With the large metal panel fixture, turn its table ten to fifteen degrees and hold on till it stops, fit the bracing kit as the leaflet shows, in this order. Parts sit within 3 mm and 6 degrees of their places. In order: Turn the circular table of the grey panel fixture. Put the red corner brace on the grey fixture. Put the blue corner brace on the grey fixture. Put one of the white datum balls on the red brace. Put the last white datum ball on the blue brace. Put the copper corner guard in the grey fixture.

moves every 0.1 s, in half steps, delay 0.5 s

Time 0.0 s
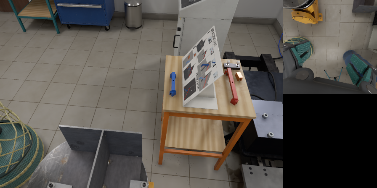C549 R279679260500600500461500408112e227514278

hold
B500500502
B500500508
R501500502 B500500516
B500500524
B500500531
R503498503 B500500539
B500500546
B500500552
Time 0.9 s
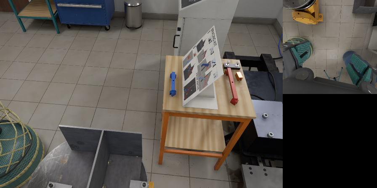C549 R283679261500600500463500407112e230514278

B500500558
B500500564
R503498503 B500500569
B500500573
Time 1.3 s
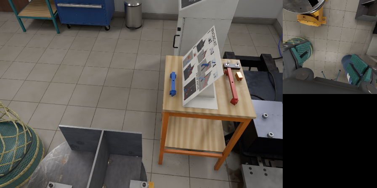C549 R303679270500600500474500403112e249514281

B500500576
B500500578
B500500580
B500500582
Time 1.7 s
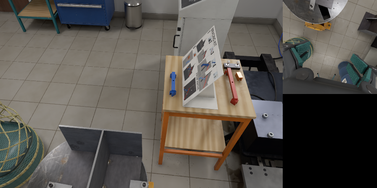C549 R334679290500600500493500400112e278514291

B500500583
B500500582
B500500580
B500500578
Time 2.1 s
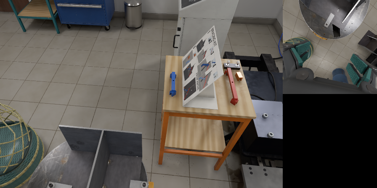C549 R366679323500600500517500402112e311514310

B500500576
B500500572
B500500568
B500500563
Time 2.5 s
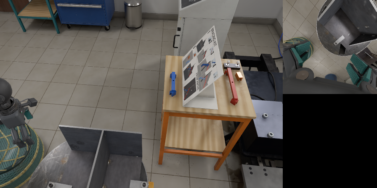C549 R389679364500600500541500409112e340514337

B500500558
B500500552
R499500498 B500500545
B500500538
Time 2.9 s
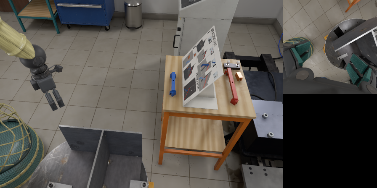C549 R401679404500600500561500420112e359514368

B500500531
R499498498 B500500523
R497498497 B500500515
B500500507
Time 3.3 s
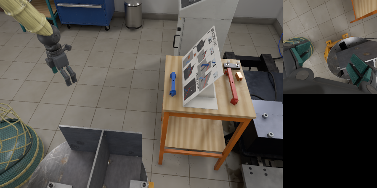C549 R404679431500600500572500430112e367514387

hold
hold
hold
hold
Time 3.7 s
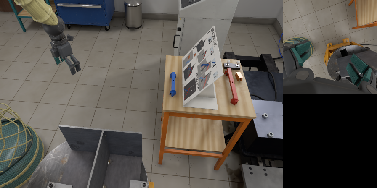C549 R404679448500600500578500437112e371514403

hold
B503500498
B509500495
B514500492
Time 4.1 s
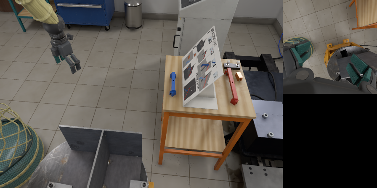C549 R404679448500600500578500437112e371514403

B519500489
B525500486
B530500483
B534499480
R500500500 B539499477
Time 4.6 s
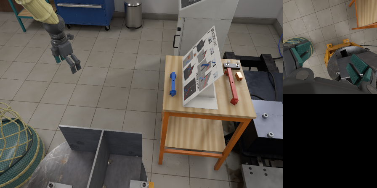C549 R405679448500600500577500436112e373514404

B544499476
B548499474
B552499471
B556498468
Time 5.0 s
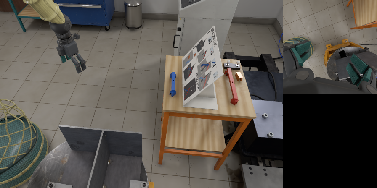C549 R413679449500600500574500433112e379514406

B559498466
B562498467
B564498465
B567498463
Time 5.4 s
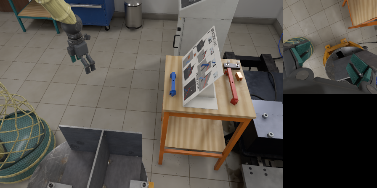C549 R425679448500600500570500428112e387514407

B569497462
B570497460
B571497461
R500500500 B572497461
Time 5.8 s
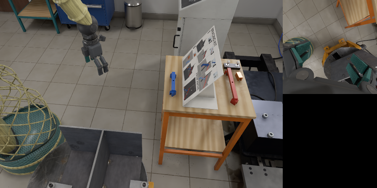C549 R444679446500600500561500421112e404514410

B572497461
B572497461
B571497461
B570497461
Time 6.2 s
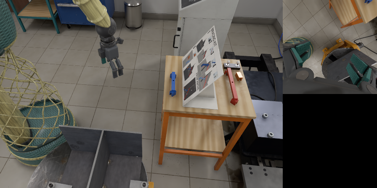C549 R464679441500600500551500414112e420514410

B569497462
B567498464
B565498465
B563498464
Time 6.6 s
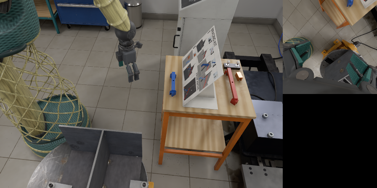C549 R484679433500600500539500408112e437514408

B559498467
B556498469
B553498471
B549498473
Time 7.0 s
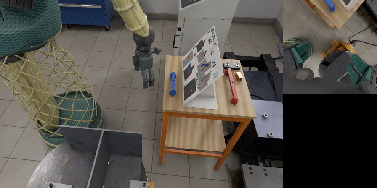C549 R503679424500600500529500404112e452514404

B544499476
B540499479
B536499480
B530499483
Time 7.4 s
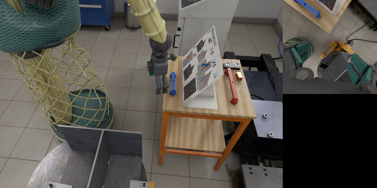C549 R517679414500600500518500402112e464514400

R500498503 B525499487
B521499490
B515499492
B509499495
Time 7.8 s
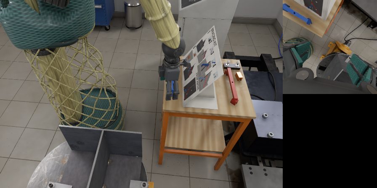C549 R527679406500600500511500401112e473514396

B504499497
B501499493
B500499483
B500499470
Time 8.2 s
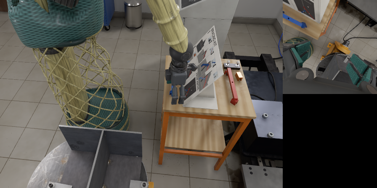C549 R533679401500600500507500400112e478514394

R497500497 B500499458
B500499448
B499499439
R497498503 B499499433
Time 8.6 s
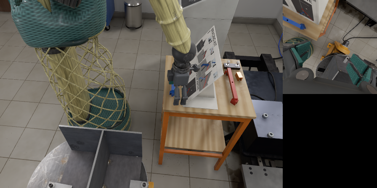C549 R532679399500600500505500400112e476514392

R496498501 B500499427
B500499425
B499499425
B499499427
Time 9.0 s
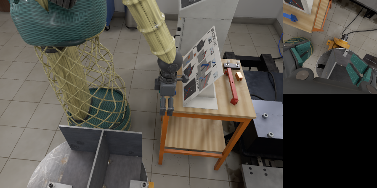C549 R513679382500600500492500400112e454514382

B499499430
B499499437
B499499445
B499499455
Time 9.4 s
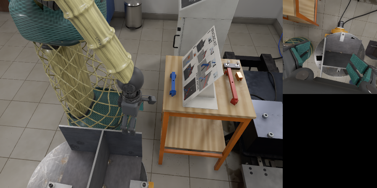C549 R477679360500600500470500405112e419514373

R504498502 B499499467
B499499479
R505498503
R505500503
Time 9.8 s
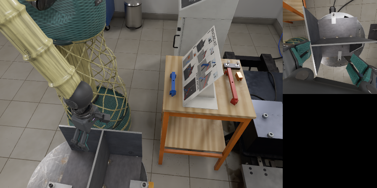C549 R441679347501600500451500413112e388514372

hold
hold
hold
R510486505 B500500500
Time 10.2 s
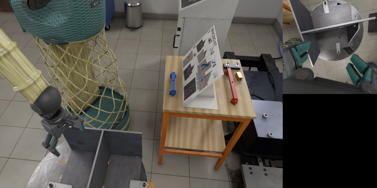C549 R424679345501600500444500417112e377514373

R522472510
R542468519
R563472525
R581486531
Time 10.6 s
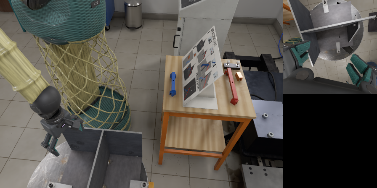C549 R425679345500600500444500417112e377514373

R592502535e575504502
R595520535500494500500e583516496
R592530535500486500460
R589538535502478499460
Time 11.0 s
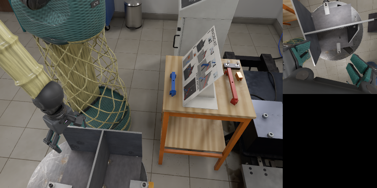C549 R432674348500600500444500417112e382510377

R589544535500472497460
R586548534500468497460
R585550533499468498470
R581550531499470498500e572550492
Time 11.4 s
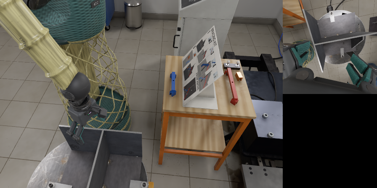C549 R449675354500600500445500416112e396511377

R577548529502470499500e559552489
R567544524502474499500e556546495
R558538522500480497500e551540499
R548530520499488498500e541530502
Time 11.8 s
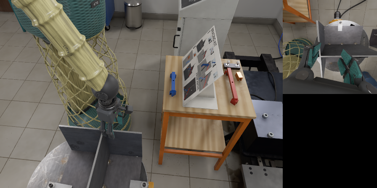C549 R471686362499600500465500406055e421521376

R538522515e535524504
R525516511e525516505
R515508506e514508504
R508504504e507504502
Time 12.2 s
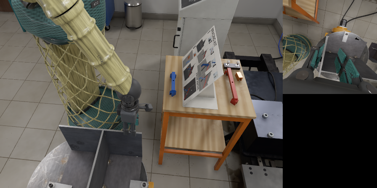C549 R487696368499600500485500401044e434532374

Re501500502
hold
hold
hold
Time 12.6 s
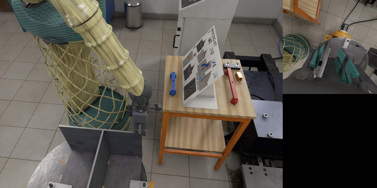C549 R494701371499600500489500401044e440536375

hold
R503518497
R506536498502500499500
R506556498
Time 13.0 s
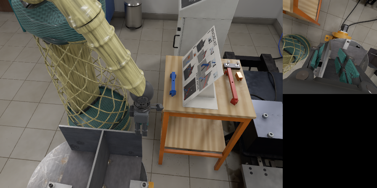C549 R495701371500600500489500401044e440536375

R503566497
R500572500
R501568502
R500552503
R500534500
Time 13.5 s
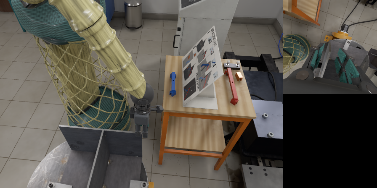C549 R496707371500600501489501401044e444542374

R498516501
R498504501
hold
R500500500499500498460
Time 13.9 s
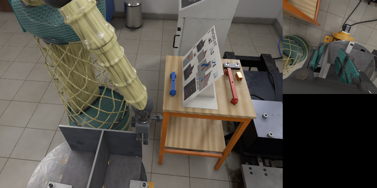C549 R496722371500600501489501401044e451553374

R500500500500500500460
R501500502500500500460
R501500502500500500468
hold
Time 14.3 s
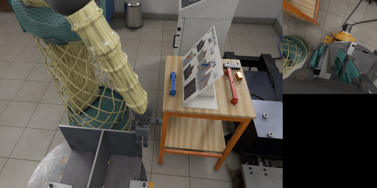C549 R496725371500600501489501401044e453555374

hold
R498498501500498500500
R497498505500494500500
R493498514500490500500
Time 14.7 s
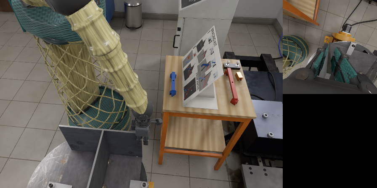C549 R496725371501600500489500401008e453555374

R490498519500484500500e503496503
R485498526501482502500e500498500
R480500532503486503500e500498500
R477500538503488503500e496496498
R472500544504490505500e496498498
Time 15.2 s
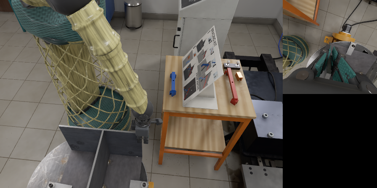C549 R496725371501600500490500401008e454554375

R467500551504492505500e505494506
R461500556504494505500e513494512
R464500557505496503500e522494520
R467500557504492505500e522496520
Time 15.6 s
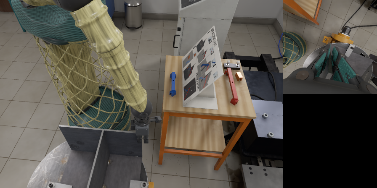C549 R496725371502600498500498400010e456552377

R467500557505492506500e508496509
R467500554505494506500e505496506
R467500554504494505500e509498508
R466500552504492505500e512498511
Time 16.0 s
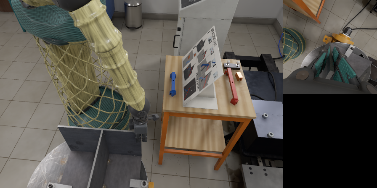C549 R493725374503600498507498400011e459550380

R464500554504492505500e517496517
R463500552504494505500e520498520
R463500552504494505500e522498523
R463500549504494505500e520500520
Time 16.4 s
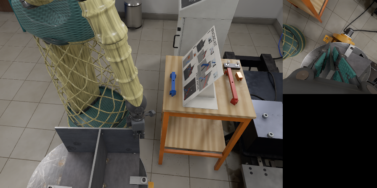C549 R490725378502600498514498401011e462549384

R466500547e517500517
R470500541504498505500e511504509
Re499504498
R482500528504506505500e482506479
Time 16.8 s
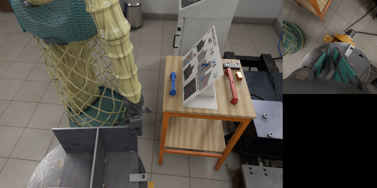C549 R487725382503600498520498402011e467547389

R490500519505514506500e468508462
R498500513504516505500e461510454
R502500506505514503500e457510452
R502500506504508502500e466508463
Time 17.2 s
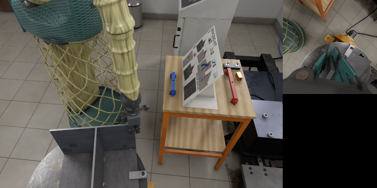C549 R485725384503600498523498403011e471547394

hold
hold
hold
R502500509503496500536
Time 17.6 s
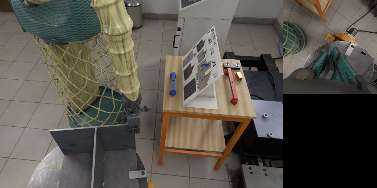C549 R485725384501600499514499401009e465548388

hold
hold
R500498503500498500500
hold
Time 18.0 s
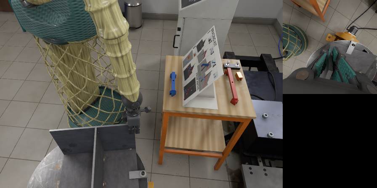C549 R485725384500600499510499400008e465548387

R500500500
R500492500
R500478500
R500462500
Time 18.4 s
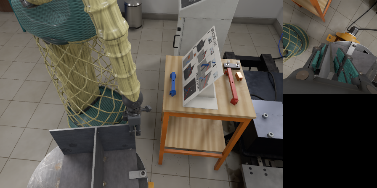C549 R486725385500600500511500401044e464549386

R501446502
R498436501
R498436501
R500446500
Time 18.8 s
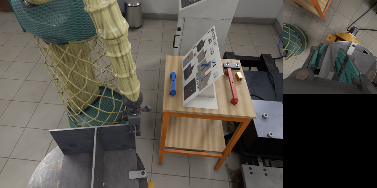C549 R486724385500600500512500401044e462547386

R500456500
R501468502
R501478502
R500488500
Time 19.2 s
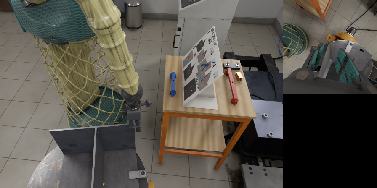C549 R486712385501600500512500401044e453536384

R500494500
hold
hold
hold
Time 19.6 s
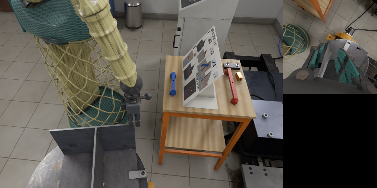C549 R486703385500600500512500401044e447530383

R500490500e495492494
R500472500e495476494
R500460500e499460498
R500458503e500458500
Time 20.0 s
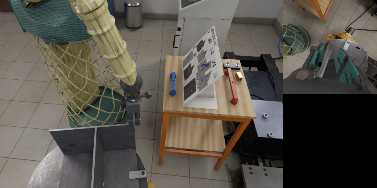C549 R486702385500600500512500401044e446530383

R500464503e503464500
R500478500e503476500
hold
hold
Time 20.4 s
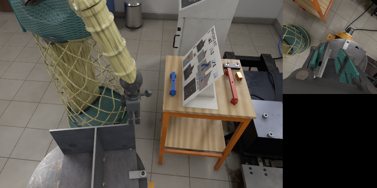C549 R486697385500600500512500401044e446525382

hold
hold
hold
Re491504492
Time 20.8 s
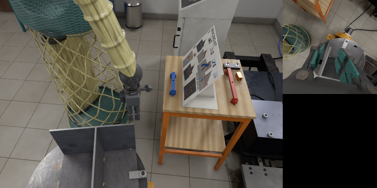C549 R486692385500600500512500401044e446520382

Re474510475
Re461516463
Re454522458
Re449526454
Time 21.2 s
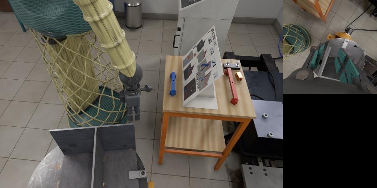C549 R486692385500600500512500401044e446520382

Re446530454
Re444536453
Re442540452
Re441544455
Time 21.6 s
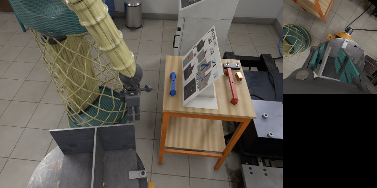C549 R486692385500600500512500401044e438523375

Re440548457
R501498502e442552460
Re442552462
Re445556465
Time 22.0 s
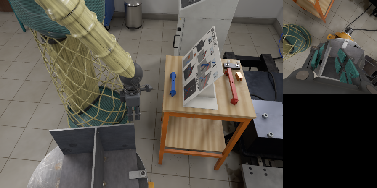C549 R486692385500600500512500401044e426531365

Re447558469
Re446562470
Re450562474
Re456560479
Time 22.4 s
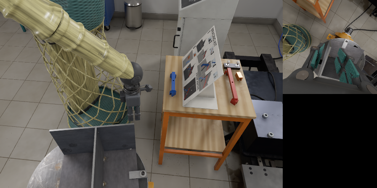C549 R486692385500600500512500401044e413542356

Re455558481
Re457560484
Re460562487
Re468554490
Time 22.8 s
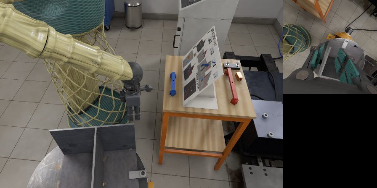C549 R486692385500600500512500401044e402555350

hold
hold
hold
hold
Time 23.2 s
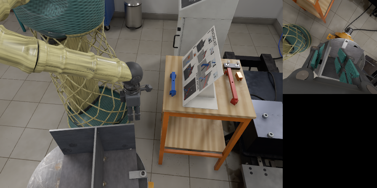C549 R486692385500600500512500401044e393568346

hold
hold
B500500507
B500500522
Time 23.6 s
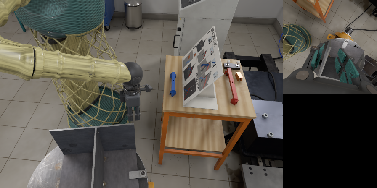C549 R486692385500600500512500401044e391571346

R504498502 B500500539
R505500503 B500500552
R505500503 B500500560
B500500562
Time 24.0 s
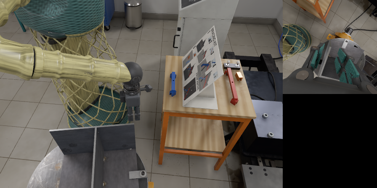C549 R487692385500600500512500401044e392571346

B500500559
B500500549
B500500534
R497500500 B501500517
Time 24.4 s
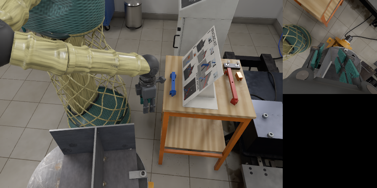C549 R508692400500600500527500404044e420571347

R496498498 B507500506
R496498498 B520500505
R503502497 B533500508
B542500510
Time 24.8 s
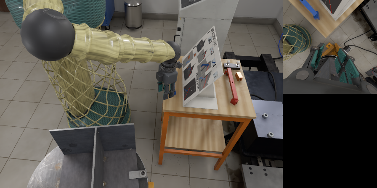C549 R526692418500600500541500409044e447571352

B544500511
B538500510
B526500508
hold
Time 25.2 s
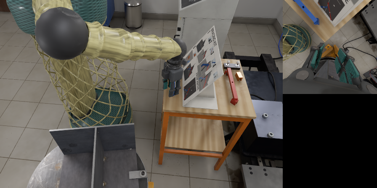C549 R535691418501600500543500410044e458571351

hold
hold
hold
hold
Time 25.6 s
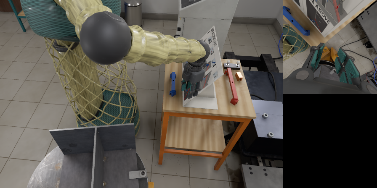C549 R555692417500600501545501411044e478571348

hold
hold
hold
hold
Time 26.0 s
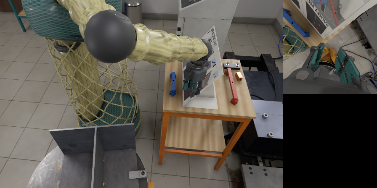C549 R555691418500600500545500411044e479571348

hold
R503484500
R503464500
R508444504
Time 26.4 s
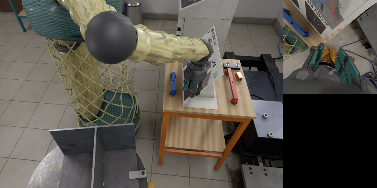C549 R555692418500600500545500411044e479571348

R518430506e493474501
R535420507e502470506
R547418510e517468514
R561422517e531466521
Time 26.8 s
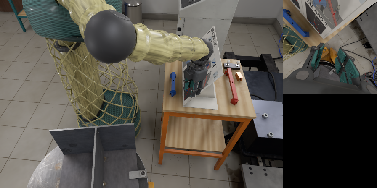C549 R555688417500600500545500411044e478569348

R572430520500498500500e546470529
R582444525500490500500e557474536
R587456529500480500500e563478541
R590468532500472500500e570488546
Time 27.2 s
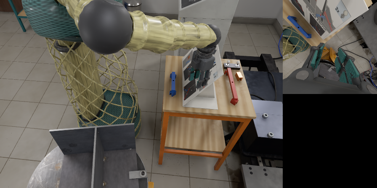C549 R562671419500600500545500411044e478562349

R591480536500468500500e572496549
R590498542500466500500e576506553
R590514545499464498500e579518556
R584532547499464498500e577530558
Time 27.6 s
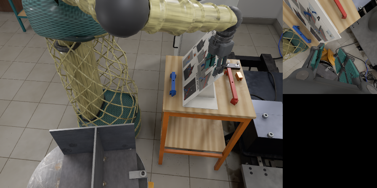C549 R580658424500600501552500415044e490556357

R572550549499466498500e570536556
R563562549500466497500e562542552
R554572549500466497500e555546550
R543582548500464497500e551554548
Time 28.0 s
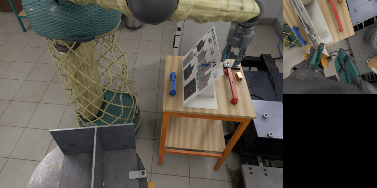C549 R600657432499600500572501431044e507557369

R536586546500464497500e547558547
R530588542500466497500e539556543
R525590539499466498500e539562546
R521592534499470498500e532562541
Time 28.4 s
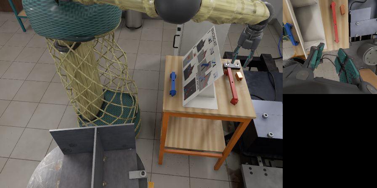C549 R615670443499600500588501452044e522567381

R520588533500476497500
R513580528
R511570522e517550530
R507558518
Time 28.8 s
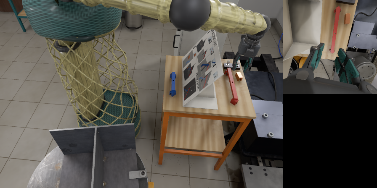C549 R622689452499600500597501478044e532580392

R506544513
R505528509
R500520506
R500508503
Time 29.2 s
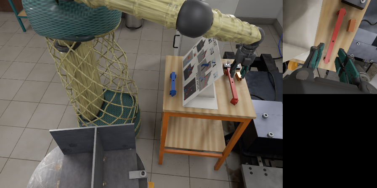C549 R626707459499600500599501488044e538591401

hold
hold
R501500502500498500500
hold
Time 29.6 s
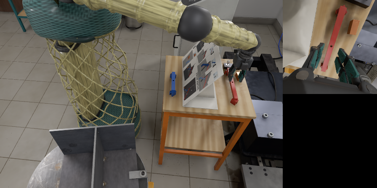C549 R626714461500600500599500488044e539596404

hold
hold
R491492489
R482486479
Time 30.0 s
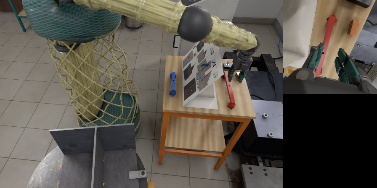C549 R627714461500600500599500489044e539596404

R478494471500498500500
R478508471
R485514479
R493510485
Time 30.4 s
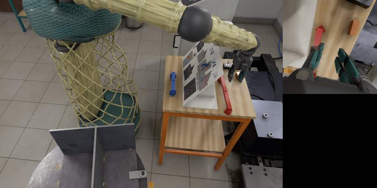C549 R626714460500600500599500489044e539595403

hold
R497500500
R498500501
hold
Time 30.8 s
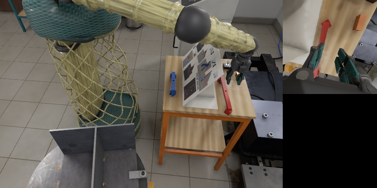C549 R622715454500600500599500490044e536594398

hold
hold
hold
R492490494e490496485
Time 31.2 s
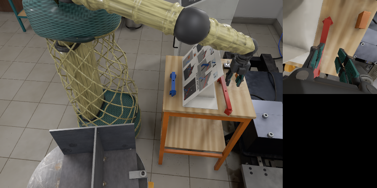C549 R621715454500600500599500490044e536594398

R484482484500498500500e482488473
R476486471e480490467
R469498460500498500500
R472508464500496500500
R480510470
R487510482
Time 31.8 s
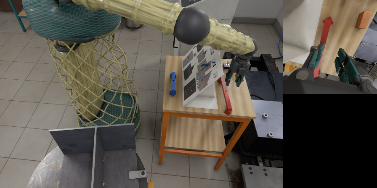C549 R620714452500600500599500490044e534593395

R491508489
hold
hold
hold
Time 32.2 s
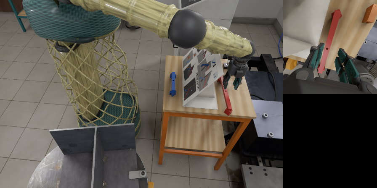C549 R614714445500600500600500492044e530591388

hold
hold
hold
hold
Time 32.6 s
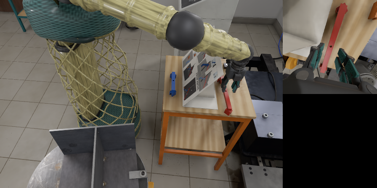C549 R613715443500600500600500492044e529592387

R500512500
R500524500
R498536501
R500540500
R499542498
R500538500
R501526502
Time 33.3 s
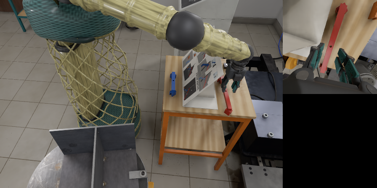C549 R613716443500600500600500492044e529592388

R498514501
R498506501
hold
hold
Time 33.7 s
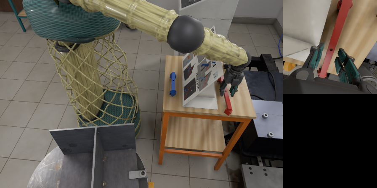C549 R613726443500600500600500492044e531598391

R500498500500500500460
R500498500500500500460
R500500500500500500460
R500500500
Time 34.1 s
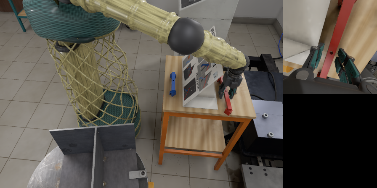C549 R613729443500600500600500492044e531599391

R500498500
R500490500e496502495
R500480500
R500468500
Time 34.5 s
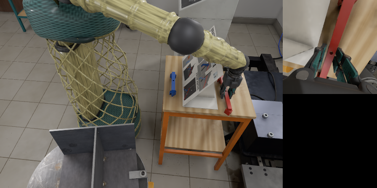C549 R613729443500600500600500492019e531599391

R498458501
R500458503
R500468500
R498484501
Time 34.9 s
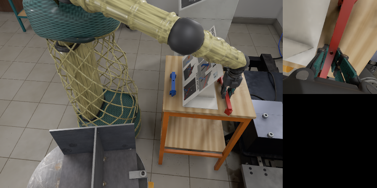C549 R613728443500600500600500492019e530599391

R498494501
hold
hold
R500480500e492492491
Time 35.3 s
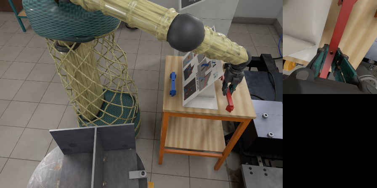C549 R613720443500600500600500492020e530593389

R500458500e491484486
R499436498
R497418497
R497402497e481440477
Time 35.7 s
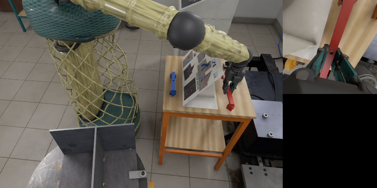C549 R613719443500600500600500492020e530593389

R496394495501502502500e481444477
R492390491501514502500e477442475
R493390488500528500500e472434476
R487394485500536500500e469438476
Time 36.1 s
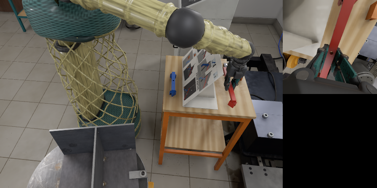C549 R612706442500600500600500492020e527585385

R485392482500536503500e467438476
R479394476500536503500e462440474
R473400468500536500500e456446469
R461410457500536500500e442450460
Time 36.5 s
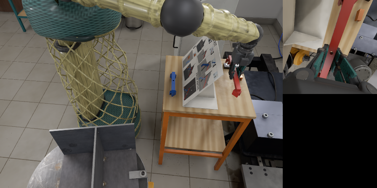C549 R611684440501600500598499481020e522572380

R449424446501538502500e433456455
R437448438501538502500e425470448
R426470431500536503500e418484443
R421496431498536501500e417496445
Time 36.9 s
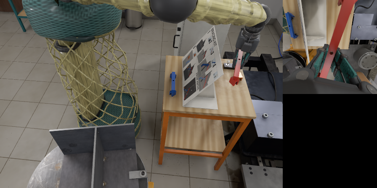C549 R607661435501600500589499455020e513559373

R418512433500538500500e416506447
R416524437501538502500e416512450
R417530442501536502500e419518453
R417536445498536501500e420522458
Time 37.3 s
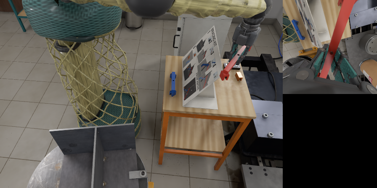C549 R593649421500600500573500432020e496552362

R416538447498536501500e421526462
R415540452500536500500
R414540454500536500500
R413538456501536502500
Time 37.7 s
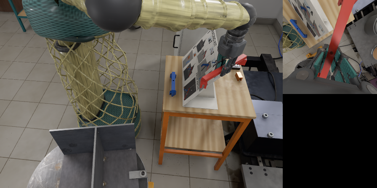C549 R575654407500600501551500414020e478554351

R411536457500536503500e406538472
R408536460498536501500e401544476
R407534464498536501500e397548480
R405530465500536500500
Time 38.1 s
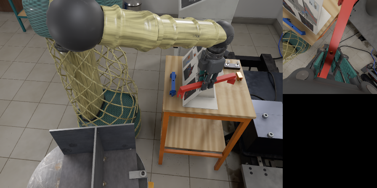C549 R556664396500600500525500403020e459560343

R404528466500534500500
R403526469500534500500
R403526469498536501500
R402526470500536503500
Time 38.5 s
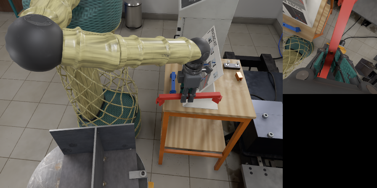C549 R536672387500600500497500400020e436570337

R402524473501536502500
R399522473500536500500
R399520473498536501500
R400520474498530501500
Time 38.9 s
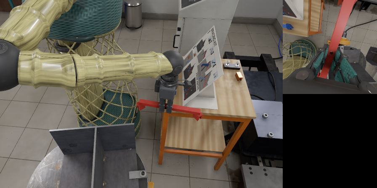C549 R515679380500600501470501405020e408584337

R400522477498522501500
R400520477498512501500
R397518477
R397518477
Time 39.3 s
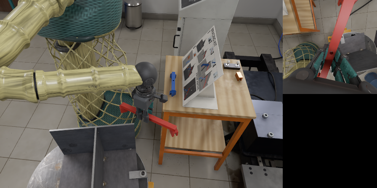C549 R493684373500600501444501417020e378602346

R397518480
R397518480e408500583
R398520479501500502500e418498582
R400520480e425494582
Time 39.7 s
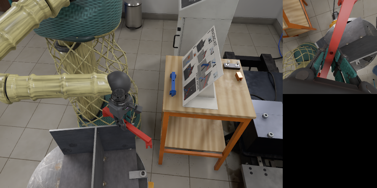C549 R470689368501600501436501423020e351613363

R404518482e433480575
R415518486e449450551
R427518488e467420523
R443516491e481422508
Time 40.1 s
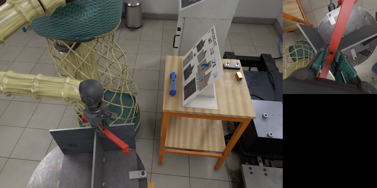C549 R447693363500600501436501423020e331614381

R455512493e486452512
R469508495e491468508
R479506497e499470498
R492502499
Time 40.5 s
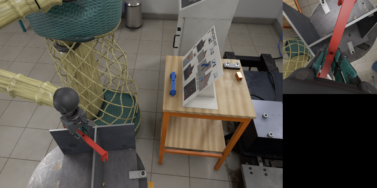C549 R428698360500600501436501423020e319604393

hold
hold
hold
hold
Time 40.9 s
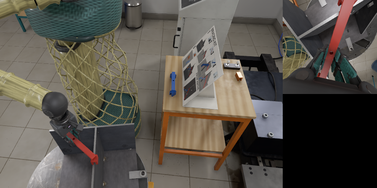C549 R420701358500600501436501423020e317595394

hold
hold
hold
hold
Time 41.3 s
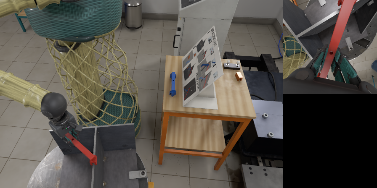C549 R420701358500600501436501423020e317594394

R501496502
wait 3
R498498504497500500500
R498502507
R497506505498500501500
R500508503
R501512502
R501514502
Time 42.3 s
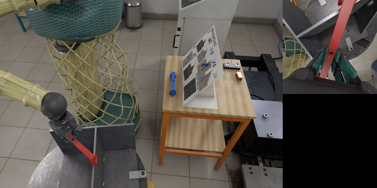C549 R420701358500600501436501423020e317594394

R500514503
R501516502
R501516502
R501514502e502510499
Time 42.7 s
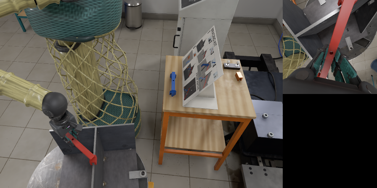C549 R420703359499600500436499423020e317595394

hold
R501502502
hold
hold
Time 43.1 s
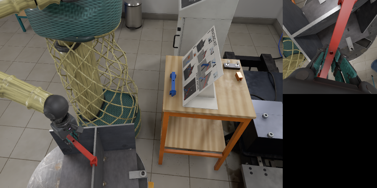C549 R420707359499600500436499423020e318596392

R501504502500500500524
hold
hold
hold
hold
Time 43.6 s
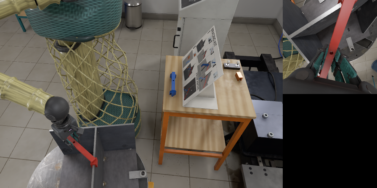C549 R420708359499600500436499423020e318597393

hold
R501490502
R501474502
R503452503500496500500e489482512
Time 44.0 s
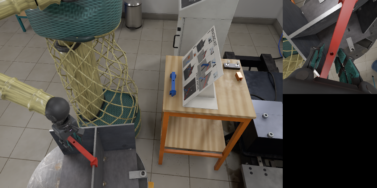C549 R420709359499600500436499423044e319597392

R507430505500488500500e489472512
R527424511500478500500e502468493
R557430518500470500500e524480467
R582446523501464502500e545492439
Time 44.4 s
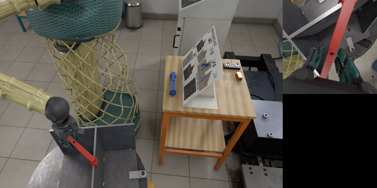C549 R420707359499600500436499423044e318596393

R596464527501462502500e561496420
R603478529500462500500e576504413
R604486533500462500500e584506411
R602494534500462500500
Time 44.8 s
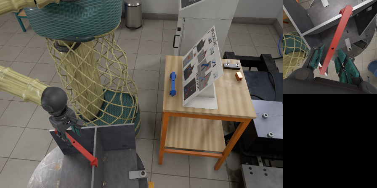C549 R424693361500600499445499416044e319590391

R602498537500464500500
R600504538502464499500
R599506542502462499500
R597508547500462500500
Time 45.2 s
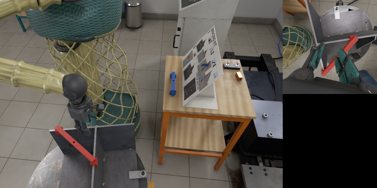C549 R445685366499600499471499404044e335591373

R595510548499464498500
R595512551500464497500
R592514553502464499500
R589516559500462500500
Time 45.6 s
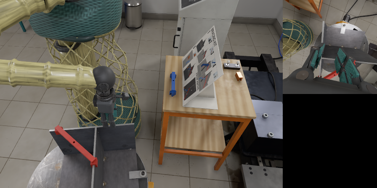C549 R467686374499600500500500400044e359591354

R585516564500462500500
R579516569500464500500
R576518575502464499500
R571518578500462497500
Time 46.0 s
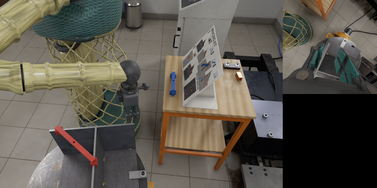C549 R488689385499600499528499404044e389590341

R567518580500464497500e634504507
R564520585502464499500e631506513
R558522590500462500500e632510520
R553520591500462500500
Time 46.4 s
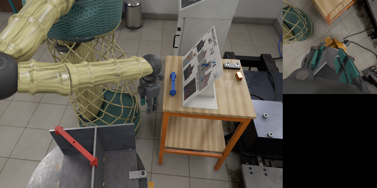C549 R507693399499600499554500416044e421588336

R549522592500464500500
R546524595502464499500e619516541
R542524596502464499500e611518545
R536524595502464499500e608522553
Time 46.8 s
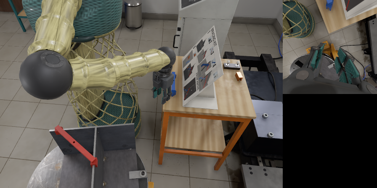C549 R522698417500600499575500434044e452589339

R532526596500464500500e606518557
R525528589500466500500e593522558
R520526580502472499500e575522552
R514526564502480499500e559522545
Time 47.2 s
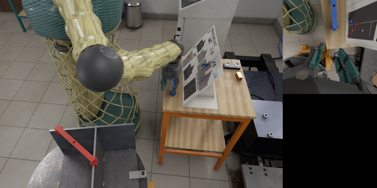C549 R533703438500600499591500458044e480592348

R510520549e545518538
R505518537e530516527
R503514526e516518516
R502508514e509512511
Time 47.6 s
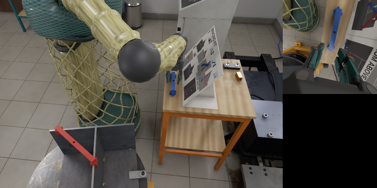C549 R539708456500600499598500481044e497595358

hold
hold
hold
hold
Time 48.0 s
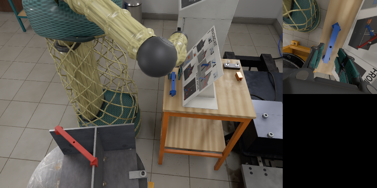C549 R541714468500600499599500490044e509601367

hold
hold
hold
hold
R498512501
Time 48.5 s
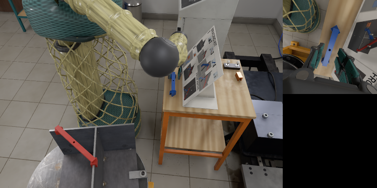C549 R541714469500600499599500490044e509601368

R500524500
R500536500501500502500
R499544498e500528506
R499544498e498534507
R500538500
R501526502
R501514502
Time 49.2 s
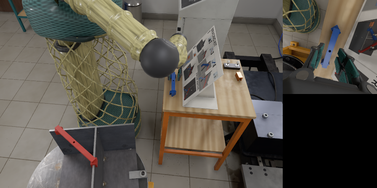C549 R541719469500600500599500490044e510603369

R500506500
hold
hold
R500500503500500500460
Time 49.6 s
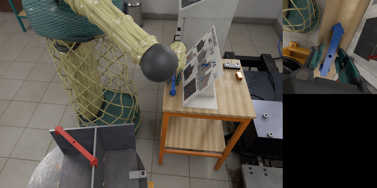C549 R541728469499600500599501490044e510609370

R500500503500500500460
R500500500500500500461
hold
hold
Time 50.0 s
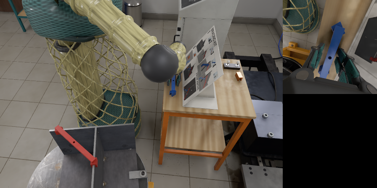C549 R541728469500600500599500490044e510609370

hold
R500494500
R500486500
R500474503
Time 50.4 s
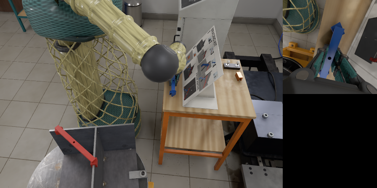C549 R541728469500600500599500490019e510609370

R500462503e496482493
R500460500
R500466500
R498478501
R500488500
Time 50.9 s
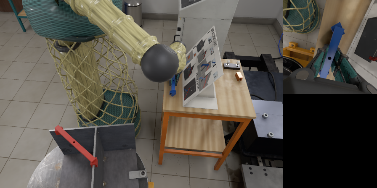C549 R541727469500600500599500490019e510607370

R500496500
hold
hold
hold
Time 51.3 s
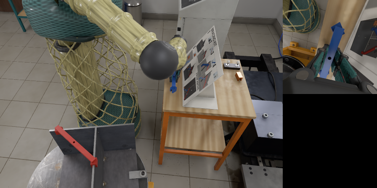C549 R541719469500600500599500490019e509603368

R500486500500506500500
R500470500500514500500
R500458497500522500500e486488486
R499452493500530500500e480488483
R499446490500536500500e478484480
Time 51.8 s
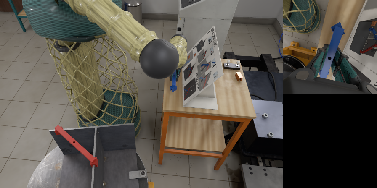C549 R541718469500600500599500490019e509603368

R500444484500538500500
R499444477500538500500
R498446473500540500500
R495448470500540500500e461482473
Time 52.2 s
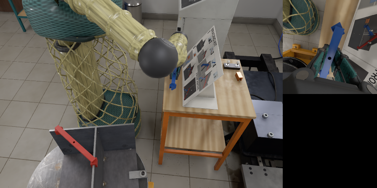C549 R541712468500600500597500477019e506600365

R496452464498540501500e457488471
R493456461500540500500
R492458460500540500500
R492460457500540500500
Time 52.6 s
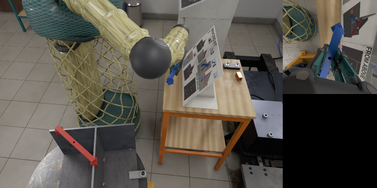C549 R541701465500600500588500453019e502596361

R491464452500540500500
R487468451498540501500e440492469
R486470449498540501500
R486474449500540500500
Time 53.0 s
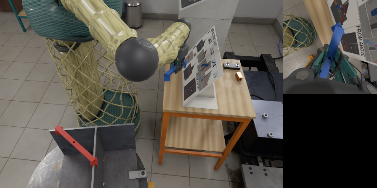C549 R540691457500600500569500428019e492592354

R483476449500540500500
R480478449500540500500
R479482447500538500500e432496479
R476486447498538501500e429502478
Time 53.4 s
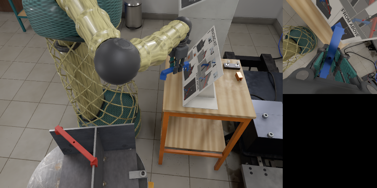C549 R537682445500600500540500408019e476588346

R473486447498540501500
R473490449500540500500
R472492451500540500500
R467494452500540500500
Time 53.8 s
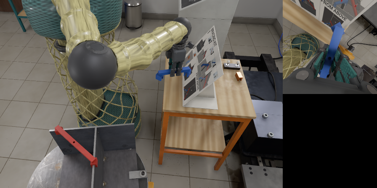C549 R534677433500600501510501401019e461586341

R464496452498540501500
R463500453498540501500
R463502456500540500500
R460502458500540500500
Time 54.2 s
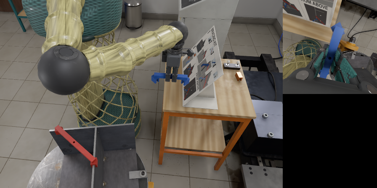C549 R528675421500600501480501402019e445586337

R458504460500540500500
R457506461497540500500
R457508461498540501500
R453508463500540500500
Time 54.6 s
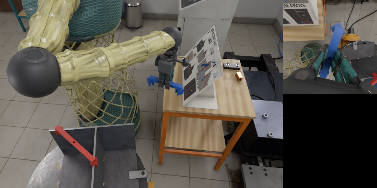C549 R520675411500600500451500413019e429586336

R453508466500540500500
R453510466500538500500
R453512466500538500500
R453514469500540500500
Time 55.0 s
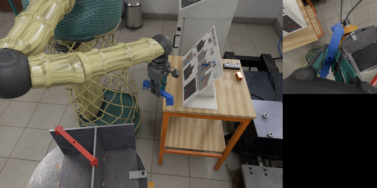C549 R510676401500600500426500432019e412587337

R451514470498540501500
R451516470498540501500
R451516470500540500500
R450516472500540500500e437496522
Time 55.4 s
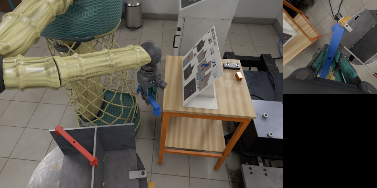C549 R500679393500600500409500458019e396588339

R450518474500540500500e443492522
R450518474500540500500
R451518473500540500500
R451520476500540500500
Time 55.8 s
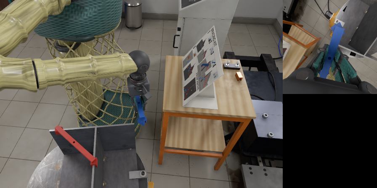C549 R489682386500600500401500488019e381589344

R451520476498540501500
R452520477498538501500
R455522478500538500500
R458520481500536500500
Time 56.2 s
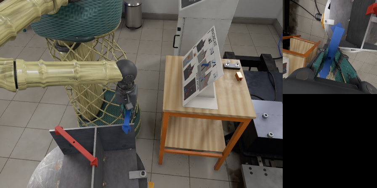C549 R478687380500600500402500519019e368587349

R460520484500530500500
R465520483499520498500
R465522483500510500500
R473518486
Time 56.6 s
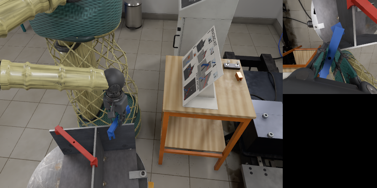C549 R467692374500600500412500547019e358587355

R482512491
R492504496
R497500500
hold
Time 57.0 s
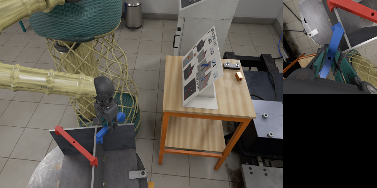C549 R459697370500600500423500564019e351587359

hold
hold
hold
hold
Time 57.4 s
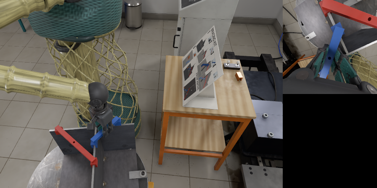C549 R455700368500600500423500564019e349587361

R498504501
R496510501
R497512500
R500510500500500497500
R501510502
R500512503
R500516503
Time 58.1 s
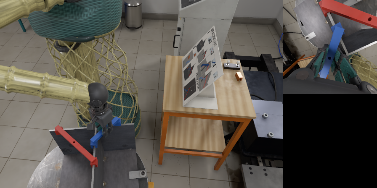C549 R455701368500600500423500564019e349587360

R501518502
R501516502
R501512502
R501506502
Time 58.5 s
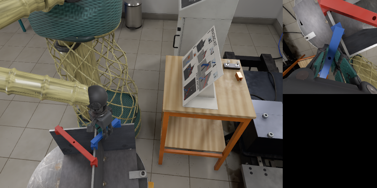C549 R454704368501600500423500564019e350587360

hold
hold
R501502502500500500525
hold
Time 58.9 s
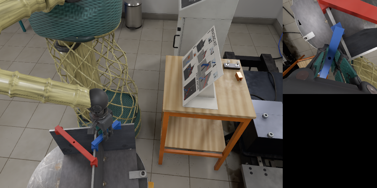C549 R454708368501600500423500564019e352587358

R500502500
hold
R498490501
R500472503
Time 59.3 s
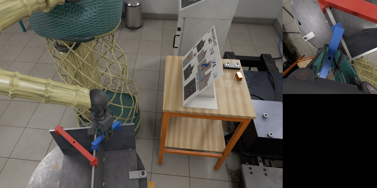C549 R455708368501600501423500564023e353587358

R508456506
R522444513
R543440524
R568446534
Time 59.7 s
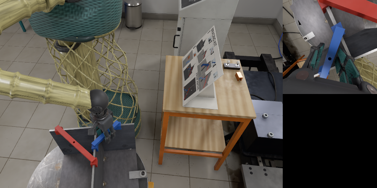C549 R455708368501600501423500564045e352587358

R584454544
R590460547
R589462550500498500500
R588464551500494500500
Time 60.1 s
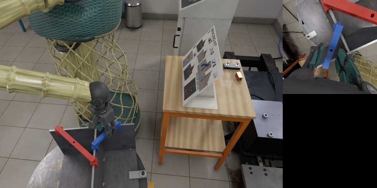C549 R459696371501600500423501564045e351587359

R586466553500490500500
R586466553500490500500
R589466553500490500500
R588468554500490500500
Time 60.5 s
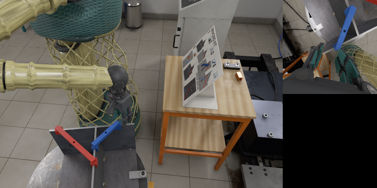C549 R478687381501600500423500564045e370590348

R586470556500490500500
R586470556500490500500
R586470558500492500500
R586470558500492500500
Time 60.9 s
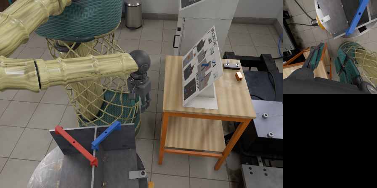C549 R495681391500600500419500559045e388589341

R584472560502490499500e617488506
R583472561502490499500e611490511
R583474561499490498500e618486519
R584472563499490498500
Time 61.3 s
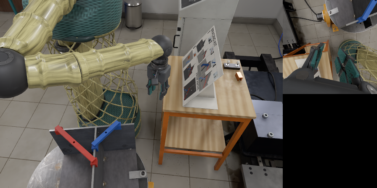C549 R517673404500600500415500552045e424585336

R584474565502490499500
R581476565502490499500
R581476565499492498500e602488537
R581476565499492498500e597490541
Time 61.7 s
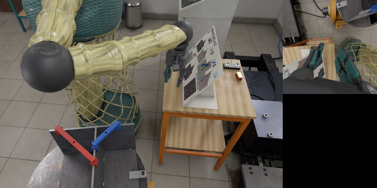C549 R536667417500600500411500546045e450582338

R581478568500490500500e598488548
R581478568502490499500e592488550
R579484569502490499500e590492555
R579488569500490500500e589496559
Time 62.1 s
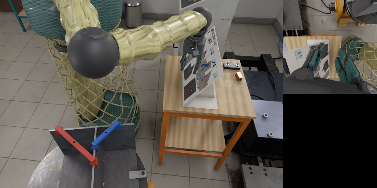C549 R552663429500600500408500540045e469578344

R578488571499490498500e583492561
R579492572500492497500e578494565
R579494572500492497500e577502566
R576500572500490500500e575506570
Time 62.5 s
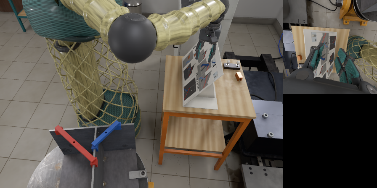C549 R572658446500600500405500532045e496575357

R576506575502490499500e572504576
R576514575500490497500e567514577
R575516573500490497500e564514579
R572526573500492497500e560518580
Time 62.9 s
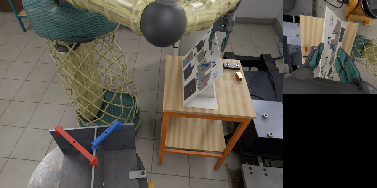C549 R590656462500600500403500526045e514575372

R568538571499492498500e554532580
R565546568499490498500e549538579
R560560565502490499500
R556568560500490497500
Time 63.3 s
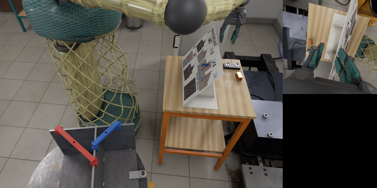C549 R607658478499600500402500518045e530576389

R548576554500490497500e531550571
R540584550500490497500e524558569
R532592541500492497500e520560564
R528594534500492497500e513556559
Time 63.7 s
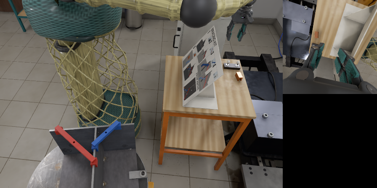C549 R622669493499600500401499511045e542584408

R518598527499492498500e508560550
R512586521e504552539
R507572512500498497500e500544528
R504558507e500534521
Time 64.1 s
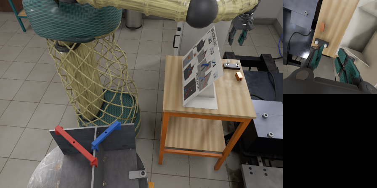C549 R631686504499600500400499504045e548595425

R501544504e499526514
R501534504
R501518502
R499510498
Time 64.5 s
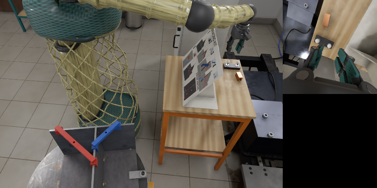C549 R634705510499600499400499500045e550607435

R499502498
hold
hold
hold
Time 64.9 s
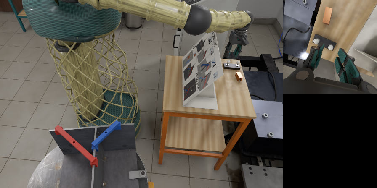C549 R635713511500600499400500500045e550612438

hold
hold
hold
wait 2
R499500498
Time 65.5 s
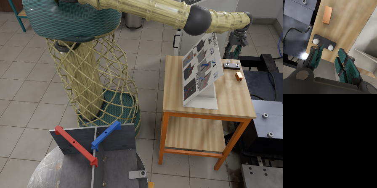C549 R635713510500600499400500500045e550612438

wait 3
R499512498
R497526497
R497538497501500502500
R499544496e494530508
R500544497e492532509
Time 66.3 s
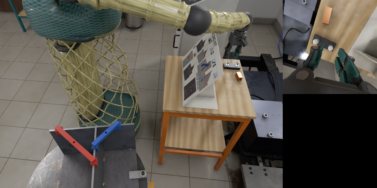C549 R635713510500600499400500500045e549612438

R500538500e495526512
R498526501
R498516501
R498506501
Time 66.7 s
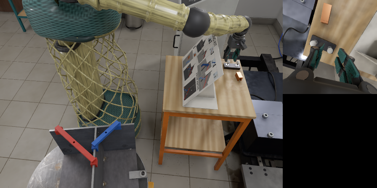C549 R634721509499600500400499500045e549616439

R500502500
hold
R500500500500500500460
R500498500500500500460
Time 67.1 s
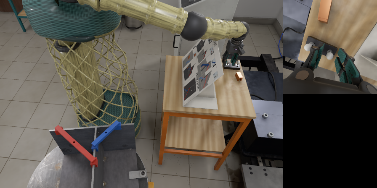C549 R634727509499600500400499500045e548620441

R500498500500500500462
hold
hold
R500496500
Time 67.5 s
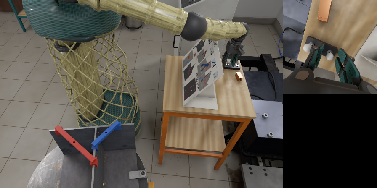C549 R634727509500600500400500500038e548621442

R500490500
R498482501
R498478501
R498474501
R500470500e501488489
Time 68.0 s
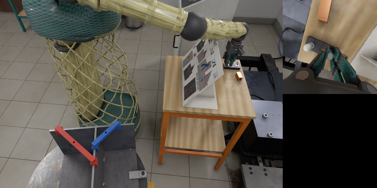C549 R634727509500600500400500500015e548620441

R500472500
R500478500
R500486500
hold
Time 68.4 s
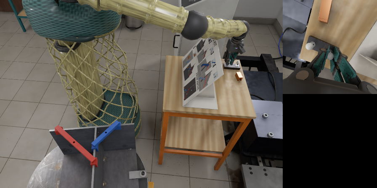C549 R634723509500600500400500500015e549617440

hold
hold
R500478500
R499454498
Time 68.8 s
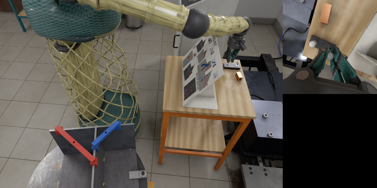C549 R634718509500600500400500500015e549615438

R495430494e501460470
R489414491e499454462
R485400482500500500500e497440453
R480394473e492434444
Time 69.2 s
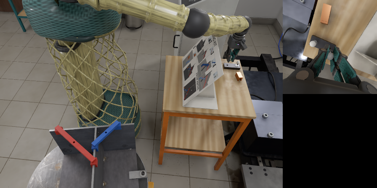C549 R634716509500600500400500500015e549614437

R473394462e486436436
R464402452e479440429
R459408443e472440424
R453418435e464452417
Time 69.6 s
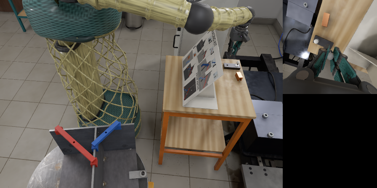C549 R632698507501600500400501500015e549603429

R451424429
R444434424e453456417
R442436418e446458415
R438448417e441470414
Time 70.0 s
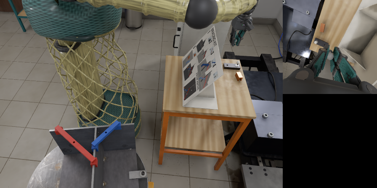C549 R625677497501600500400501500015e544589413

R435456414e438476417
R432464413e430478417
R431470412e423478418
R428474412e421488422
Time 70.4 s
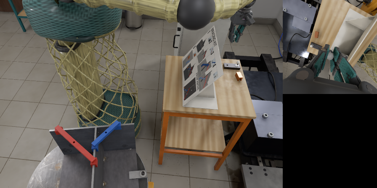C549 R613661481501600500400501500015e533579394

R427474413e414486423
R423484415e410490427
R422488414e409500433
R422488414e403500435
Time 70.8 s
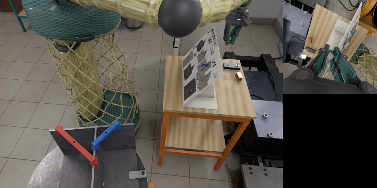C549 R598653462501600500400501500015e517574375

R419494416e400500440
R416500419e395506444
R416500422e390510447
R416504422e386510452
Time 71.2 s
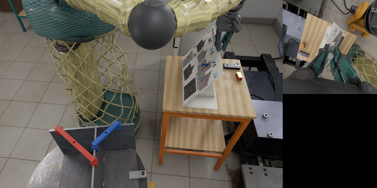C549 R582648443501600500400501500015e498572359

R411508423e384514459
R410510427e380522463
R408512428
R408516431
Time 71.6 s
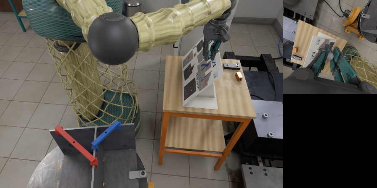C549 R566648427501600501400501500015e480572349

R406518435
R404518439
R403520441
R403522443
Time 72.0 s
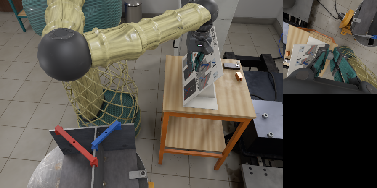C549 R544649409501600501400501500015e447577338

R402526446
R402526449
R401528450
R400530453
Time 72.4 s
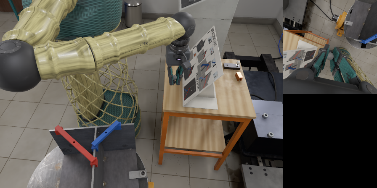C549 R523654395501600501400501500015e419582336

R399530454
R399532457e375514553
R398534460e384504558
R400534462e387506564
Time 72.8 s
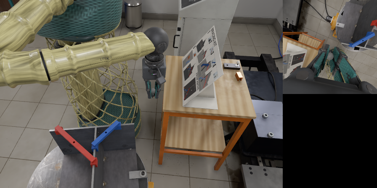C549 R501660383501600501400501500015e389589341

R401536463
R399538464500500500500
R399540467
R398540469
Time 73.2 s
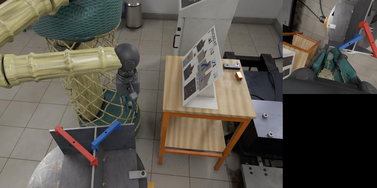C549 R478667373500600500400500500015e361592353

R400542472
R404542473
R414540478e446494564
R422536482e454494557
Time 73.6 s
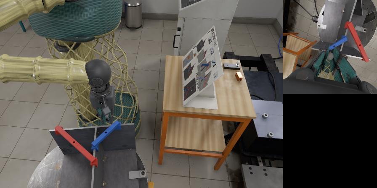C549 R456676365501600501400501500015e338593370

R437530488e466492544
R450526493e476492533
R465518496e485498523
R479512497e490498513
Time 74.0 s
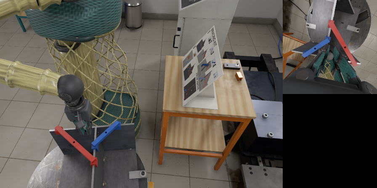C549 R435685359501600501400501500015e323591385

R490506501501500502500e500502503
hold
hold
hold
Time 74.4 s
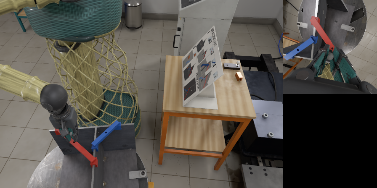C549 R423691357501600500400501500015e317590394

hold
hold
hold
R503504500497500500500
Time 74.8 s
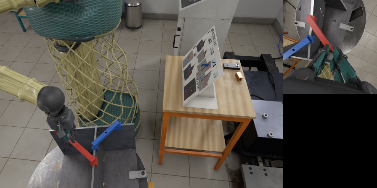C549 R422692357500600501400500500015e317590394

R506510500496500498500
R506514500
R501512502
R500510500
R500508500
R501508502
R501508502
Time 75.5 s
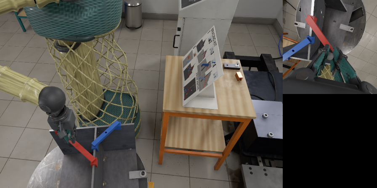C549 R422693357500600499400500500015e317590394

hold
hold
hold
hold
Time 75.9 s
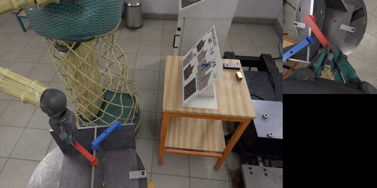C549 R422696357501600499400501500015e318591393

hold
hold
R503498503
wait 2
R501506502
R501512502
R501512502
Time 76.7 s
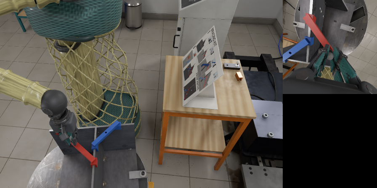C549 R422697357501600499400501500015e318591392

R501510502
R501506502
hold
hold
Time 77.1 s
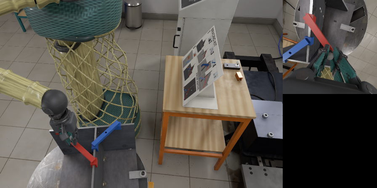C549 R422698357500600499400500500015e318592392

R501502502500500500529
hold
hold
hold
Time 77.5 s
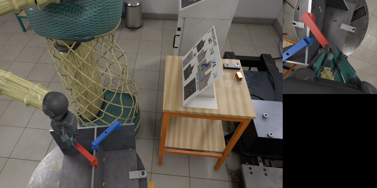C549 R422700357501600499400501500015e319592391

hold
hold
R501488502
R503468500e489496512
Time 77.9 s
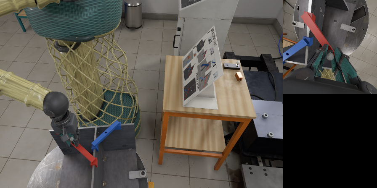C549 R423700357500600499400500500043e319592391

R513446502
R532430507
R560430512500500500500
R588440520e542508444
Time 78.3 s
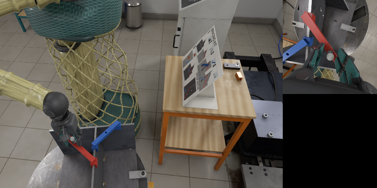C549 R423699357501600499400501500044e319592391

R604448527e560516426
R610456531e577514414
R611462535e586512412
R610464538
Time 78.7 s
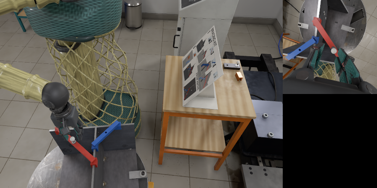C549 R430685358501600499400501500044e320590390

R612468539
R611470542
R611472545
R610474546
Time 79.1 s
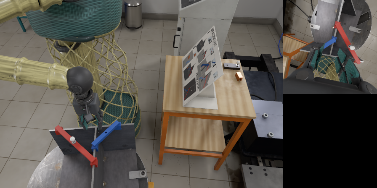C549 R453675365501600499400501500044e336593372

R608476548
R608476550
R608476553
R606478557
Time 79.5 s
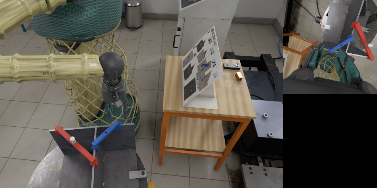C549 R478669373500600499400500500044e361592353

R604480559
R603482560
R603482563
R602484566e638478499
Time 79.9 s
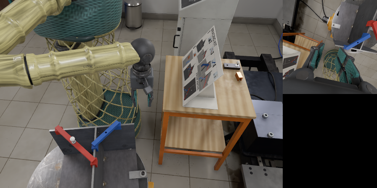C549 R502664384500600499400500500044e392588340

R601484567
R598486569
R599486571
R596488573e625486531
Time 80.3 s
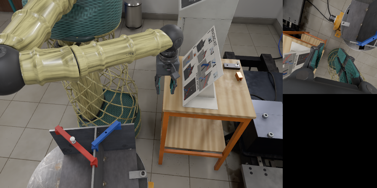C549 R525660397500600499400500500044e424582336

R594488575e620490537
R593492576e618490544
R593494576e616492551
R591496577e608492553
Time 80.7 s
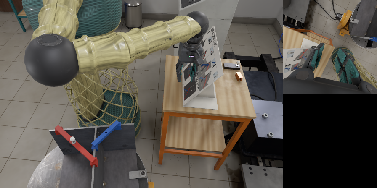C549 R547657412500600499400500500044e455577340

R590500581e606496560
R590500581e602498566
R590504581e598502569
R588506583e593506573
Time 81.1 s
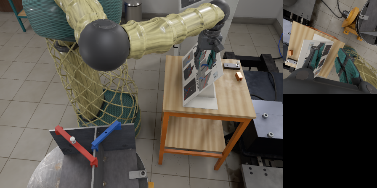C549 R568655428500600499400500500044e482574349

R585512582e589510577
R585516582e583512579
R585522582e578516583
R584526581e573520587
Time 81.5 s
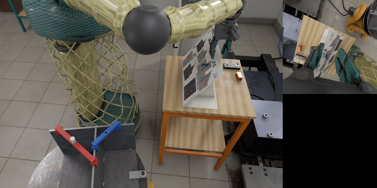C549 R588656446500600499400500500044e505574364

R581534581e570528590
R580540579e563534591
R576548577e559536594
R572560576
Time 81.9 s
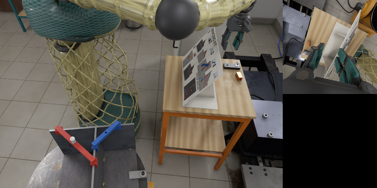C549 R608659465500600499400500500044e525576382

R571564571e546546598
R565574565e541560599
R557586559e532564594
R551596551500500497500e526566593
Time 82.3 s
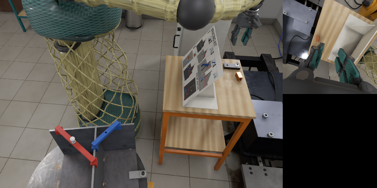C549 R625668483499600499400499500044e539583404

R545594541e518564587
R536594530e506562576
R525586521e504558564
R517574511e500548550
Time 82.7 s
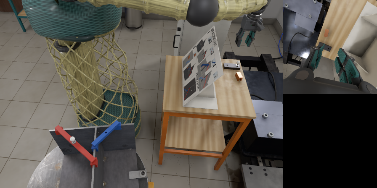C549 R639684498499600499400499500044e549595426

R512560505e497538537
R508542501e497526524
R503526500
hold
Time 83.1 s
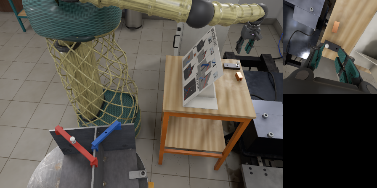C549 R648703506499600500400499500044e551609445

R500502497500500500500
hold
hold
hold
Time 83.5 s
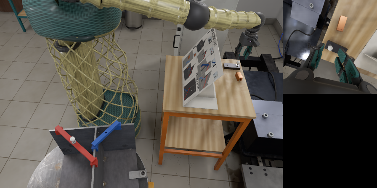C549 R650713508500600499400500500044e551615452

R499500498
hold
hold
hold
hold
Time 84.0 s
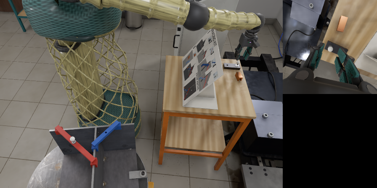C549 R650714507500600499400500500044e551615452

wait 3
R497512500
R497526500
R498538501
R500542500
R497542500
R499538498
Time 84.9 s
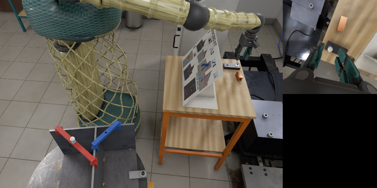C549 R650714507500600499400500500044e551616452

R500526500502500499500
R501516502e497518505
R500506500
hold
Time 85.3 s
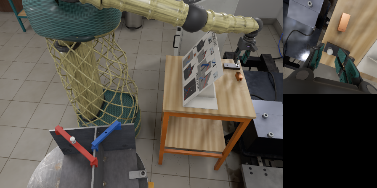C549 R649722507500600499400500500044e550621456

hold
R500500500500500500460
R500500500500500500460
R498500501500500500460
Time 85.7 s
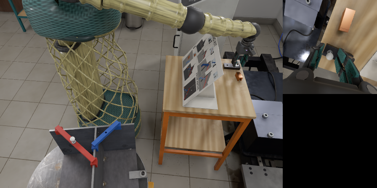C549 R649728507500600500400500500044e549624458

R500500500500500500470
hold
hold
R500498500
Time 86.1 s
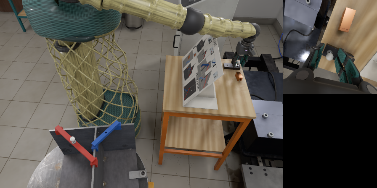C549 R649728507500600500400500500039e549624458

R500494500
R500488500
R498484501
R498480501
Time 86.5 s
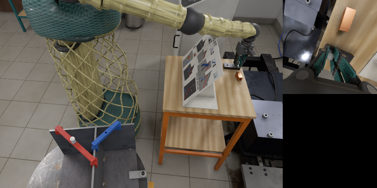C549 R649728507500600500400500500015e549624458

R500474500
R499470498
R500472500
R500476500
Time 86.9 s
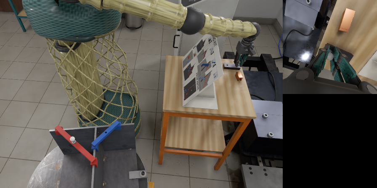C549 R649726507500600500400500500015e550622457

R498486501
hold
hold
R500482500e501496492
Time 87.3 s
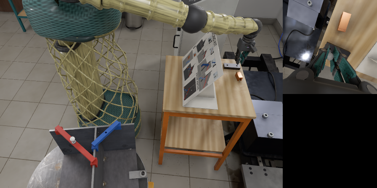C549 R649720507501600500400501500015e550618453

R499462496e503484479
R494442490e505464462
R489428481e503452448
R481416471e497446432
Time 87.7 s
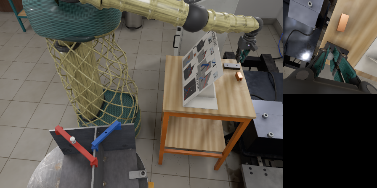C549 R649718507500600500400500500015e551617453

R472410461e497442422
R466412453e487438414
R461418447500500503500e479444413
R455422444e479450416
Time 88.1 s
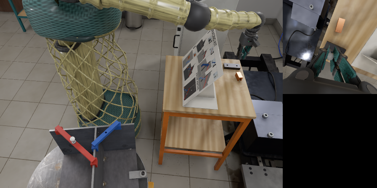C549 R648707505501600500400501500015e551610444

R451430442e472454414
R447432437e468456415
R446434433
R442442434
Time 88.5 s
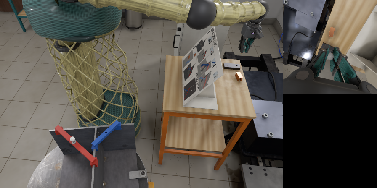C549 R641687495501600500400501500015e548597425

R439446434e450462416
R438450432e446470417
R435454429e444472421
R432458429e441476424
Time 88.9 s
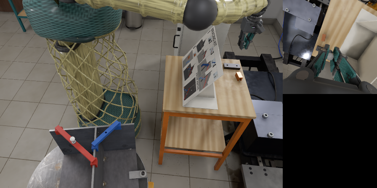C549 R630673482501600500400501500015e541586406

R431460430e438478427
R429464432e431476427
R426468431e427480428
R424472431e424484431
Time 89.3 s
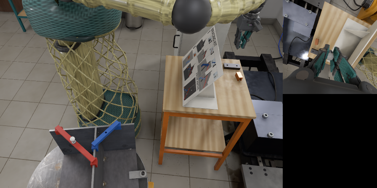C549 R616661467501600500400501500015e529578388

R424474431e422486435
R422482432e419494438
R422484432e417498442
R418488433e410496443
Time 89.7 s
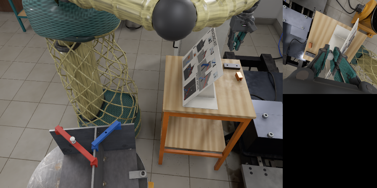C549 R600654452501600500400501500015e514574371

R416494435e408502447
R416498437e406506451
R416502437498500501500e406510456
R414506439
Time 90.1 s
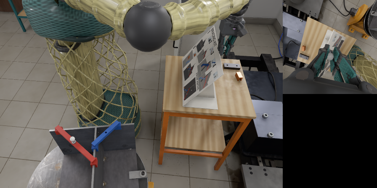C549 R583649437501600500400501500015e495571357

R411508441
R411512444
R412516446
R411518447e388526476
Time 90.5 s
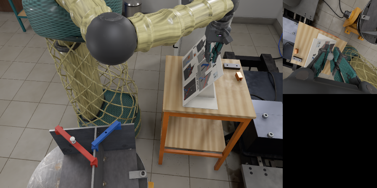C549 R565648423501600500400501500015e474573346

R411522450e388530482
R411526450
R412526451
R412528454
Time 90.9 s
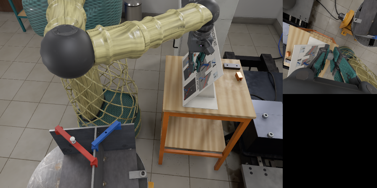C549 R546650410501600500400501500015e450575339

R411532457
R411534457
R413534458
R414536460e389518523
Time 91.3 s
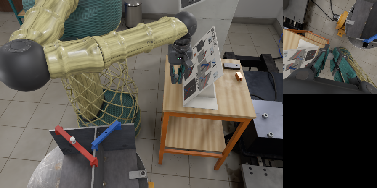C549 R526656399501600500400501500015e425582336

R414538460e391512529
R412540461
R412542464
R414544466
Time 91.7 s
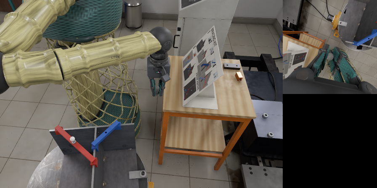C549 R506663389501600500400501500015e398588339

R416544466
R418544467
R420544470
R430542476
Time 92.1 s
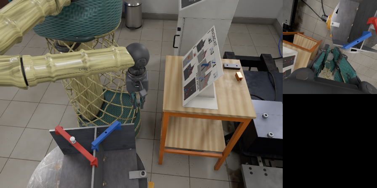C549 R489671381501600500400501500015e380590344

R441538479
R455530483
R463524490
R474516493
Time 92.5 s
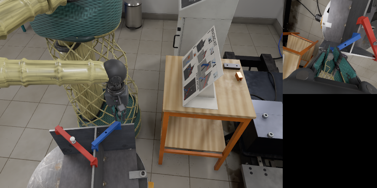C549 R468682373501600500400501500015e354591357

R483510496
hold
hold
R501500502
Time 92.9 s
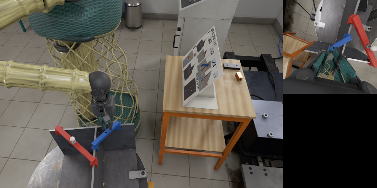C549 R457690369500600500400500500015e345590364

hold
hold
hold
hold
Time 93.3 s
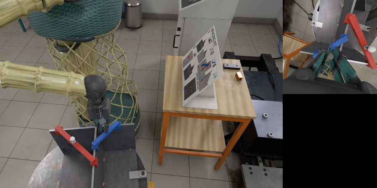C549 R455691368500600499400500500015e343590365

hold
R500508503
R500516503503500500500
R501516502
R503512500500500500500
R501510502
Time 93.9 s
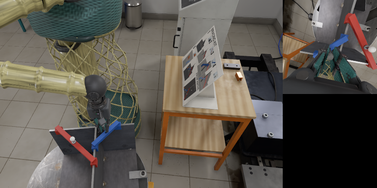C549 R455691369500600499400500500015e343590365

R498508501
R500508500
R501508502
R501504502
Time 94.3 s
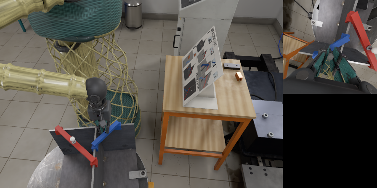C549 R455695369500600501400500500015e345590364

hold
hold
hold
hold
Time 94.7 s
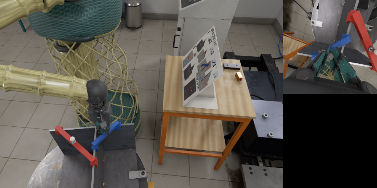C549 R455697369500600500400500500015e346590363

hold
R500498503
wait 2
R501506502
R501512502
R501512502
R501510502
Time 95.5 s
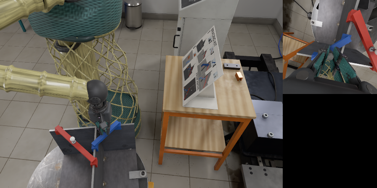C549 R455697369500600500400500500015e346590363

hold
hold
hold
R501502502500500500529
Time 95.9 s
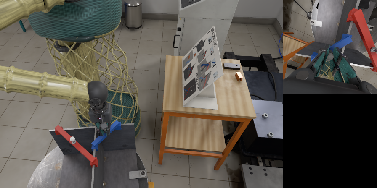C549 R455699369500600500400500500015e347590362

hold
hold
hold
R498488501
R498472501
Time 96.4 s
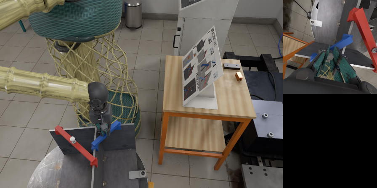C549 R455700369500600500400500500015e347590362

R504452502500496500500
R511432504500488500500
R529422504500478500500
R553420510500470500500
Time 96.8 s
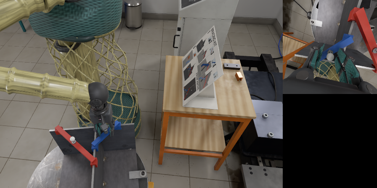C549 R455700369500600500400500500044e347590362

R573426515500464500500
R585434517501462502500
R592442522501462502500
R594450525500462500500
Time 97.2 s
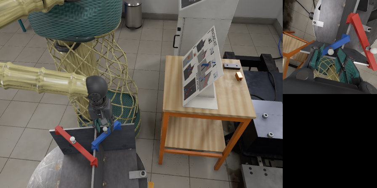C549 R457688369501600500400501494044e345589364

R595456529500462500500
R597460531500462500500
R596464534500462500500
R598466535500464500500
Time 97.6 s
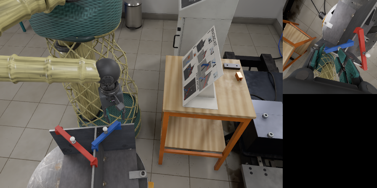C549 R471674371500600501404501471044e354589357

R598470538499464498500
R597474541499462498500
R596476542500462500500
R596480545500462500500
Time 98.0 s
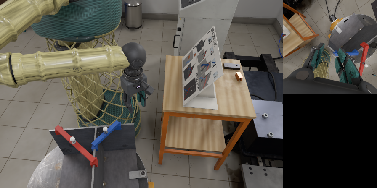C549 R494663378500600501419500441044e384588343

R597482547502464499500
R595484548502464499500
R594486549499462498500
R594488552499462498500e615488513
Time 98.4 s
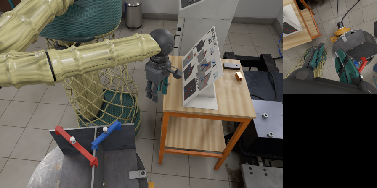C549 R516657386500600500439500421044e411585337

R595490554502464499500e612492518
R593494555502464499500e607492522
R592494556499462498500e607490528
R590498557499462498500e606496533
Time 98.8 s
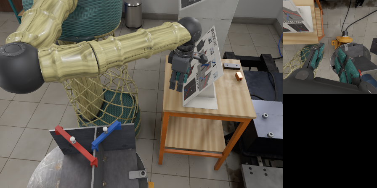C549 R537653396499600501464500407044e438580337

R591500559500464497500
R590504560502464499500
R587506560500462500500e597498547
R587508560500462497500e591504549
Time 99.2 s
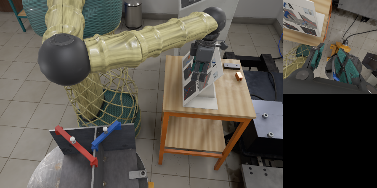C549 R558652408499600501492501400044e463578342

R588510561500464497500e589506553
R587514563500464497500e587506557
R584520563499462498500e586514561
R584524563499462498500e578518562
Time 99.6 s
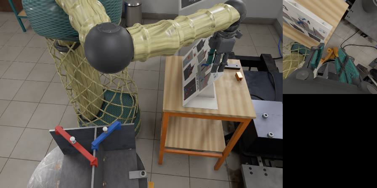C549 R578652420499600501521501402044e486577351

R581528562500464497500e578518568
R580532564500464497500e570518567
R578534562500462497500e569522570
R574544563500462497500e565526574
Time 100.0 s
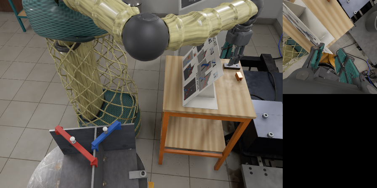C549 R598655434499600501548501412044e506579364

R571550563500464497500
R567556561499464498500e556540579
R563562559500462497500e549546577
R556570557500462497500e544546578
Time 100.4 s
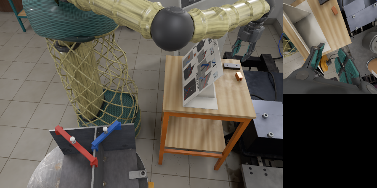C549 R616662448499600501571501429044e523584380

R549576552500464497500e536546574
R543584550500464497500e531552574
R536590546500464497500e527552572
R526592541500464497500e517558564
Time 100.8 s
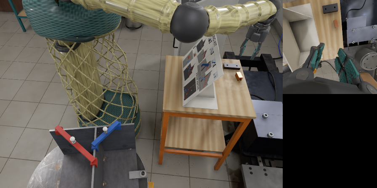C549 R631673462498600501588502452044e536592398

R517590533499468496500e511558553
R511584525497476497500
R505572519499484498500
R500560513
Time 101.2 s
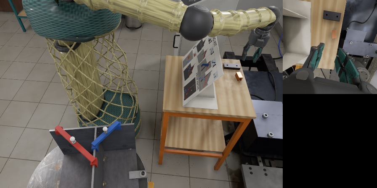C549 R642690474498600501598502479044e544603416

R498546507
R497534505e498522510
R500518503500500497500e497518503
hold
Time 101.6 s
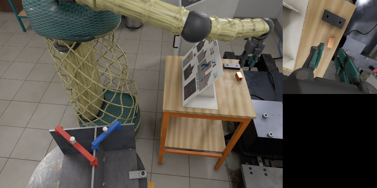C549 R646709481499600500600501501044e546613428

hold
R497502500
hold
hold
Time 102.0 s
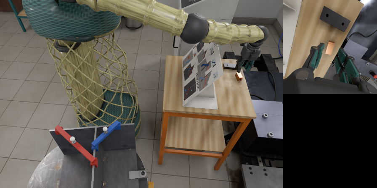C549 R645718483499600500600501502044e546618431

hold
hold
hold
hold
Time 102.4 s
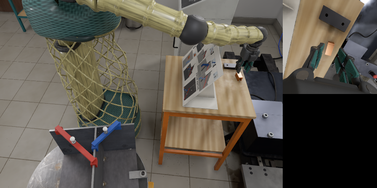C549 R645719483500600500600500503044e546618431

R499500498
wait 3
R500512500
R501524502500498500500
R500536503
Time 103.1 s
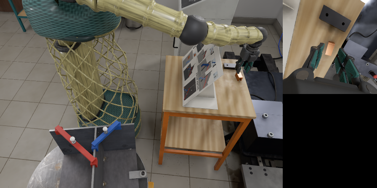C549 R645719483500600500600500503044e546618430

R501540502500498500500
R500540503
R500536500
R499526498e499522511
R500514500
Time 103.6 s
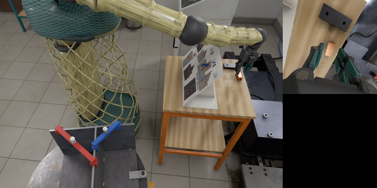C549 R645723483500600500600500504044e546621433

hold
hold
R498500501500500500460
R500500500500500500460
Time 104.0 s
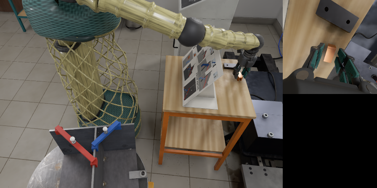C549 R645731483499600500600501504044e545626437

R500500500500500500460
R498500501500500500472
R498498501
R500490500
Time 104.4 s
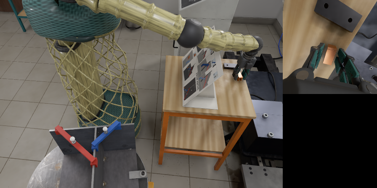C549 R645732483500600500600500504044e545626437

R500480500
R500466500
R500458500
R500460500
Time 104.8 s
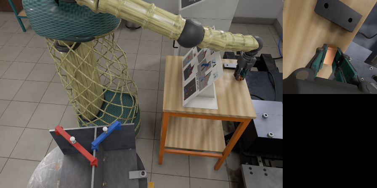C549 R645732483500600500600500504024e545626437

R498470501e501490489
R500482500
hold
hold
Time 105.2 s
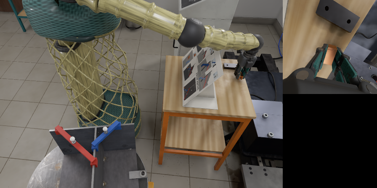C549 R645727483500600500600500504024e546622434

R500480500
R497460500
R495438497500506500500
R490426495500512500500e500460463
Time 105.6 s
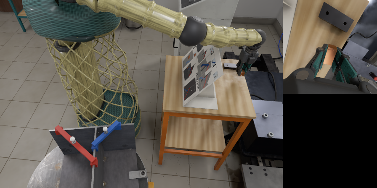C549 R645722483500600500600500504024e546620432

R488408492500516500500e499452456
R481400490498520501500e492444450
R474396485501524502500e489440444
R466400481501524502500e483442439
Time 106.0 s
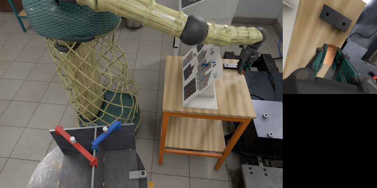C549 R645717483500600500600500504024e546615428

R460406474500522503500e480446439
R453410469500522503500e474446435
R445418465501524502500e465450427
R438422461500524500500e462454427
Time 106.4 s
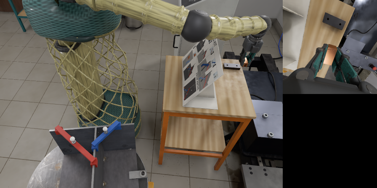C549 R642697481501600500600499490024e544603417

R431432456500524503500
R426440453500522503500
R425446451501522502500e445466426
R419456451501524502500e440478425
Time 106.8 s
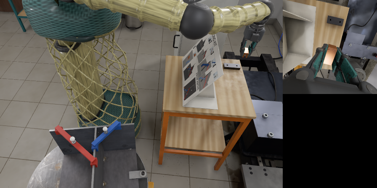C549 R632677475501600500596499473024e538591401

R415466446500524503500e438482429
R415474443500522503500e434486430
R415478443500522503500e428484433
R413484443501524502500e423484434
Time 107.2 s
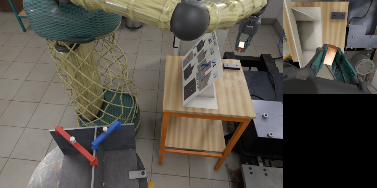C549 R617663465501600500590499457024e527582385

R411492444501524502500e419494435
R413492443498524501500e417494439
R411504441498524501500e415502443
R413506443500522503500e411506444
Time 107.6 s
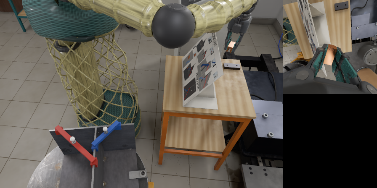C549 R599656454501600500581500441024e512578369

R414510444501522502500e412506451
R414518444501524502500e410510455
R414522444498524501500e407514458
R414526444498524501500e401518460
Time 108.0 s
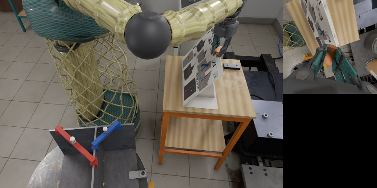C549 R579654441501600500569499428024e493578355

R417530445501522502500
R420530445501522502500
R419538448498522501500
R421542449498524501500
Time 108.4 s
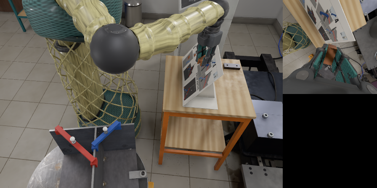C549 R560657429501600500555500417024e473580345

R422544451500524500500
R423546449500522500500
R425548451500522500500
R426550453500522500500
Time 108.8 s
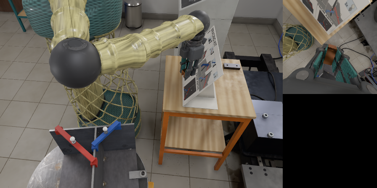C549 R542665416500600500540500408024e450583338

R429554453500520500500
R430556454498516501500
R431556456498510501500
R435556458
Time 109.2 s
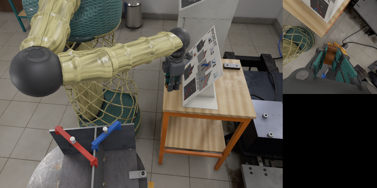C549 R524675405501600500523500403024e428587336

R443548464
R451542470
R461532475
R469524482
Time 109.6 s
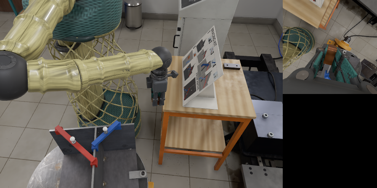C549 R509688395500600500510500400024e410589337

R477516485
R485510492
R493504498
hold
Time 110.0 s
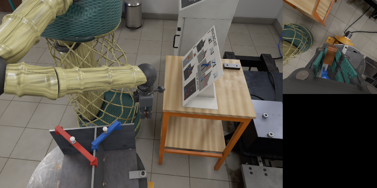C549 R496699387500600500509500400024e398589339

hold
hold
hold
hold
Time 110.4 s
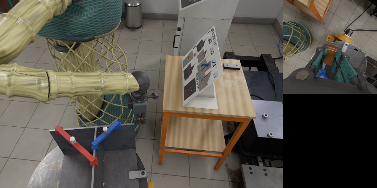C549 R492702384500600500509500400024e395589340

hold
hold
hold
R501496502
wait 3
R488504502
R477510504
R470510502
R469506500501500502500
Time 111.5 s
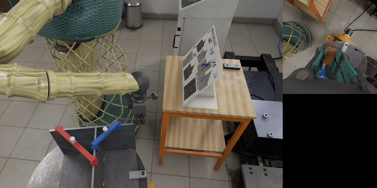C549 R492702384500600500509500400024e395589340

R474506501
R480510501
R486512502
R490512501
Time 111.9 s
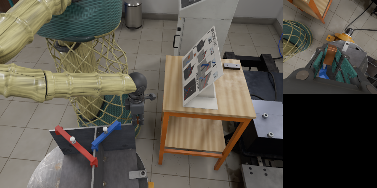C549 R489704384500600500509500400024e393589340

R493514501
R496518501
R496516501
R496512501
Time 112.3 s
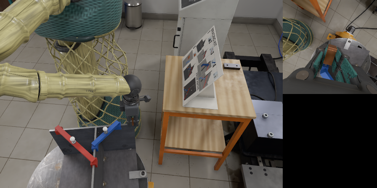C549 R483707384500600501509501400024e389589341

R496508501
R493506501
hold
hold
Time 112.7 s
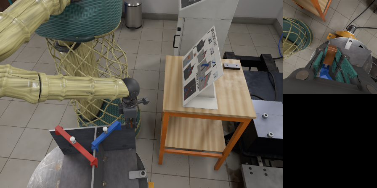C549 R482711384499600500509501400024e390589341

hold
R498504501500500500520
hold
hold
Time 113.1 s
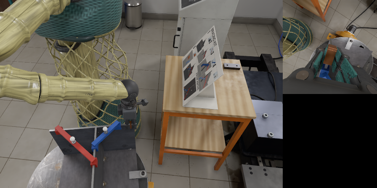C549 R481712384500600500509500400024e389589341

hold
R498500501
hold
R498490501
R500472500e490490501
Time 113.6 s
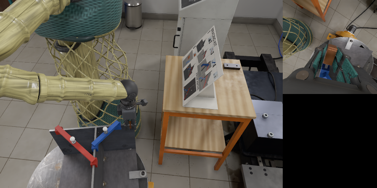C549 R481712384500600500509500400044e389589341

R501452502e478488508
R500436503
R501420502
R498414501
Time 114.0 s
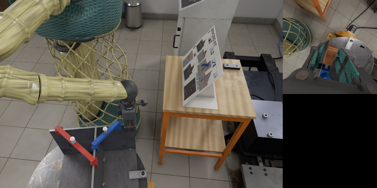C549 R481712384500600500509500400044e389589341

R498418501
R501428502
R501444502
R500460503
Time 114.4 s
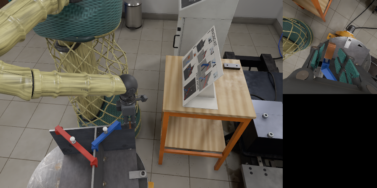C549 R481703384500600500509500400044e384587343

R500476500
R500490500
hold
hold
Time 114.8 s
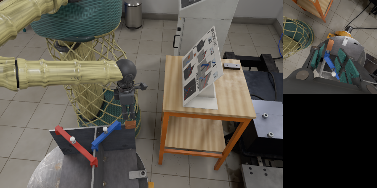C549 R481685384501600500509500400044e374586346

hold
hold
hold
hold
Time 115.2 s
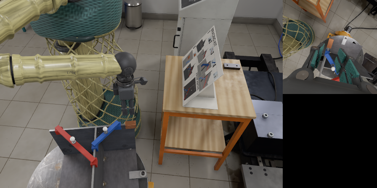C549 R481679384500600500509500400044e372586348

hold
hold
hold
hold
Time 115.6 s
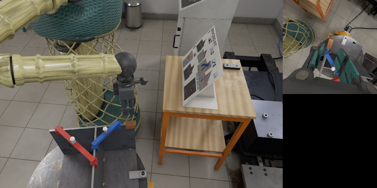C549 R481679384500600500509500400044e372586347

hold
hold
hold
hold
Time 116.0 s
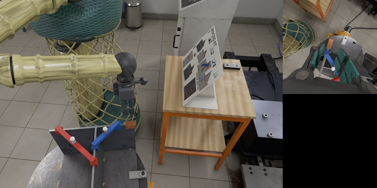C549 R481679384500600500509500400044e372586347

done
